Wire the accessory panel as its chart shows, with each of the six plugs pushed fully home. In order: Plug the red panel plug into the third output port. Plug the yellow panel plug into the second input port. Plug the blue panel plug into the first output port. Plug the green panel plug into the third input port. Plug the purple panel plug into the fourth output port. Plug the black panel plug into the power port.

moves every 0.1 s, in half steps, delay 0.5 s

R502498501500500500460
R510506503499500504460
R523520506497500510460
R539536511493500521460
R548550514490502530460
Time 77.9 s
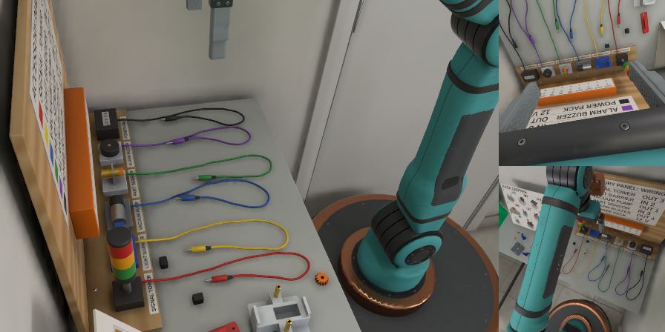C547 R493591394500600500531500405110

R552556515487502540473
R550556514486502544500
R546550513486502544500
R542548512486502544500
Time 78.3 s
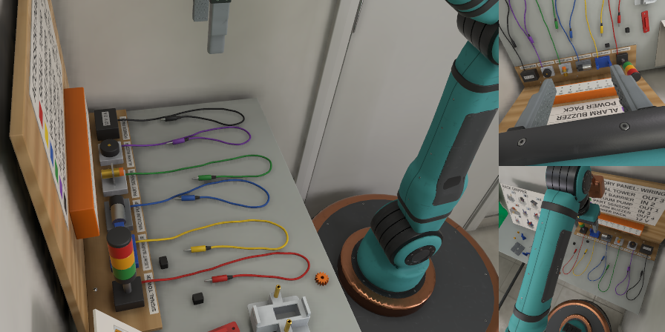C547 R495594395497600499531500405058

R542546514485502546500
R542544514485502546500
R543544516483502545500
R545544517484502543500
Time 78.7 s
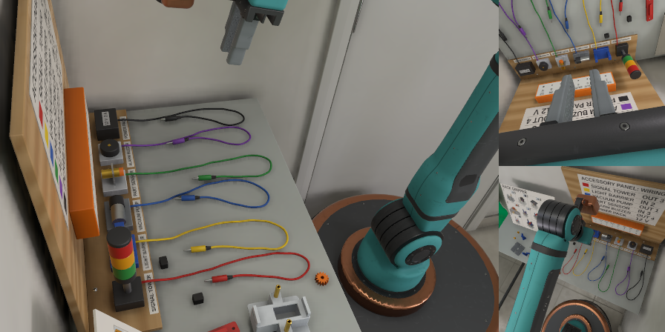C547 R504603397475597492530500405021

R549548518484502543500
R553550519482502542500
R553550519484502537500
R547544517486502529500
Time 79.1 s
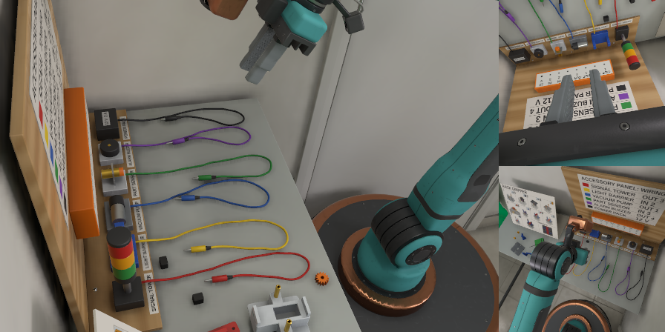C547 R510611399451586486529501404021

R534532513492502518500
hold
R506506502
hold
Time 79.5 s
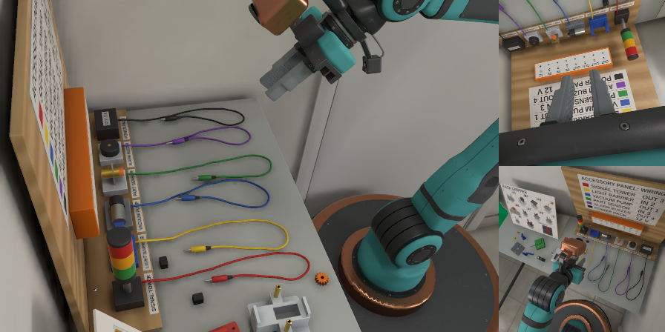C547 R519620401430569481527500404021

R500500500
hold
hold
hold
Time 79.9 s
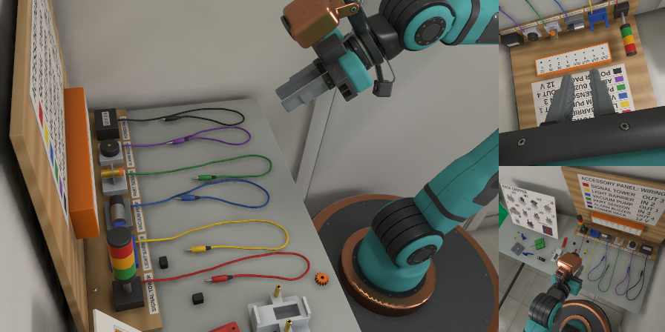C547 R524625403423560479526500403021

E505492
E514476
E522463
E521465
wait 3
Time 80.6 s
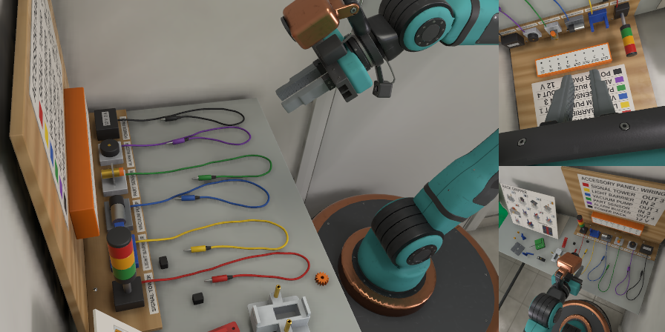C547 R524625403423560479526500403021

hold
hold
hold
hold
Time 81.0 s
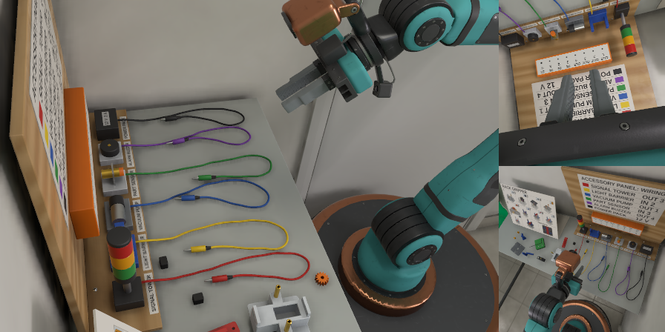C547 R524625403423560479526500403021

E500510
E500535
E500566
E500588
E500590
E500568
hold
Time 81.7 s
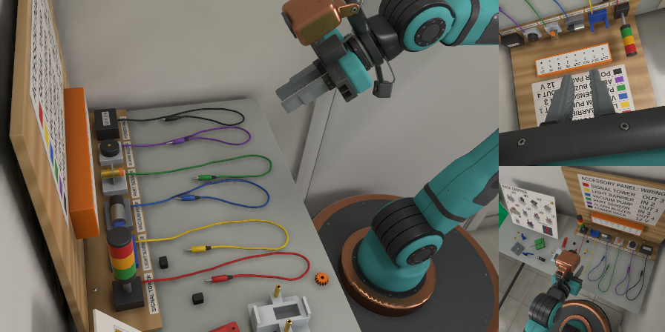C547 R524625403423560479526500403021

hold
hold
hold
hold
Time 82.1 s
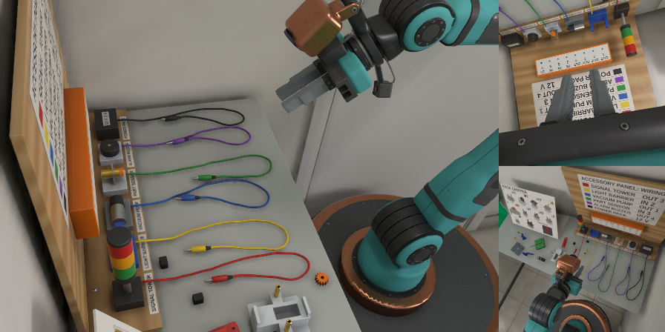C547 R524625403423560479526500403021

hold
R499502497
R497514486500498500500
R497532472500496500500
R494554454500494500500
R491572440500492500500
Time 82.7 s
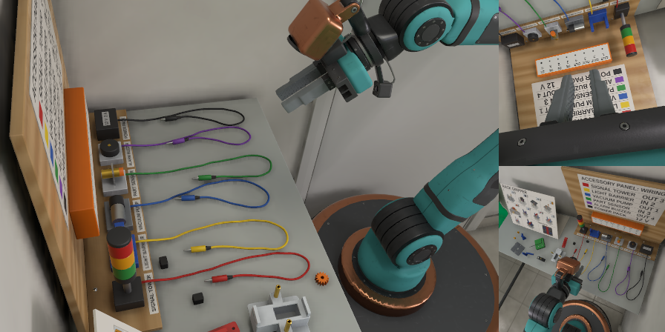C547 R524625403423560479526500403021

R490586428501490498500
R488592423501488498500
R487594420501486498500
R487596420501486498500
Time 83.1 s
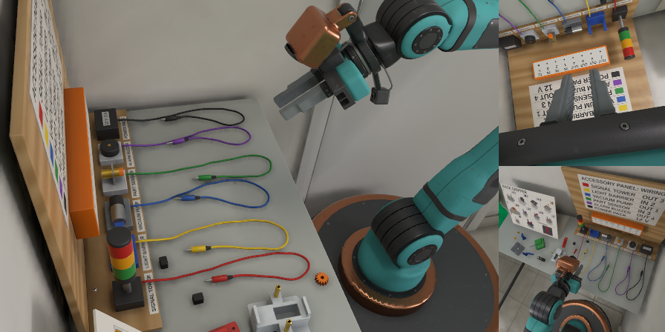C547 R523629400423560478527500404021

R485596419501486498500
R482598420501486498500
R479600423501486498500
R476600429501488498500
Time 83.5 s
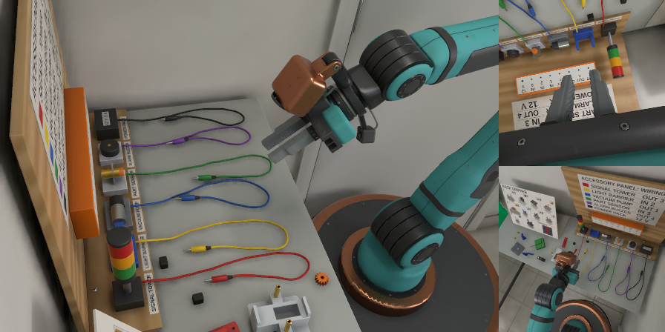C547 R520644388425561474533500406021

R476596440499492497500
R475590452
R479576469
R482560481500498500500
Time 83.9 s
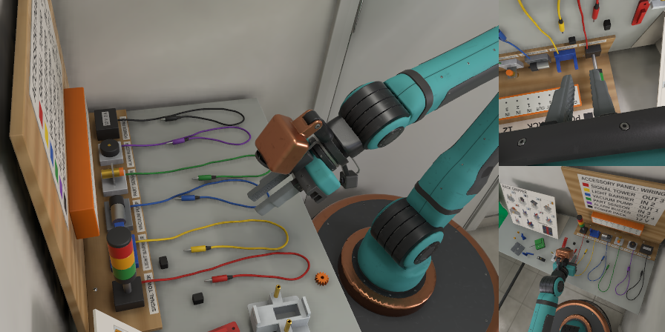C547 R516660375428562469540501409021

R490536493
hold
R500502500
hold
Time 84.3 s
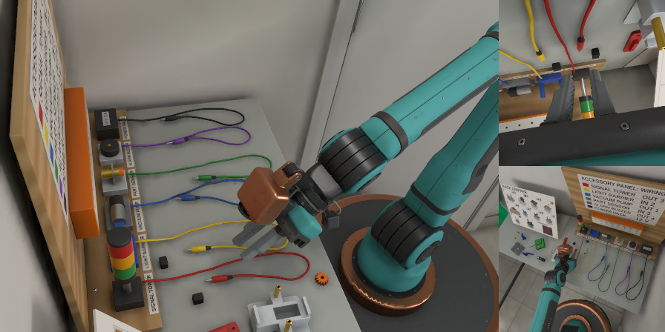C547 R511677364430563466544500410021

hold
hold
hold
R504496502
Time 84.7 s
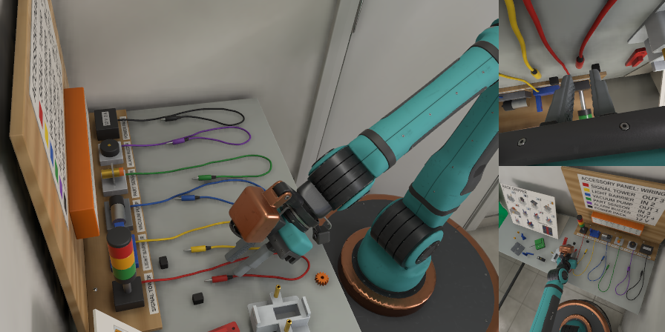C547 R509683363430563465545500411021

hold
hold
R502496501
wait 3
R489512495
R478526490
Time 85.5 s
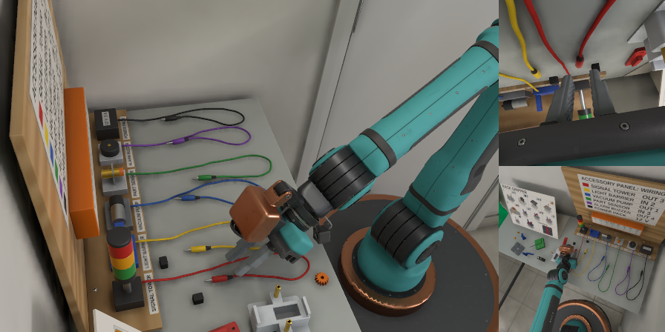C547 R510683363430563465545500411021

R469536486
R472532488
R483520493
hold
R500500500
hold
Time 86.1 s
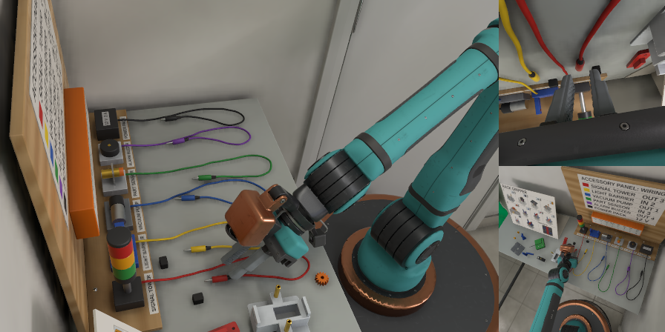C547 R507686362430563465545500411021

hold
R500498500498502499479
hold
R502498501500500500500
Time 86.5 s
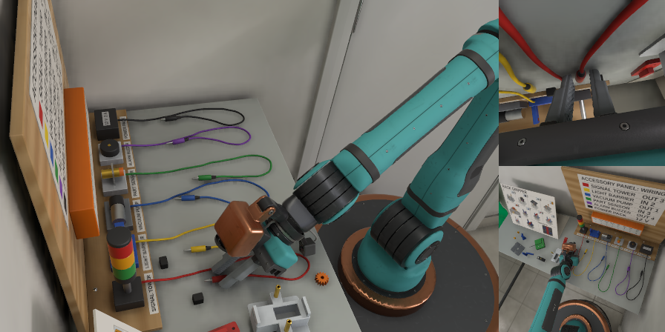C547 R504690360430563465545500411021

hold
R502486501
R500462500
R496432498
R494404499
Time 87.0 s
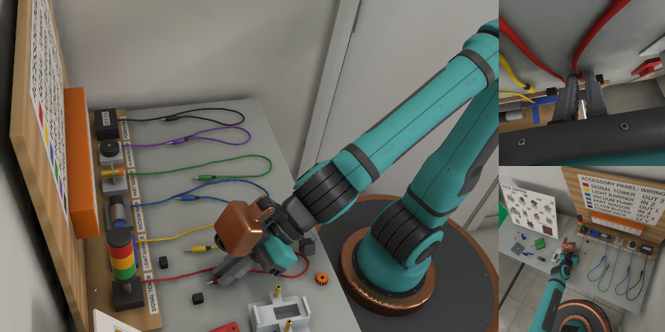C547 R504689360430563465544500410010

R492384499
R492370499
R492364499500502500500
R494362499500504500500
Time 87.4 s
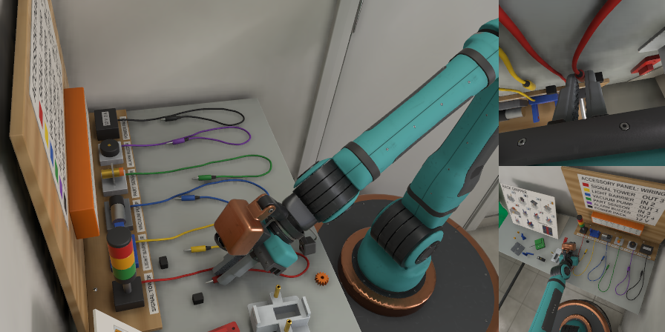C547 R504688360430563465545500411010

R494362499500506500500
R494364499499508502500
R496362500499508502500
R497364501499508502500
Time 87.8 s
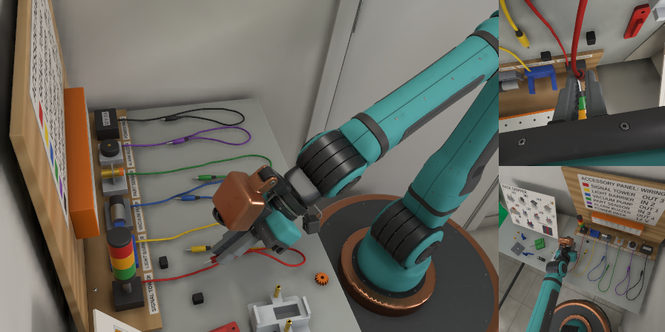C547 R503670360431563465545500411010

R492366509500508500500
R482370523500508500500
R461388544500510500500
R441414566499510502500
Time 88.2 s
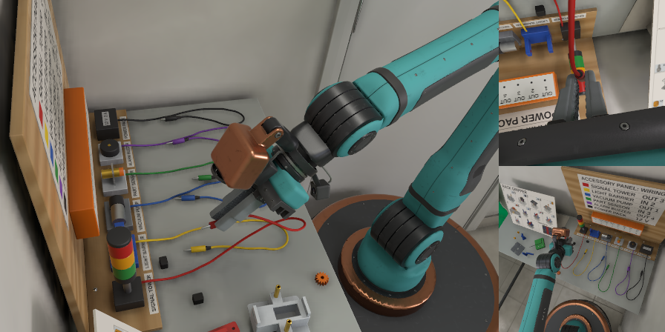C547 R501646359430563467542500409010

R423444582499510502500
R410472592499510502500
R404496591500510500500
R403518589500510500500
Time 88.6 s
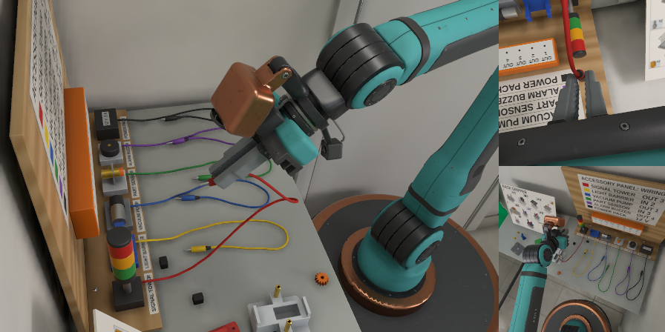C547 R499623361428563471538500407010

R409546574502508501500
R422576554501508503500
R439602530
R457620510
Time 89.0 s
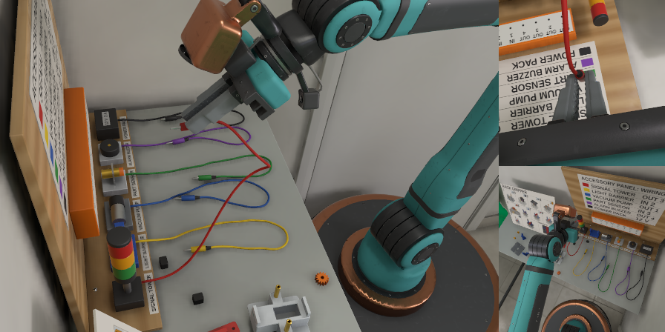C547 R488612373427563474533499406010

R467628495500502500500
R472630490500502500500
R469622486
R465610485
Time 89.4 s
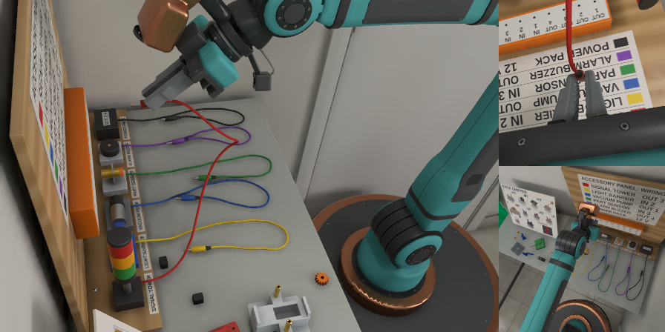C547 R473618388426563478528499404010

R468588484
R471568487
R482542492
R491520496
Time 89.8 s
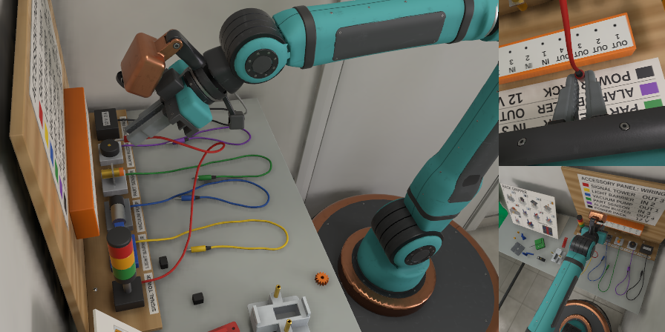C547 R466640389425563479526499404010

hold
hold
hold
hold
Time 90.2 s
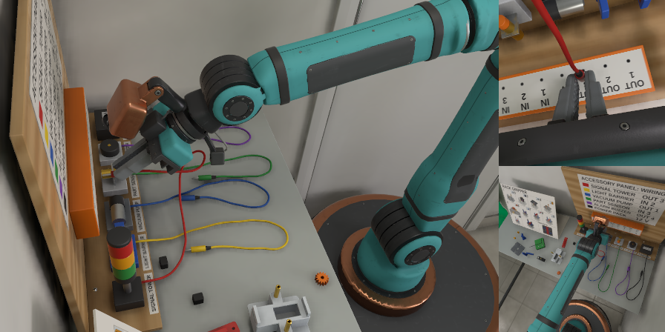C547 R459657387425563479526499403010

R500498500
R496496498
R491496496
R489496495
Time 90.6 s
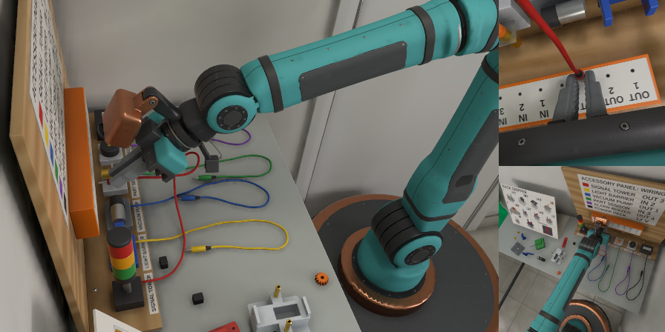C547 R458660387425563479526499403010

R490498493
R490498493
R489498495
R487498494
R485498494
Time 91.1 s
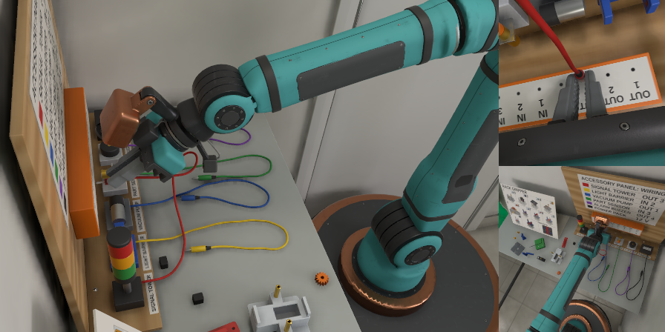C547 R457660386425563479526499403010

R487498494
R483498493
R482498492
hold
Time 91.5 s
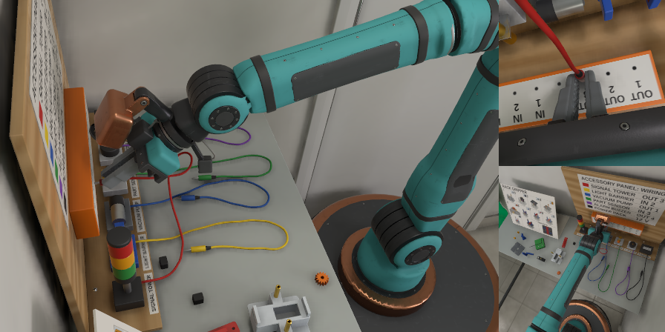C547 R455660386425563479526499403010

R493498497
R496498498
R502498501
R504498502
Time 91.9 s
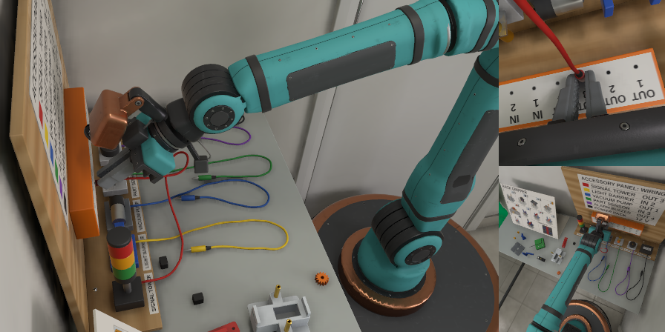C547 R453660385426564479526499403010

hold
hold
R502498501500500500511
hold
hold
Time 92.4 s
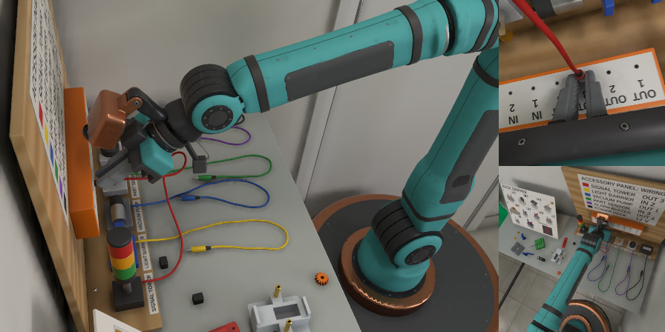C547 R453660385426564479526499404010

hold
R506494502
R517478507
R534460512
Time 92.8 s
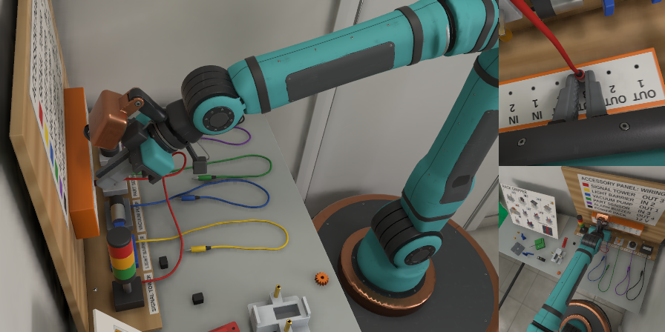C547 R453660385425563479526499404011

R556438522
R574430525
R598440521500502500500
R617458511
R630480502500504500500
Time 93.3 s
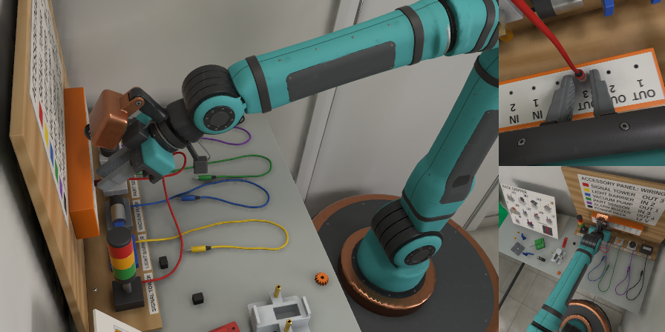C547 R454659386425563479526499404021

R634498497500504500500
R634512493500504500500
R630526491501504498500
R620546489501504498500
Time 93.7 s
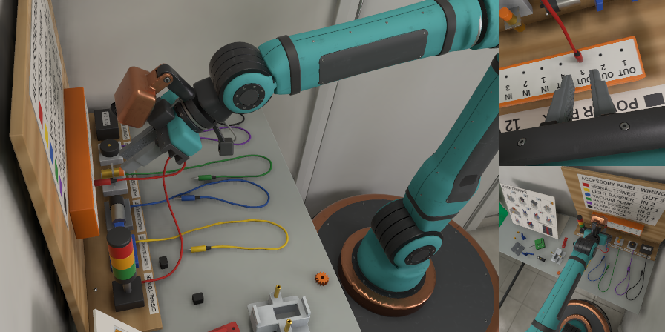C547 R465649388425563479526499403021

R602570485501504498500
R564596484500504500500
R525614483500504500500
R492618483
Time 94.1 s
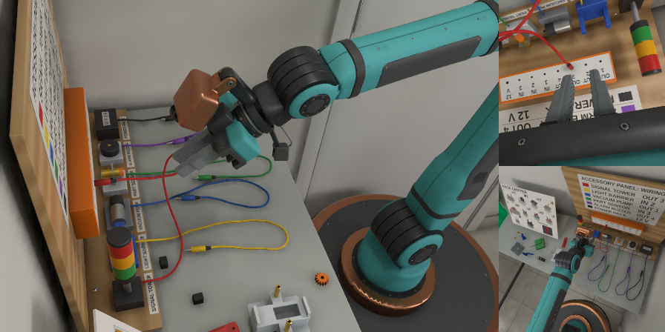C547 R488647384424562481524500403021

R479612484501502498500
R477594488
R480570491
R489540495
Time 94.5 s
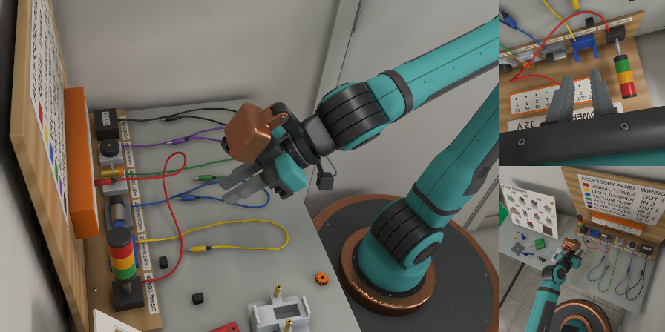C547 R505658379424563484521500402021

R496518498
hold
hold
hold
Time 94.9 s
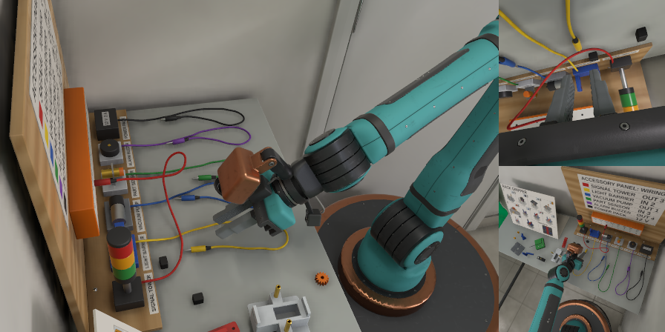C547 R502678377424563485519500402021

R488512497
R475526491
R468534488
R470532489
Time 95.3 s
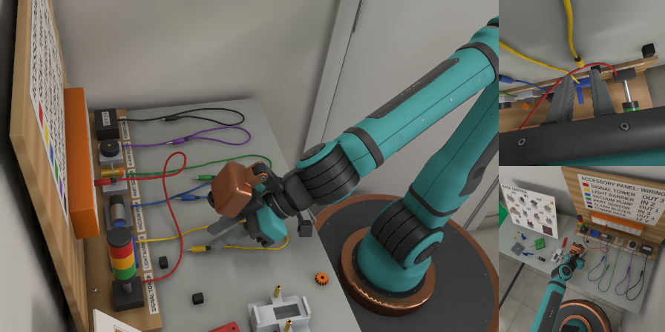C547 R500683376424563485519500402021

R483518495
R493508497
hold
hold
hold
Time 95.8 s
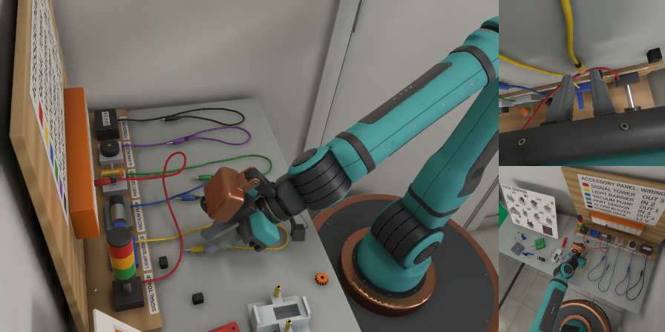C547 R497687376424563485519500402021

R501498503499500502479
hold
hold
hold
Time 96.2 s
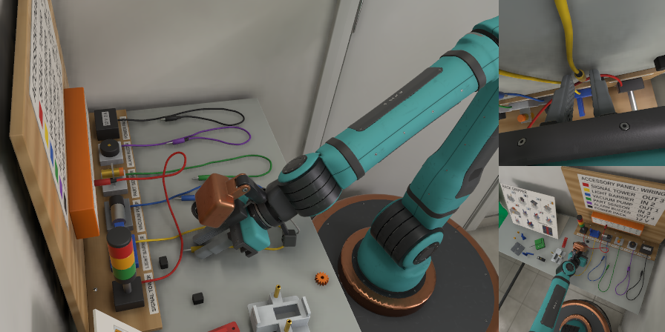C547 R494689375424563485519500402021

R504484502
R509462504
R518432508
R525406513
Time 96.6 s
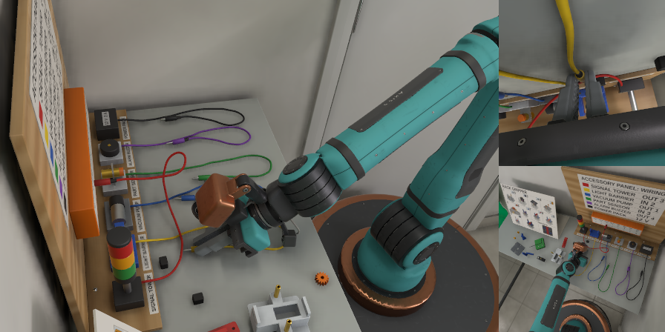C547 R494690375423563485519500402010

R528388516
R530374517
R519370521500498500500
R503370529500496500500
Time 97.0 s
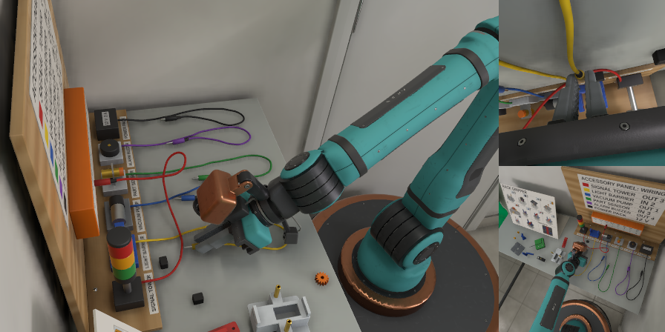C547 R495686375423562485519500402010

R474380539
R444396548500496500500
R417418556500496500500
R398440558500496500500
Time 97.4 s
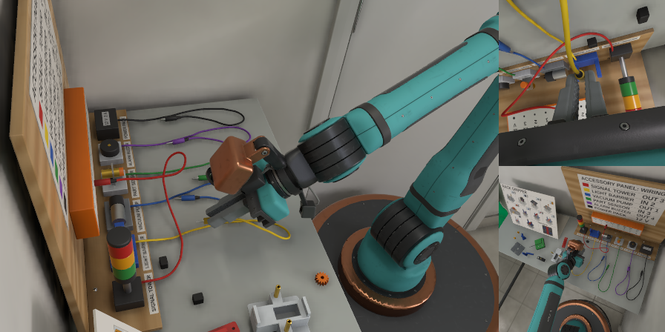C547 R500667377423563485519500402010

R387460560500496500500
R382476562501496503500
R380488561501496503500
R380496561501496503500
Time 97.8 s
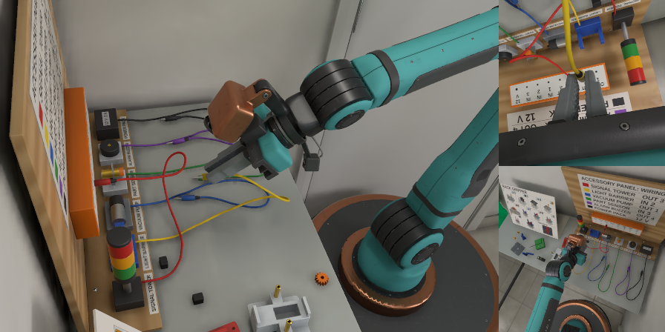C547 R496648385424563483522500402010

R381510558
R386534551
R405558537
R434580517
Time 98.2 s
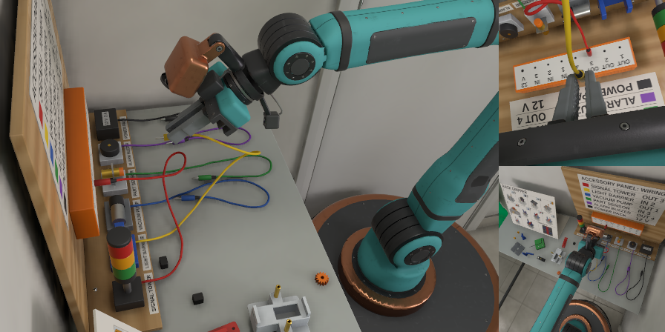C547 R478641398425563480525499403010

R461582500
R477570492
R486548492
hold
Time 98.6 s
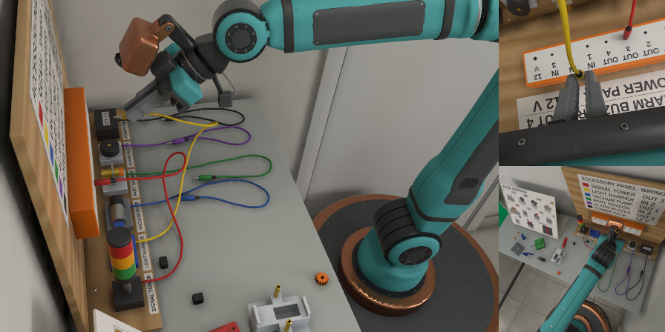C547 R460644410425563479527500404010

hold
hold
hold
R500500500
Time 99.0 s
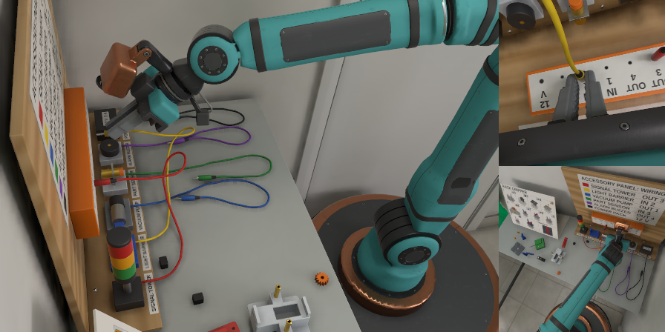C547 R452658412425563480526500404010

R497500497
R493500495
R490500493
R489498495
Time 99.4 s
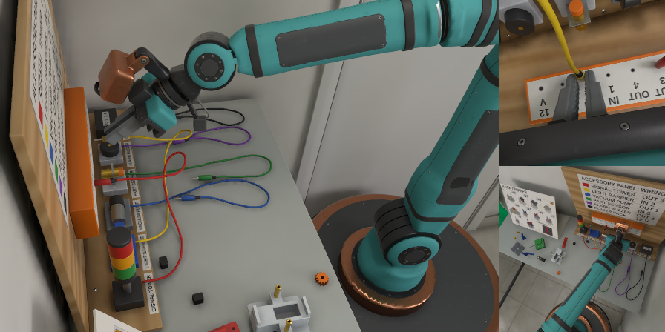C547 R451660412425563480526500403010

R489498495
R487496494
R487498494
R485498494
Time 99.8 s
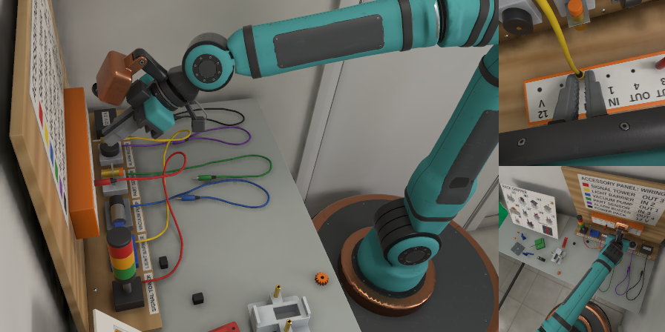C547 R450660411425563480526500404010

R485498494
R483498493
R482498492
hold
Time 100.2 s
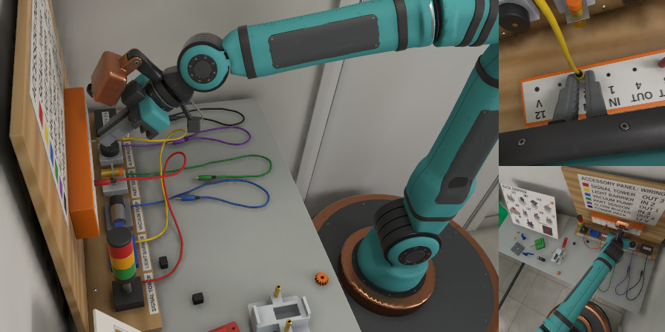C547 R448660411425563480526500404010

R493498497
R496498498
R502498501
R504498502
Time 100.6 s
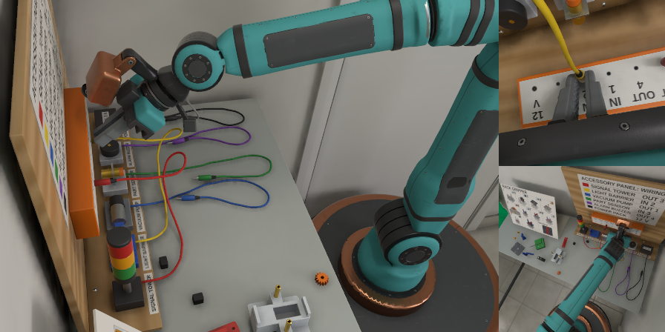C547 R446660410426564480526500404010

hold
hold
R503498499500500500511
hold
hold
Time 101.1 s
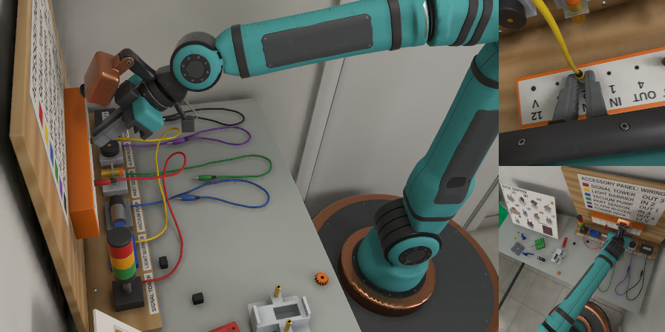C547 R446660410426564480526500404010

R513486506
R528468512
R548446521
R567430527
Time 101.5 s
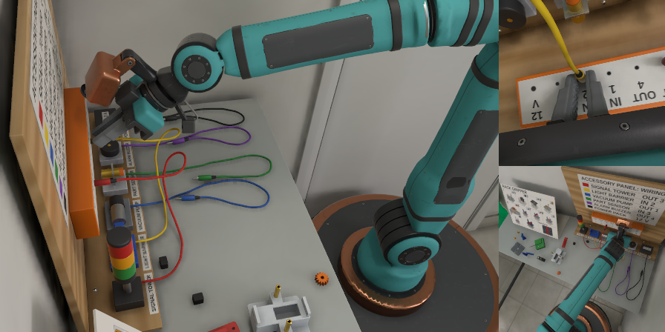C547 R446660410425563480526500404021

R589434526500502500500
R611450520500504500500
R626474511500506500500
R632492507500508500500
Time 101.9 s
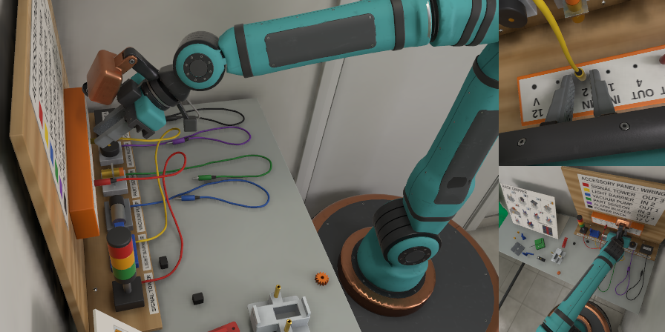C547 R448658410425563480526500404021

R634508503500508500500
R632520503500508500500
R622540500500508500500
R609562499500510500500
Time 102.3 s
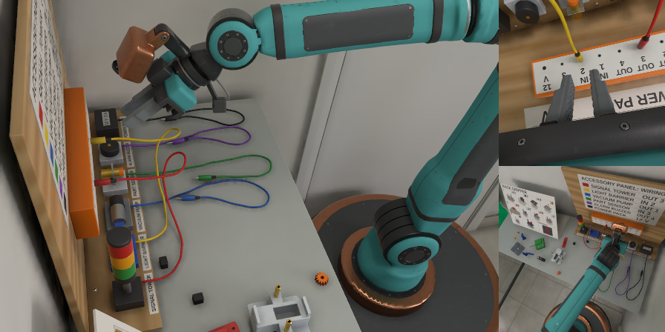C547 R462648413425563480525500403021

R573588497
R535608494500508500500
R500618489
R480616487499504497500
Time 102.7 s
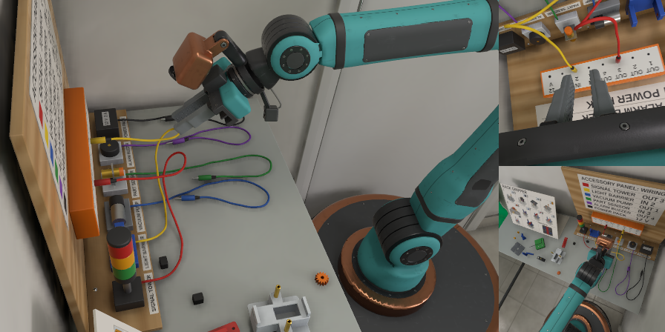C547 R485648410424562484521500402021

R475598487
R478576490
R487548494
R494522498
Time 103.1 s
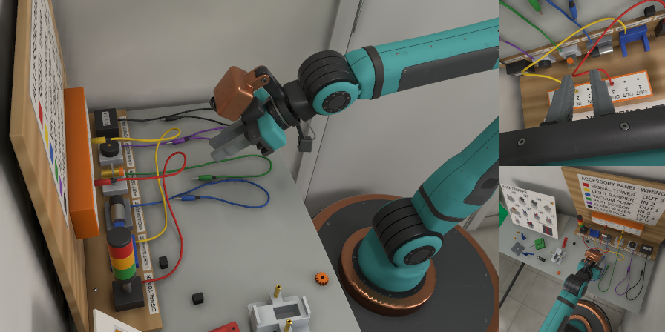C547 R498662407423562488516500401021

hold
hold
hold
R490510493502502501500
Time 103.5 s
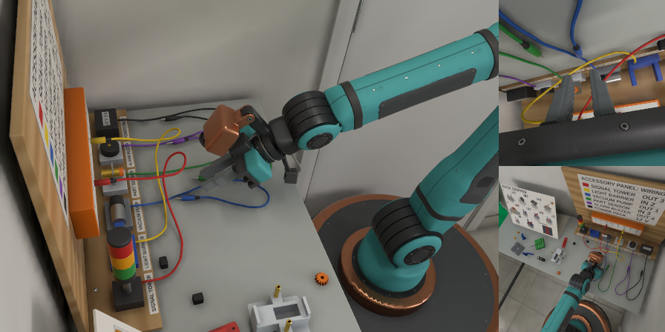C547 R494680405423563489514499401021

R477522488
R470530483
R472526484
R484520487
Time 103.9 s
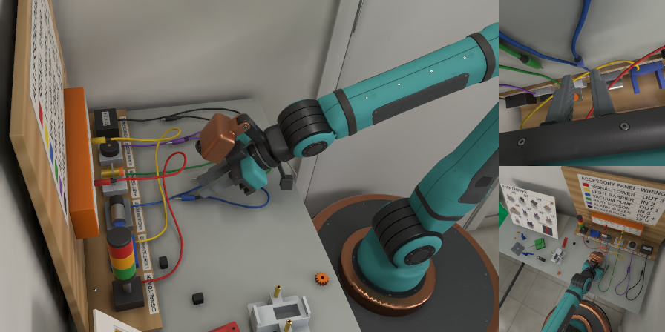C547 R493683405423563489514499401021

R495514491
hold
hold
hold
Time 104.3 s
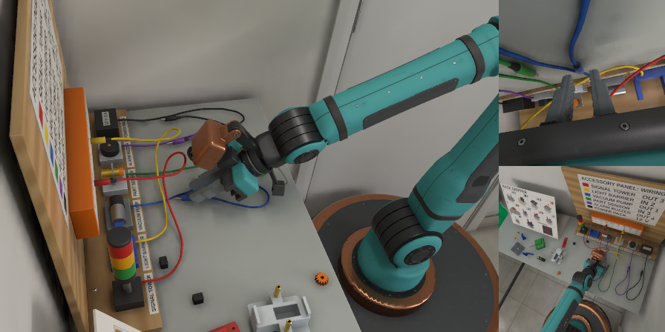C547 R489687404423563490513500401021

R502498501
hold
hold
R502498501500500500479
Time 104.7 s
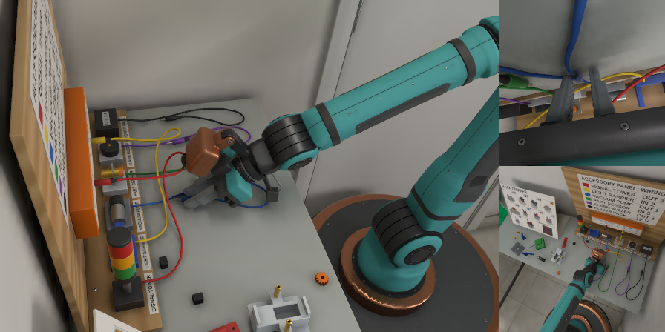C547 R487690403423563490513500401021

hold
hold
hold
R504486502
R508464506
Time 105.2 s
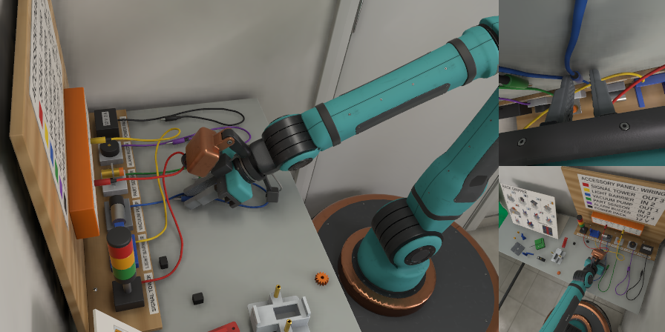C547 R487690403423563490513500401021

R518434510
R524408515
R528386516500498500500
R530376517500496500500
R527368507500494500500
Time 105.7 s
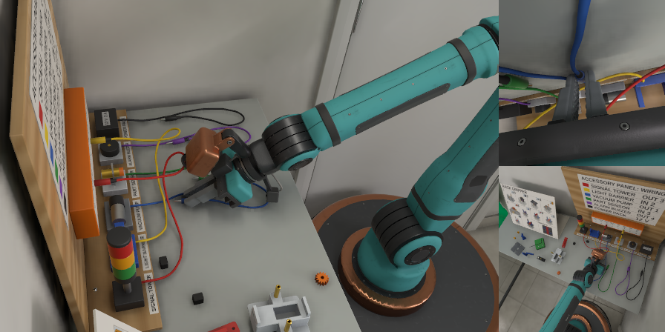C547 R487689403423563490513500401010

R520368494500492500500
R506374470500492500500
R488390442500490500500
R469412417500490500500
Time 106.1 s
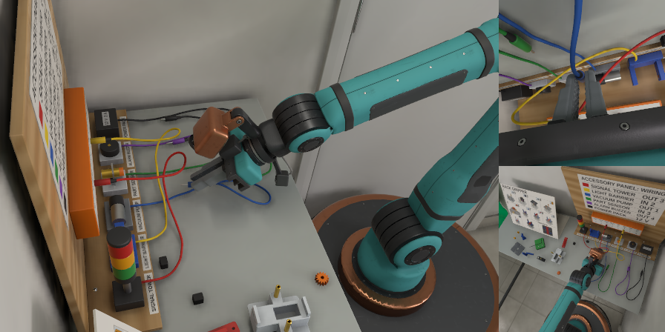C547 R491676404423563490513500401010

R451440398498490499500
R439464389497490501500
R432482385497490501500
R430504391499492502500
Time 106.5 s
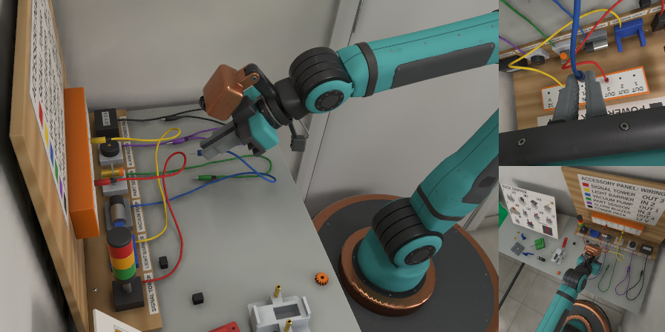C547 R494654402424563487517501402010

R429530402499494502500
R439558424
R455582452
R470582474
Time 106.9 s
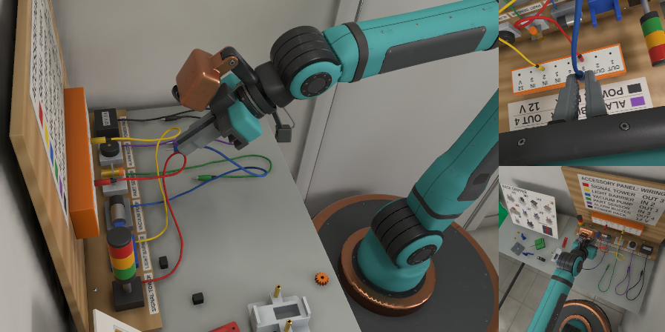C547 R483642389425564483523500403010

R481570489
R487546494
R494524499
hold
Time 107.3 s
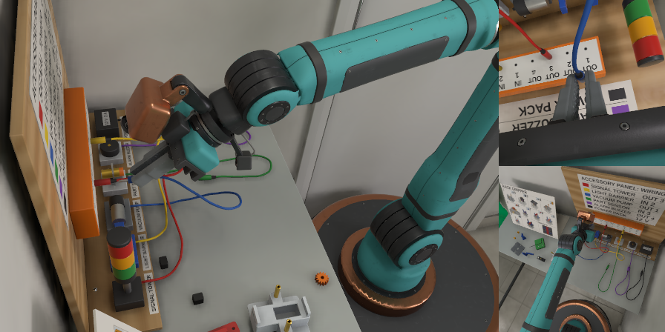C547 R468646373425563480526500404010

hold
hold
R500498500
R496496498
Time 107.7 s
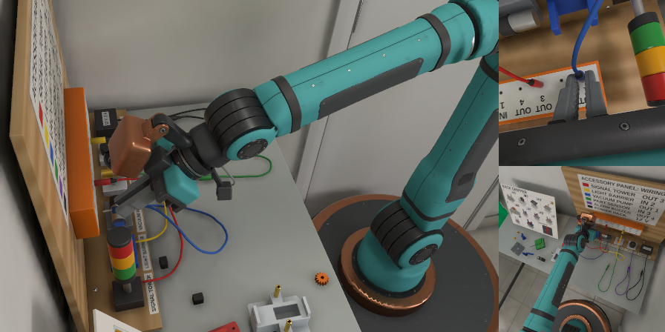C547 R463659370425563479527500404010

R493496497
R489496495
R489498495
R489498495
R489498495
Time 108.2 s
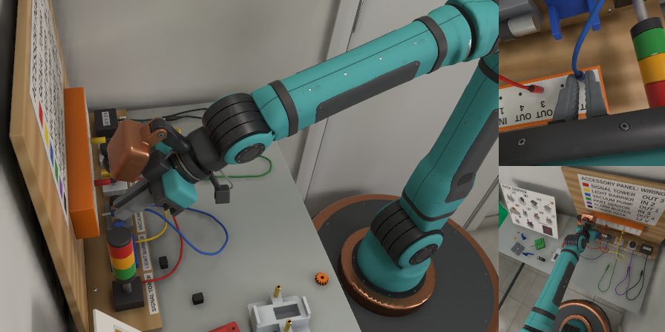C547 R463660370425563479527500404010

R487498494
R485498494
R485498494
R485498494
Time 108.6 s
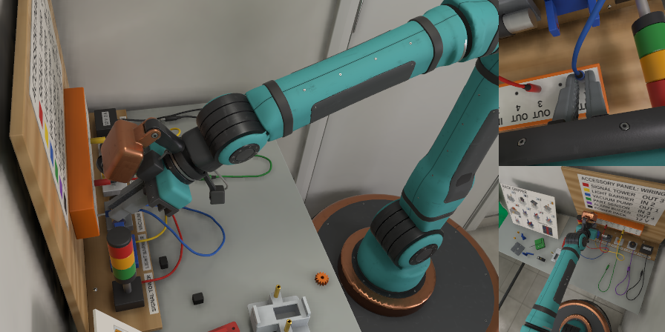C547 R461660370425563479527500404010

R482498492
R482498492
R489498495
R494498498
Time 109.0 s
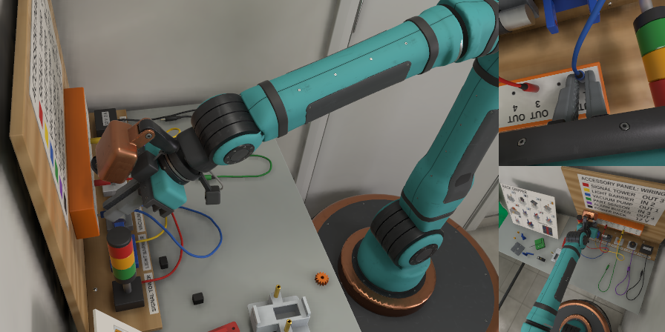C547 R459660369425563480527500404010

R498498499
R502498501
hold
hold
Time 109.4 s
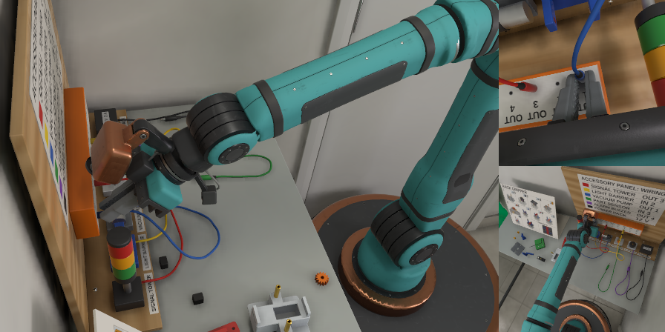C547 R458660369426564480527500404010

R502496501500500500500
hold
hold
hold
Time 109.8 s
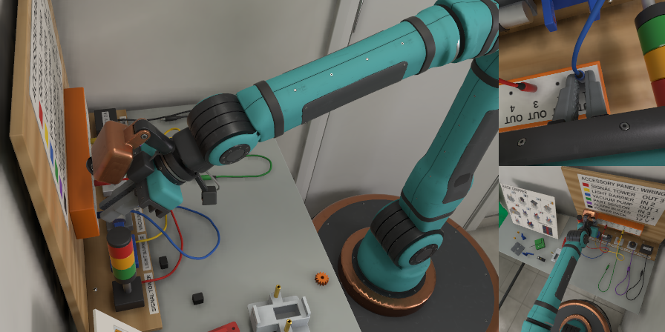C547 R458660369425563479527500404010

R502496501500500500511
hold
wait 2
R504498502
R513486506499500502500
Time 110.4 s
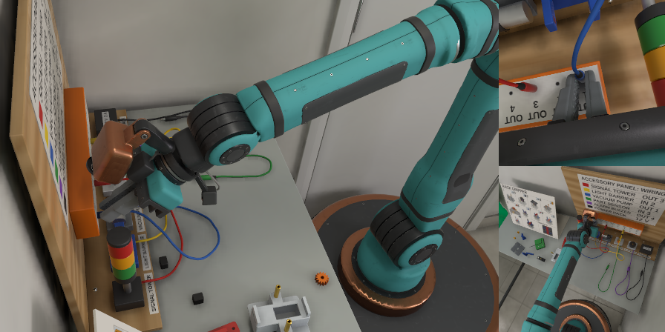C547 R458660369425563480527500404010

R528468512
R547444523
R564430534
R575436559
R578452582500502500500
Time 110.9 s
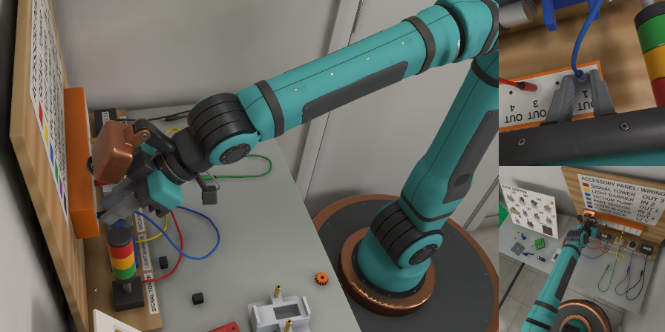C547 R458660369425563480527500404021

R575474602500504500500
R572490612500506500500
R566502618500506500500
R563508621500506500500
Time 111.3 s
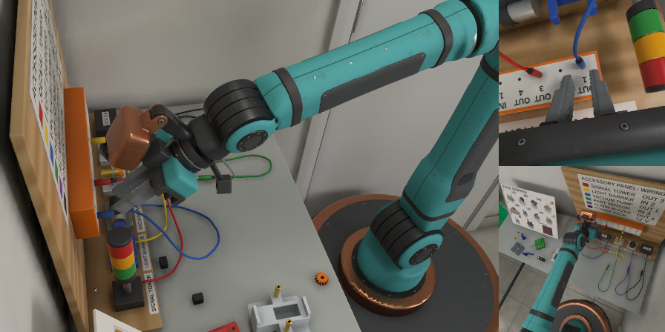C547 R465652371425563479527500404021

R560516622500506500500
R559524621501508498500
R552540616501508498500
R544558609
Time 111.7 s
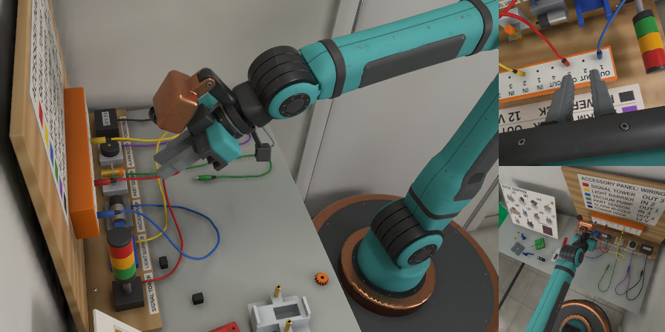C547 R480647385424562480525500403021

R530582587502506501500
R515604561502506501500
R502616531
R493616512
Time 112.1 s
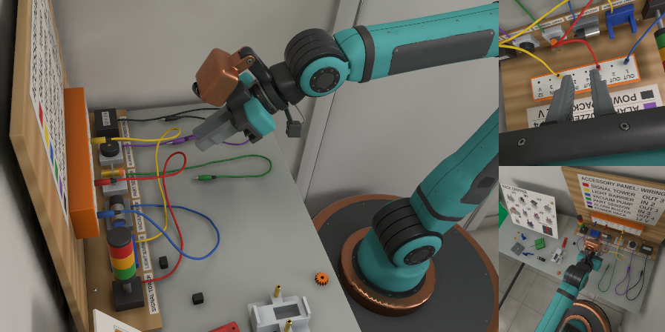C547 R493649404424562483522500402021

R490600502500502500500
R490578498
R494550499
hold
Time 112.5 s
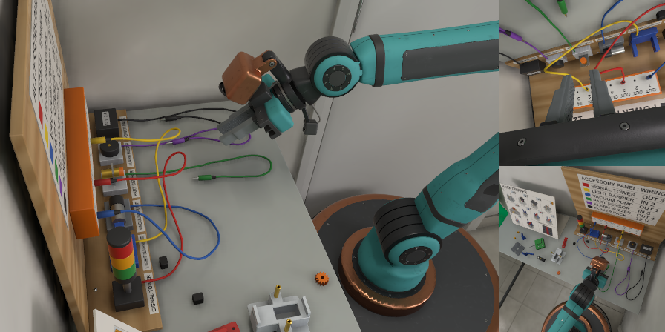C547 R502662418423562485519500402021

hold
hold
R489512495501502498500
R476528490
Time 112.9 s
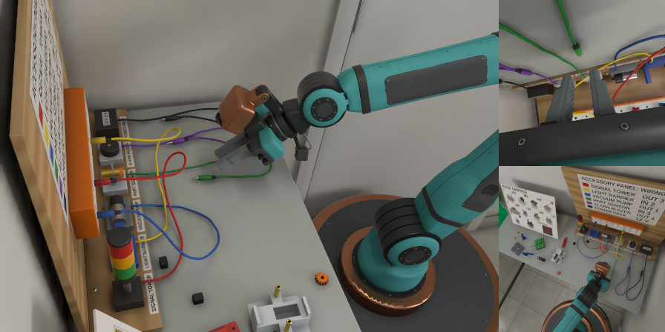C547 R501680420423562486517500401021

R469536486
R472532488
R483520493
R493508497500500500500
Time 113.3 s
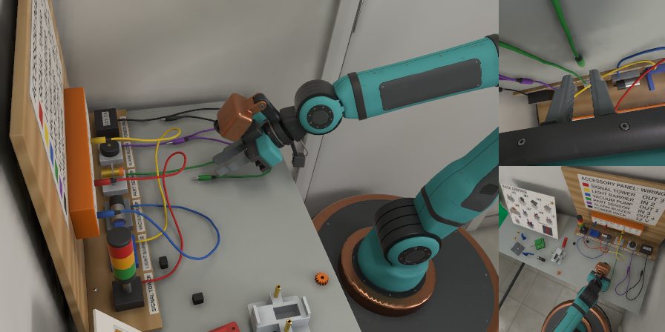C547 R500683420423562487517500401021

hold
hold
R502498501500500500479
hold
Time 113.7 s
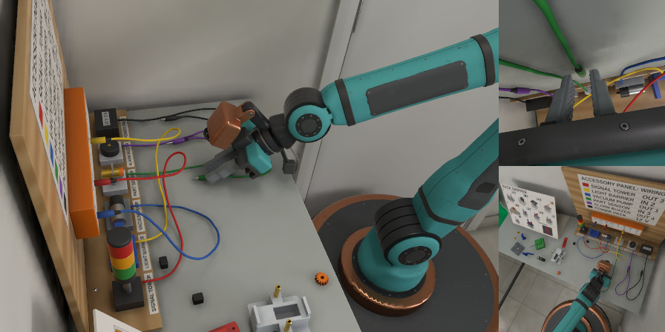C547 R495688419423563487516500401021

hold
hold
R502494501
R504476502
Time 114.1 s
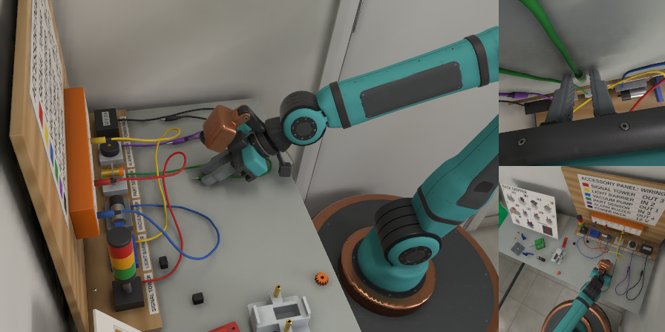C547 R494690419424563487516500401021

R506450502
R507420503
R507396505
R507378505500498500500
R503370503500496500500
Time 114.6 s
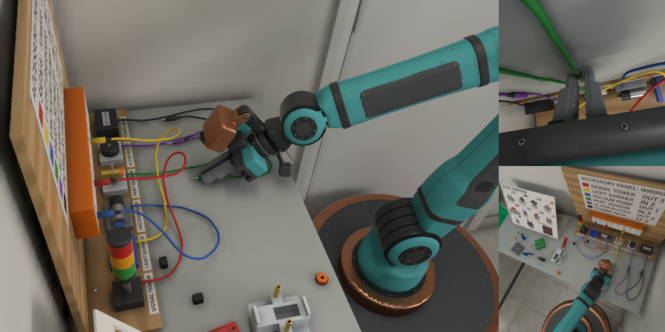C547 R494689418424563487516500401009

R493368501500494500500
R477372497500494500500
R451384492500492500500
R424402489499492502500
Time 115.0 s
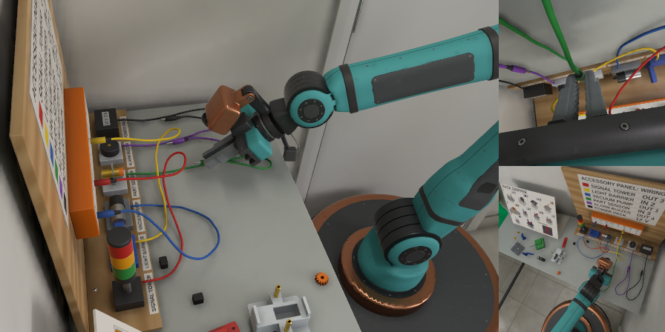C547 R495676419424563487516500401010

R399426487499492502500
R385450485499492502500
R375474483
R374492485499494502500
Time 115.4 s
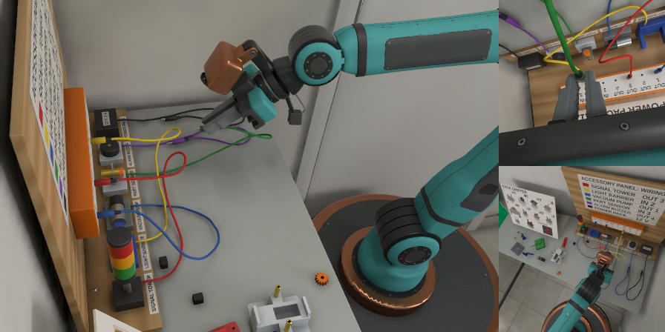C547 R493654419424564485519500402010

R380520485
R394546487
R423572486
R451584487
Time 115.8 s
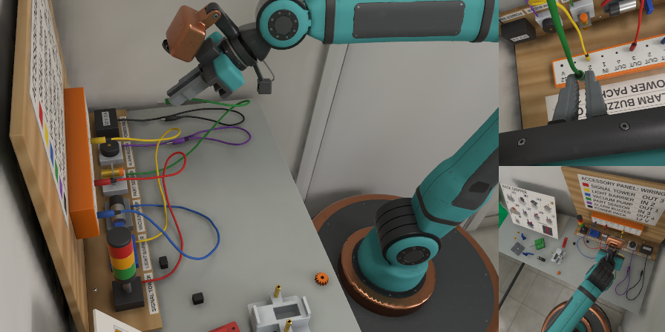C547 R476642420425564481524500403010

R474576489
R483556493
R491534496
hold
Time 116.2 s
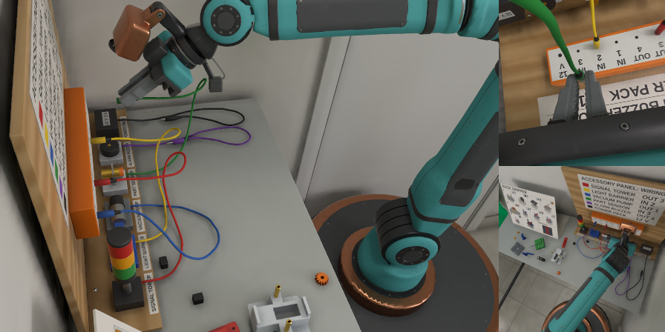C547 R455646421425563479526500404010

hold
hold
hold
R501498498
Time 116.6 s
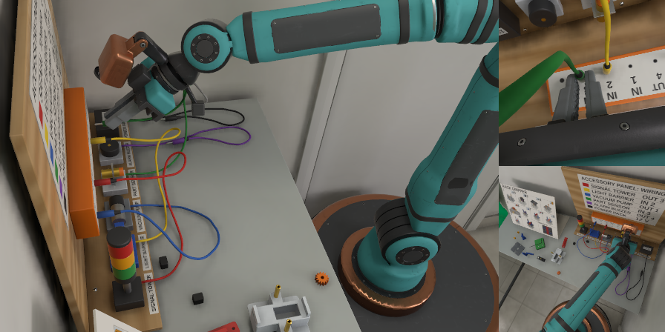C547 R449659420425563480526500404010

R497496497
R493496495
R492496494
R492498494
R491498496
R491498496
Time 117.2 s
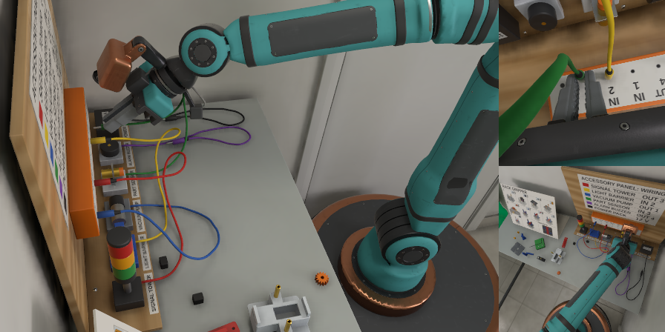C547 R449660420425563479526500404010

R491498496
R490498493
R490498493
R488498493
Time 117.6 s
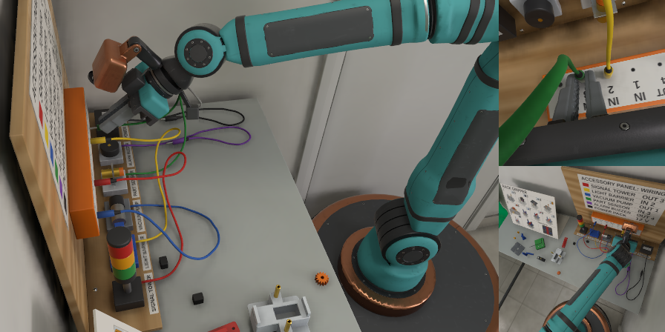C547 R447660419425563479526500404010

R488498493
R486498492
R484498491499498502500
R488498493
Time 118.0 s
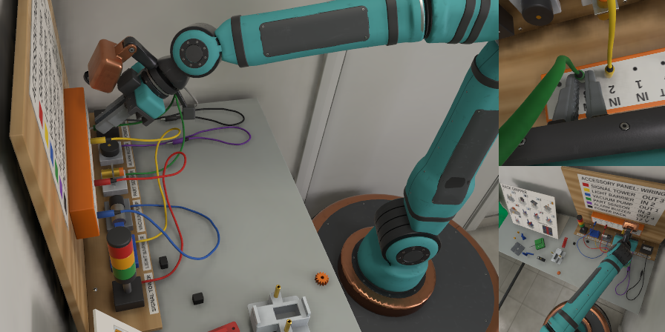C547 R445660419425563480526500403010

R493498495
R497498497
R501498498
R504498500
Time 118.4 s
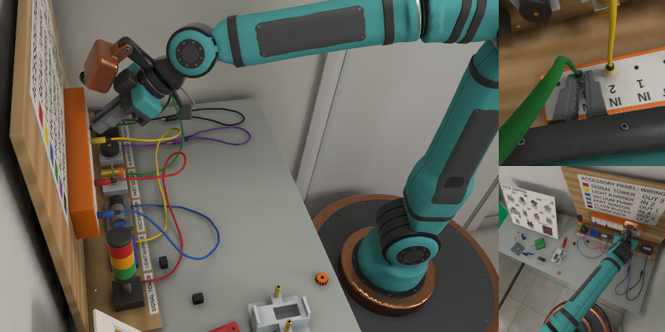C547 R444660418426564480526500403010

hold
hold
R504498500500500500511
hold
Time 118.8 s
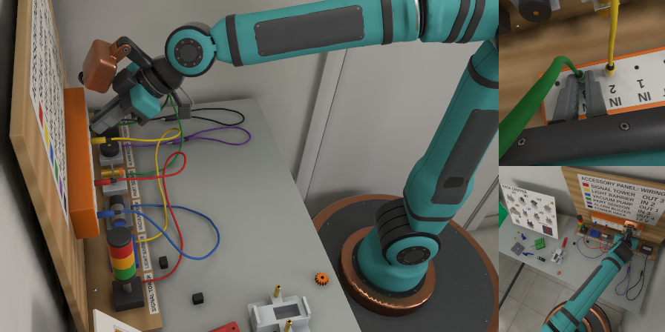C547 R444660418426564479527500404010

R503496499
hold
R502496501
R513484506
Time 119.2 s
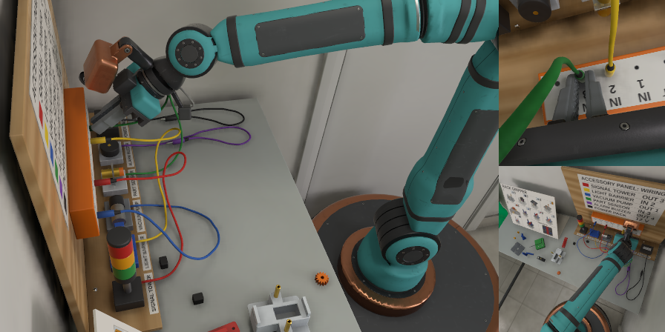C547 R444660418425563479527500404010

R528466512
R550444521
R567430531
R582436547500498500500
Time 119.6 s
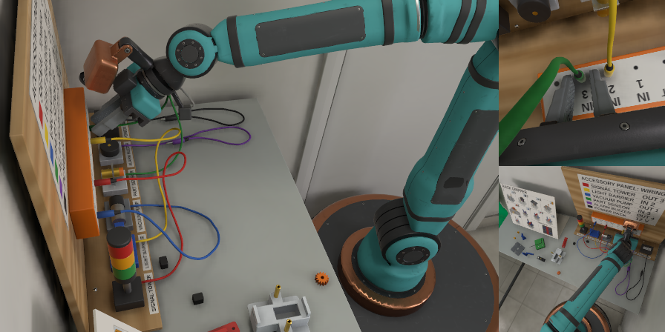C547 R444660418425563479527500404021

R592452564500496500500
R596476581500494500500
R597494588500494500500
R596508591500492500500
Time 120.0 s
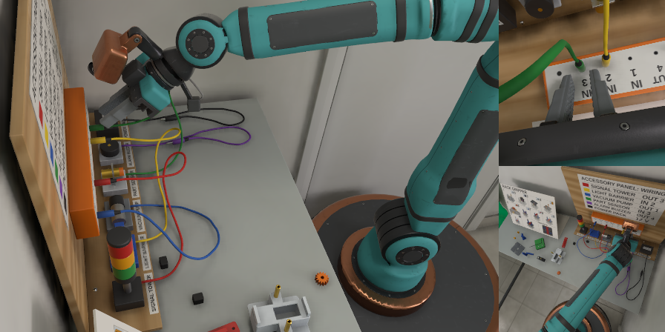C547 R449654420425563479527500404021

R594520591500492500500
R587542586500492500500
R578566575503492499500
R551592553503492499500
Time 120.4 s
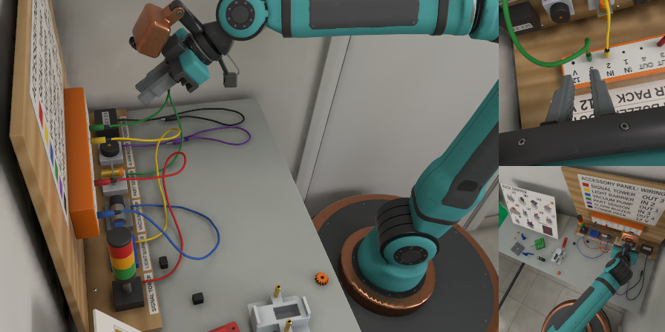C547 R466647429426563477529500404021

R524612530501494498500
R498620510
R484616497500498500500
R482598492500498500500
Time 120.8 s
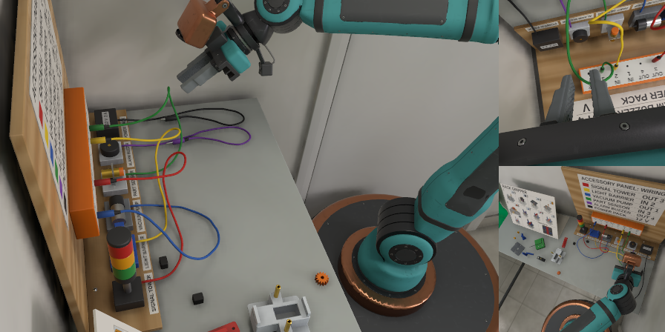C547 R483651442426562474534500406021

R483576493
R491546496
hold
hold
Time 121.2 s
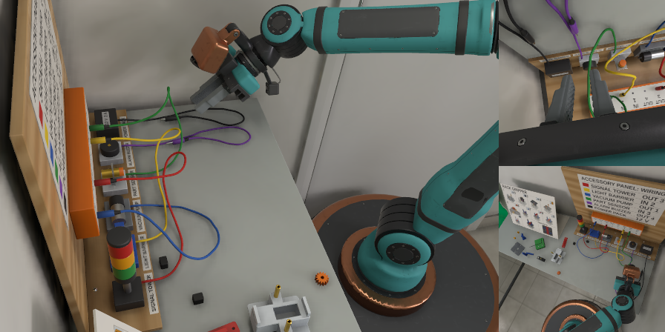C547 R487670447428563471537500407021

hold
R490510493
R478522486
R471530481
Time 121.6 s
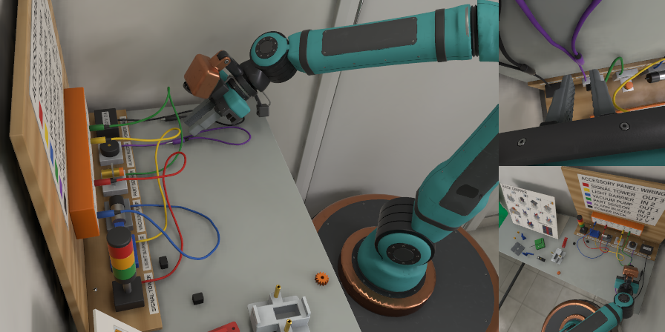C547 R484683446428563471538500407021

R475528483
R489516480
R501506477
R508504482
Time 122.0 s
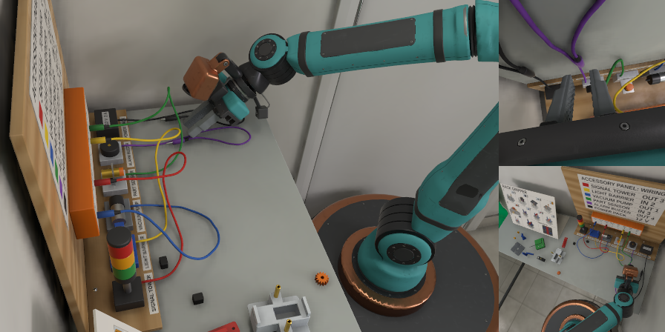C547 R483684445428563471538500407021

R507506488
hold
hold
hold
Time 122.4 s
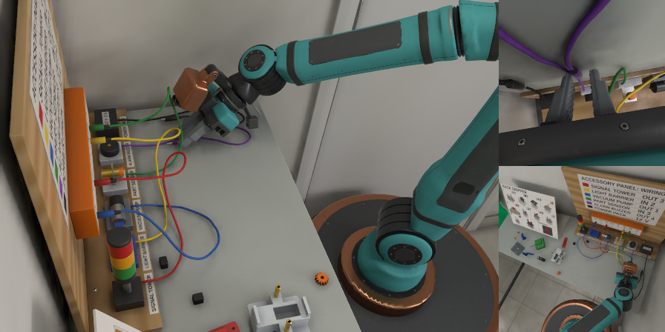C547 R479688442428563471538500407021

hold
hold
R503498499500500500479
hold
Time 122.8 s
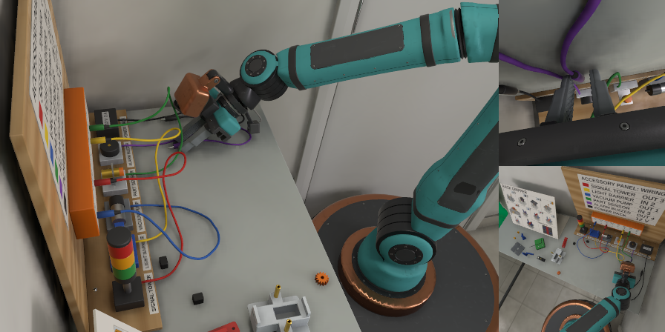C547 R480690440428563471538500407021

hold
hold
R507496503
R523492512
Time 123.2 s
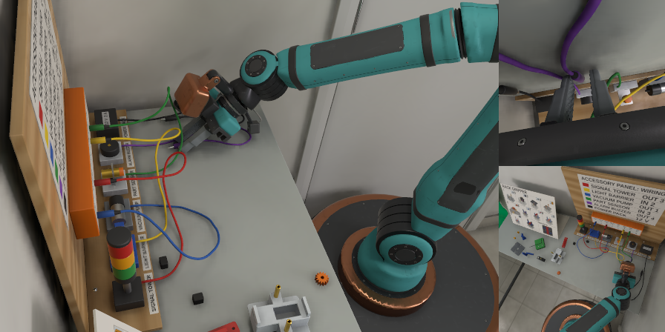C547 R480690440428563471538500407020

R541480522
R550452526
R547422527
R533396519503502499500
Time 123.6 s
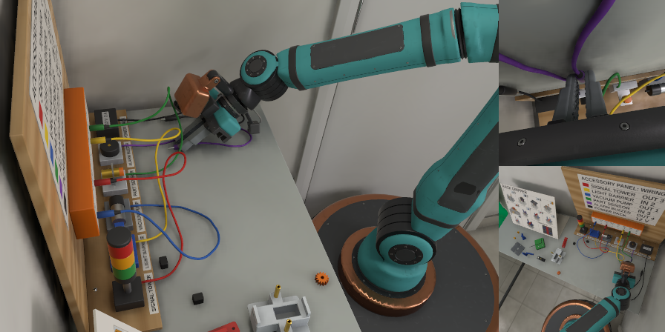C547 R480690440428563471538500407010

R521380511
R508372501500504500500
R498374490500504500500
R487380470500506500500
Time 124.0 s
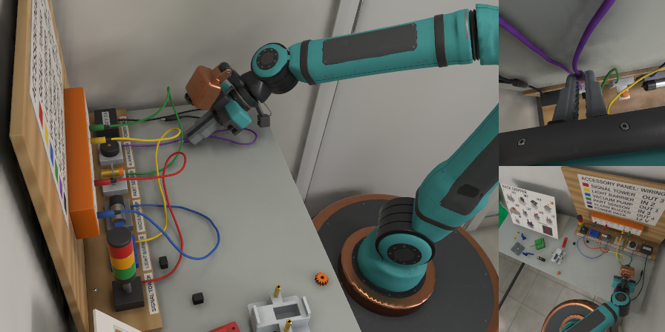C547 R486685443428563470538500407010

R476390450500506500500
R464408428499506502500
R458426410499506502500
R453446397499506502500
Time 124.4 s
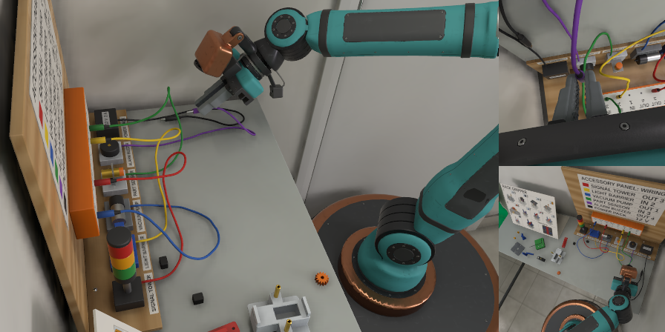C547 R490665445428563472536500407010

R452462390499506502500
R450476385499506502500
R451486383499506502500
R451496383
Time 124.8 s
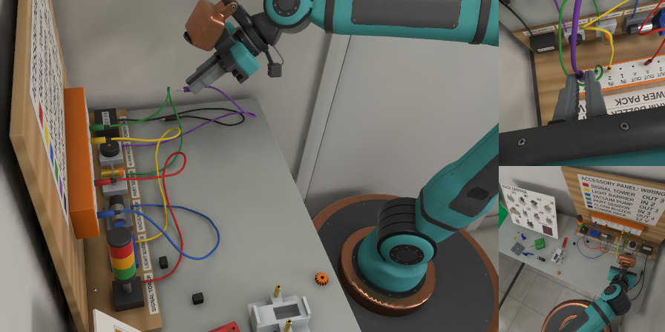C547 R484647436427564475533501405010

R452510385497502501500
R451532396497502501500
R454558415
R464576443
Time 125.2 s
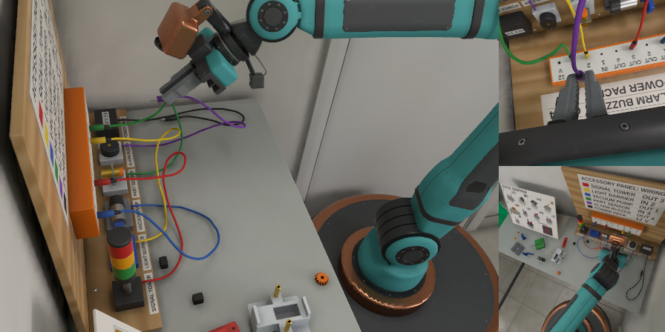C547 R474641418426564479529501404010

R474580469
R481570488
R485550494
R492528499
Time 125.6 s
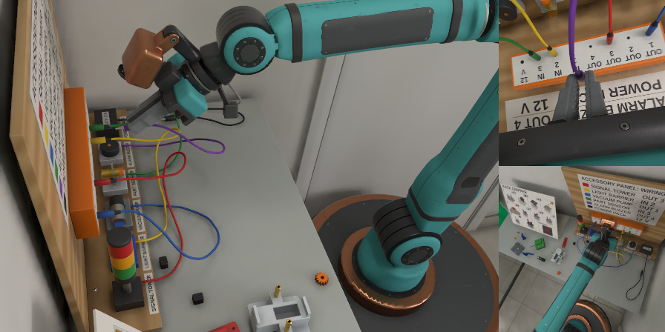C547 R463644400425563480526500404010

hold
R502500501
hold
hold
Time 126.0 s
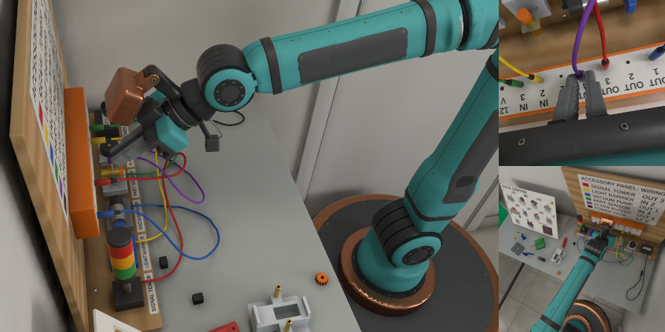C547 R457657395425563480526500404010

hold
hold
R498496499
R494496498
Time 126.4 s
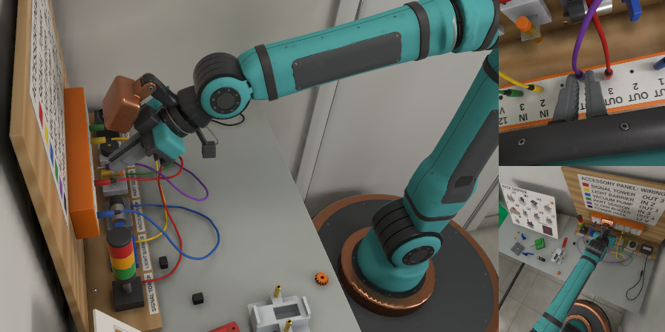C547 R456660395425563480527500404010

R491496496
R489498495
R489498495
R489498495
R489498495
R485498494
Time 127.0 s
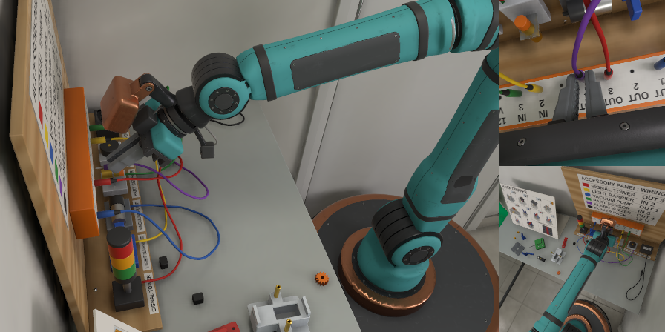C547 R455660395425563480527500404010

R485498494
R485498494
R483498493
R480498491
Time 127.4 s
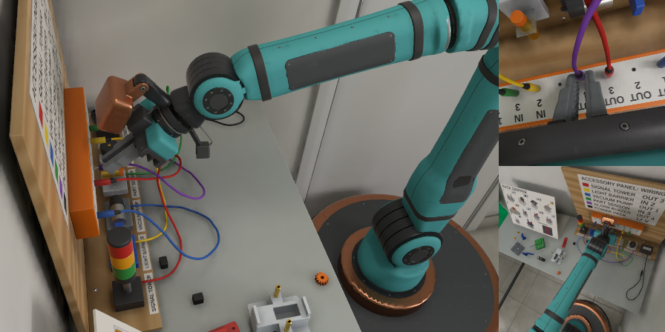C547 R453660394425563480526500404010

R489498495
R493498497
R498498499
R502498501
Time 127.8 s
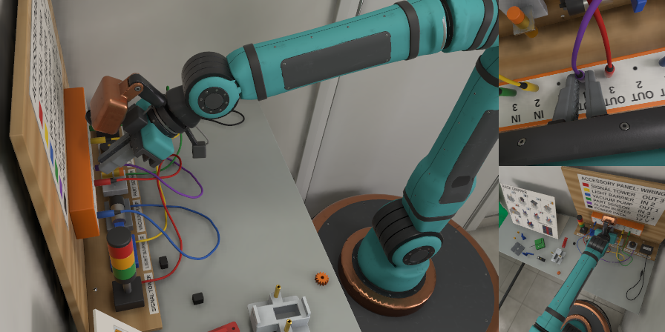C547 R452660394426564480527500404010

hold
hold
R502496501
hold
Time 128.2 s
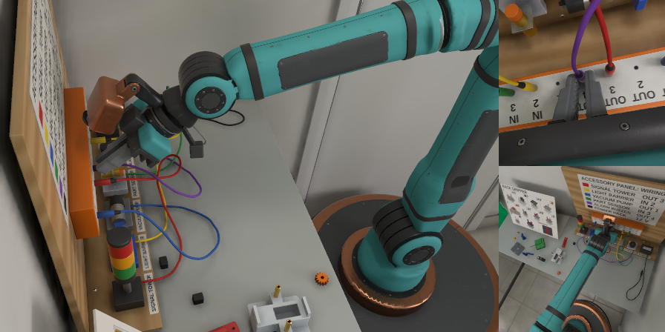C547 R451660394426564480527500404010

hold
hold
R502496501500500500511
hold
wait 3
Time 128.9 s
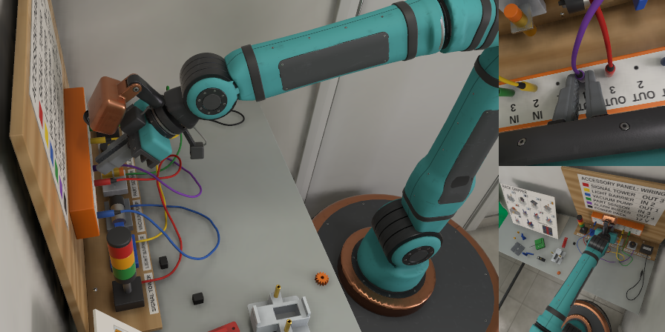C547 R451660394425563480527500404010

R511488505
R525472508
R545448522
R562432533
R566434559
R560450587
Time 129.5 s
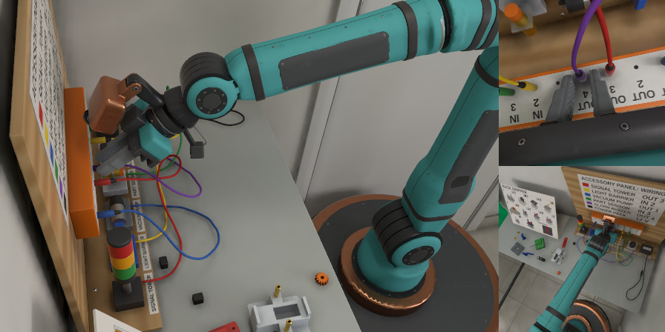C547 R451660394425563480527500404021

R549470613
R541488627500502500500
R537498631
R532502632
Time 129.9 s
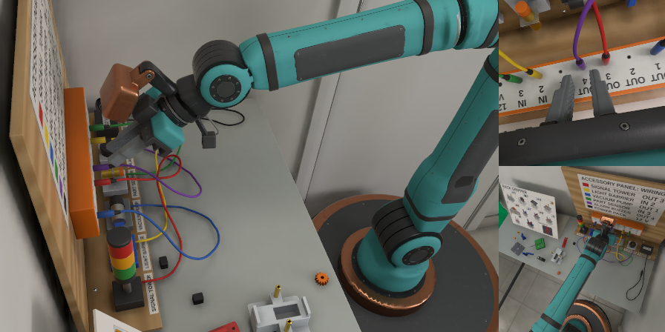C547 R458653396425563480527500404021

R529508635502504501500
R524512635
R523518634500504500500
R521524633
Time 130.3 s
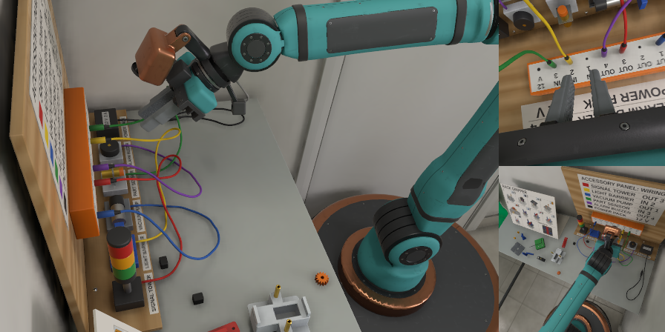C547 R469646412425563479527500404021

R514538628500504500500
R509554624
R498578600
R487600571
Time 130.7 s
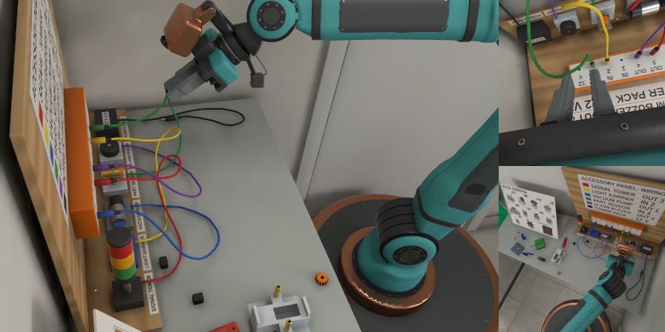C547 R477648433425563480525500403021

R478614536
R473616512
R475602498
R481582494500502500500
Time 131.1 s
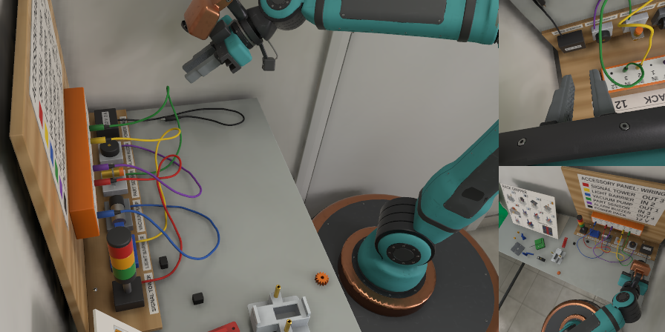C547 R483653455424562481524500403021

R490552493
R495524496
R501508498
hold
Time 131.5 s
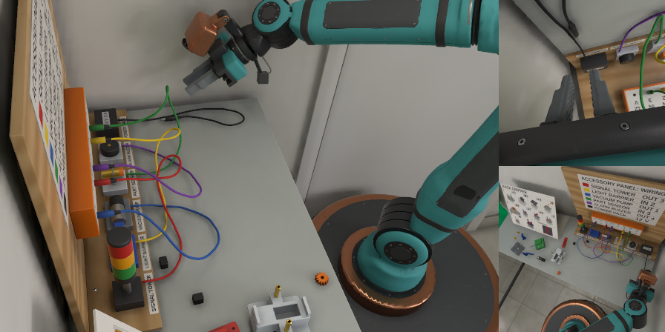C547 R481671464424562481524500403021

R502498501
hold
hold
hold
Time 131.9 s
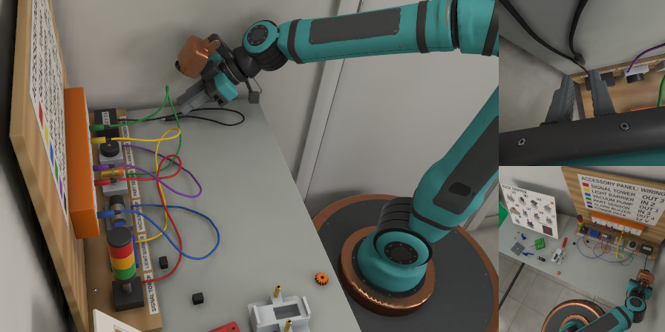C547 R478683463424562482523500403021

hold
R503496499
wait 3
R491510492
R480522485503500499500
R473530482
R477526483
R487516484
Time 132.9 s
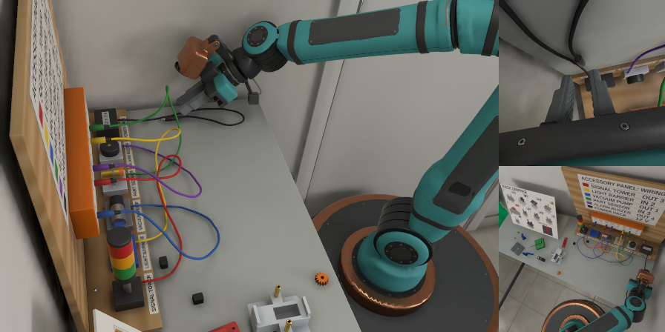C547 R478683463424563482523500403021

R501506483
R506502487
R506504492
R504504495
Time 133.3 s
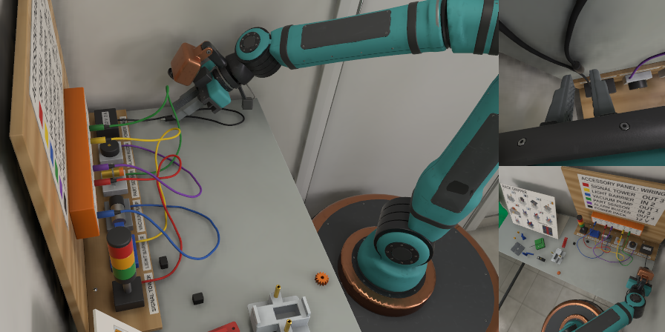C547 R474687462425563483523501403021

hold
hold
hold
R502498501500498500479
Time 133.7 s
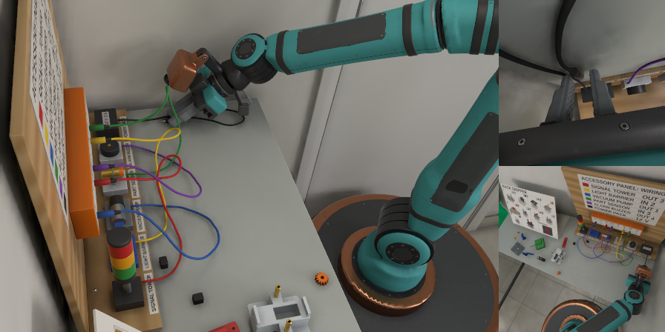C547 R473689459425563483523501403021

hold
hold
hold
hold
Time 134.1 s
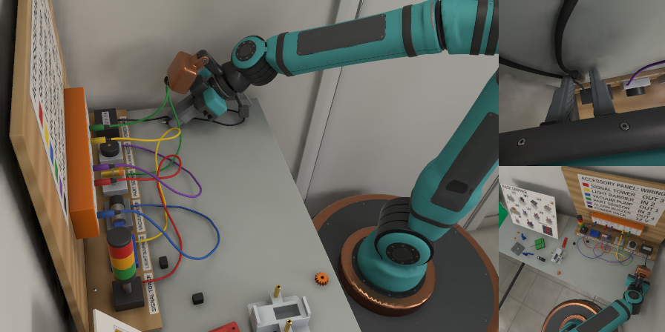C547 R473689459425563483523501403021

hold
R503494499
R508476501
R513450506
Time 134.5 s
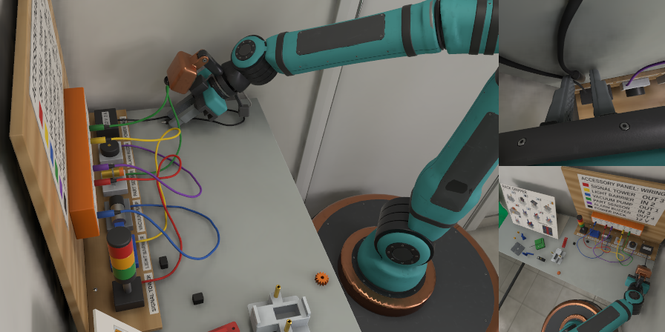C547 R473689459425563482524501403013

R522418510
R528394512
R530378511
R530370511
R522368499500498500500
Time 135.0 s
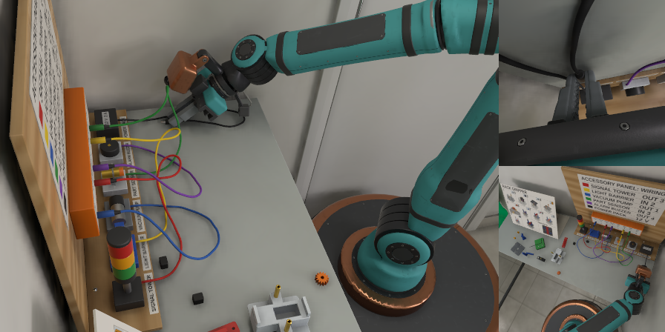C547 R473689459425563482524500403010

R510370482
R487382455
R467400431497496501500
R446428409
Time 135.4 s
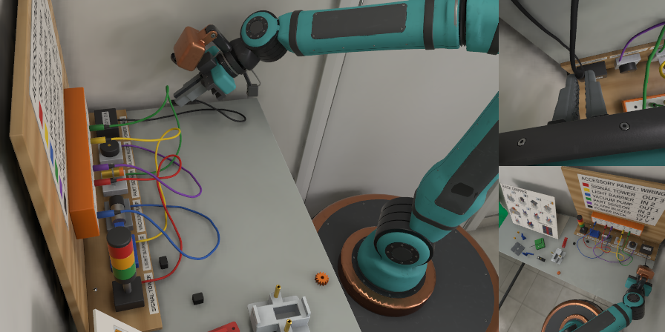C547 R478673460425563482524501403010

R433452399
R424474393499496502500
R421492391
R422518399
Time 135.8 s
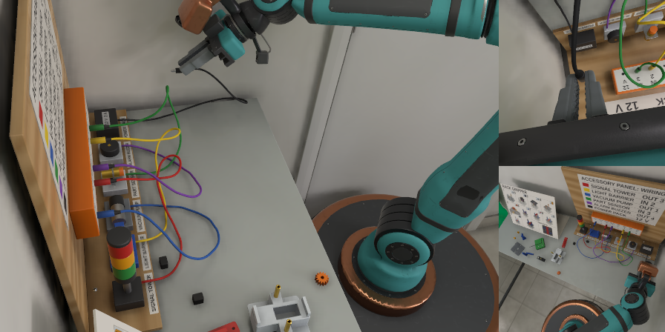C547 R479651458425564482524501403010

R427544412
R442570438
R459586463
R473580482
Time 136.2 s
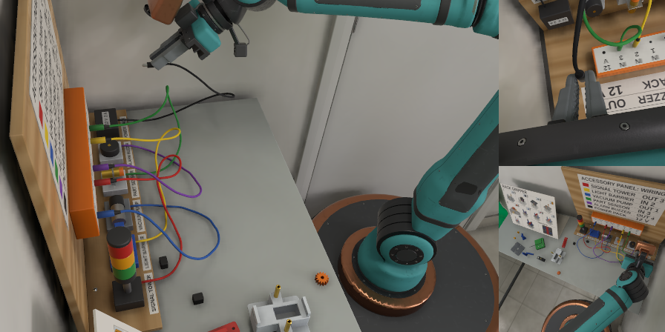C547 R466641443425564480526500403010

R482562490
R492536494
R496516498
hold
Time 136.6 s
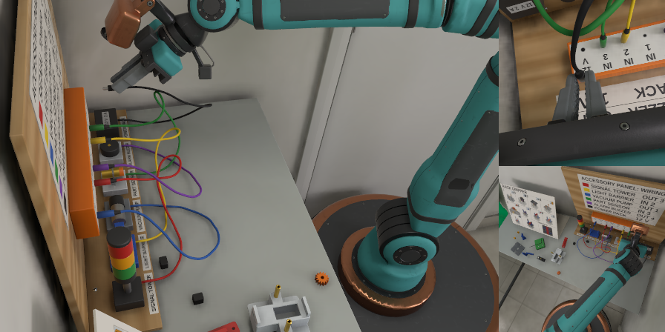C547 R451647430425563479527500404010

hold
hold
hold
hold
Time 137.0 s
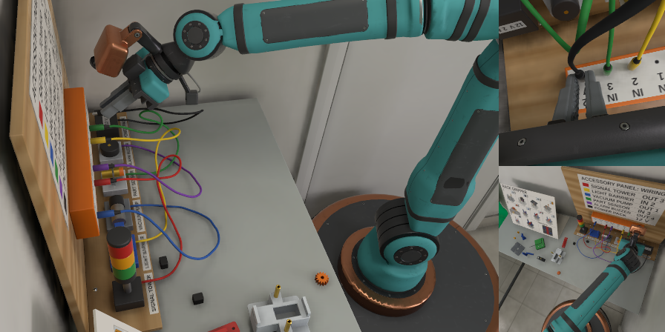C547 R446659428425563479527500404010

R499496497
R493496497
R489496495
R489496495
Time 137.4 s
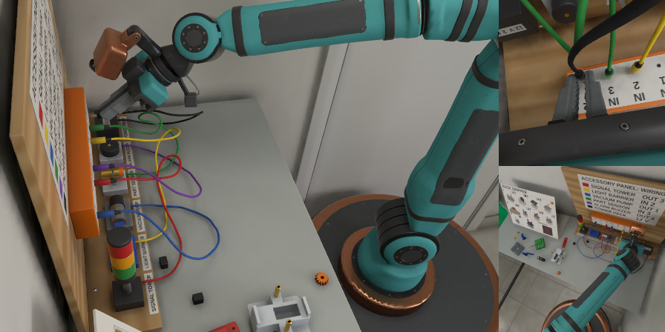C547 R446660428425563479527500404010

R490496493
R489496495
R487496494
R485496494
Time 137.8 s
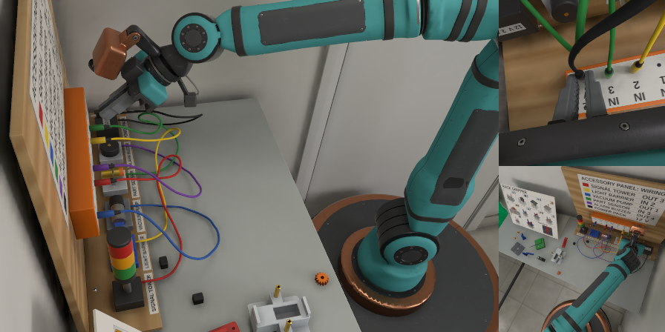C547 R445660427425563479527500404010

R482496492
R482498492
R491498496
R496498498498500504500
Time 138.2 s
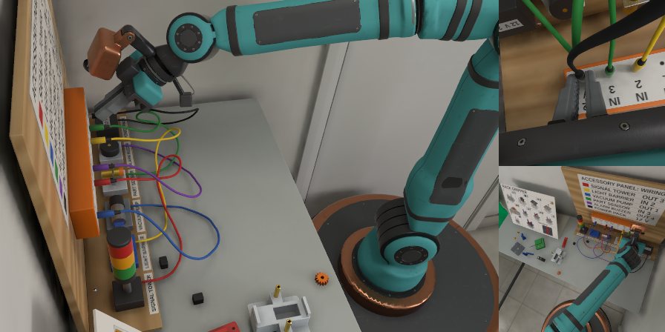C547 R444660427426564479527500404010

R500498500
R504496502
hold
hold
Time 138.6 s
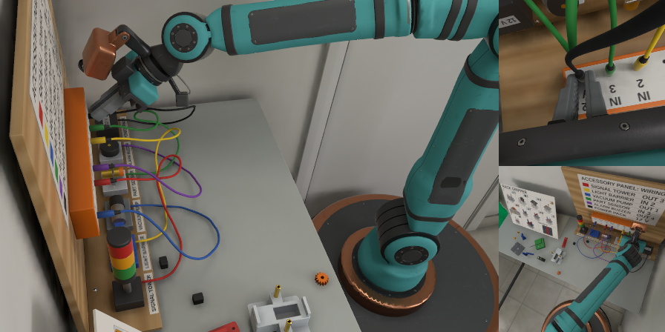C547 R442660427426564479527500404010

R503496499499500502515
hold
hold
hold
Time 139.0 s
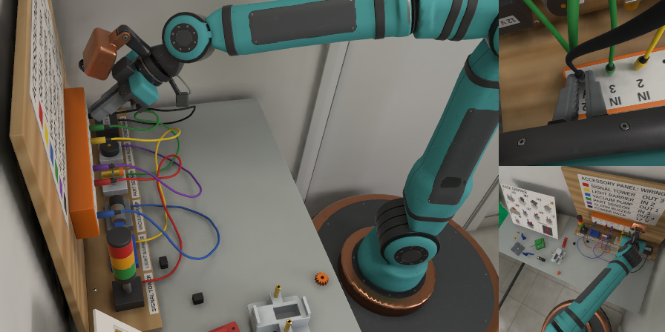C547 R442660427426564479527500404010

R506496502
R515482506
R529464513
R547442518
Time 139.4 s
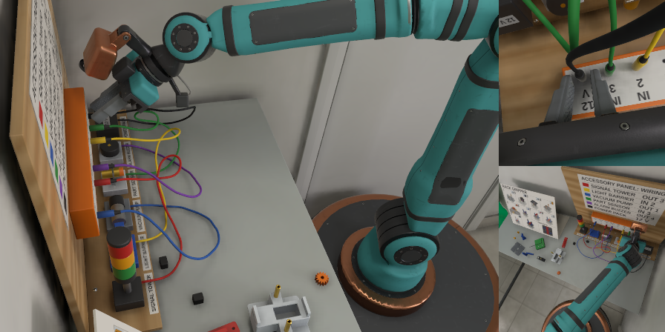C547 R442659426425563479527500404025

R562428523
R581424520
R596428515
R611438506
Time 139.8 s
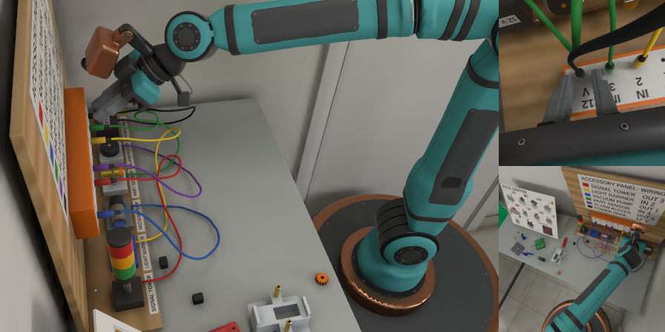C547 R443658427425563478527500404025

R617448501
R622456494
R623464492
R625466489
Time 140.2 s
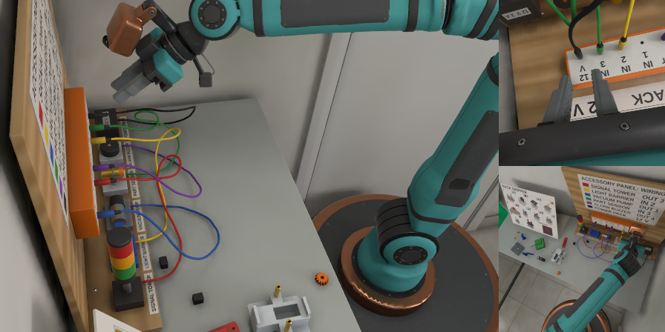C547 R454647429425563478527500404025

R623470488
R616470489
R607474490
R589478491
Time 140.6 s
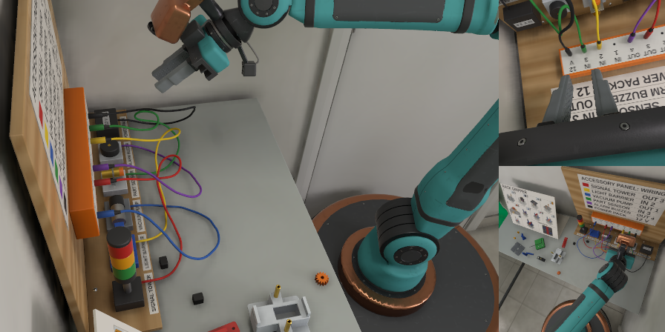C547 R474638426425562479527500404025

R570484495
R540490498
R520494500
R504498500
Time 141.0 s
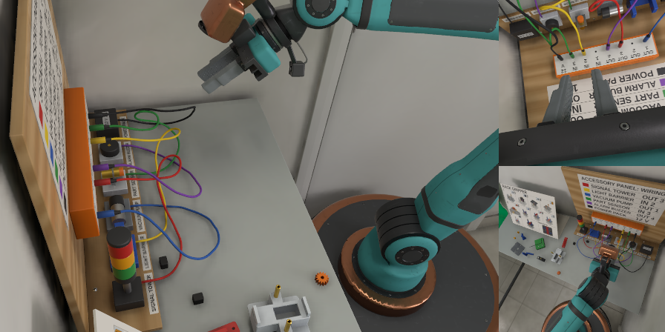C547 R494633422425562479527500404025

hold
hold
hold
hold
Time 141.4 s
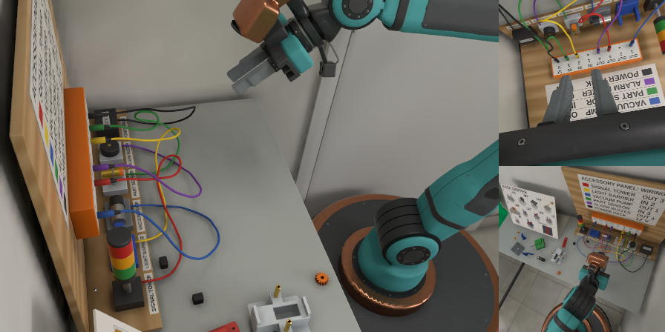C547 R505631419425563479527500404025

hold
hold
hold
hold
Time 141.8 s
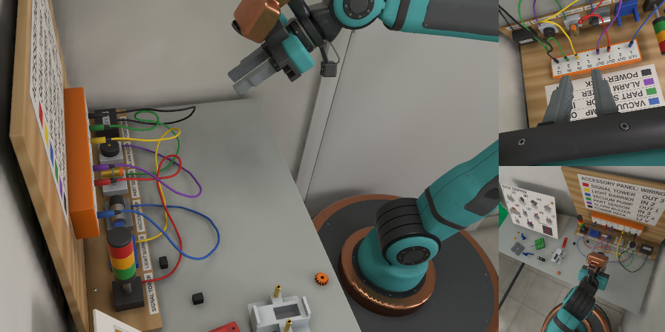C547 R505631419425563479527500404025

hold
hold
hold
hold
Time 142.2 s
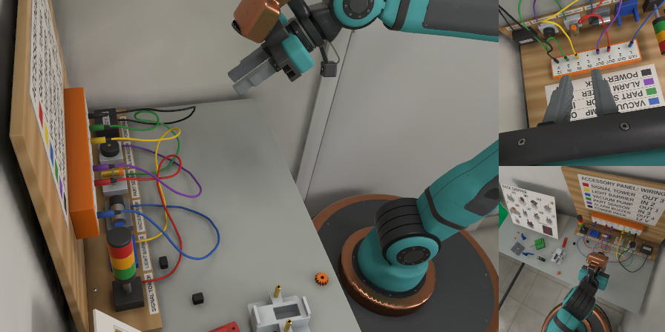C547 R505631419425563479527500404025

done
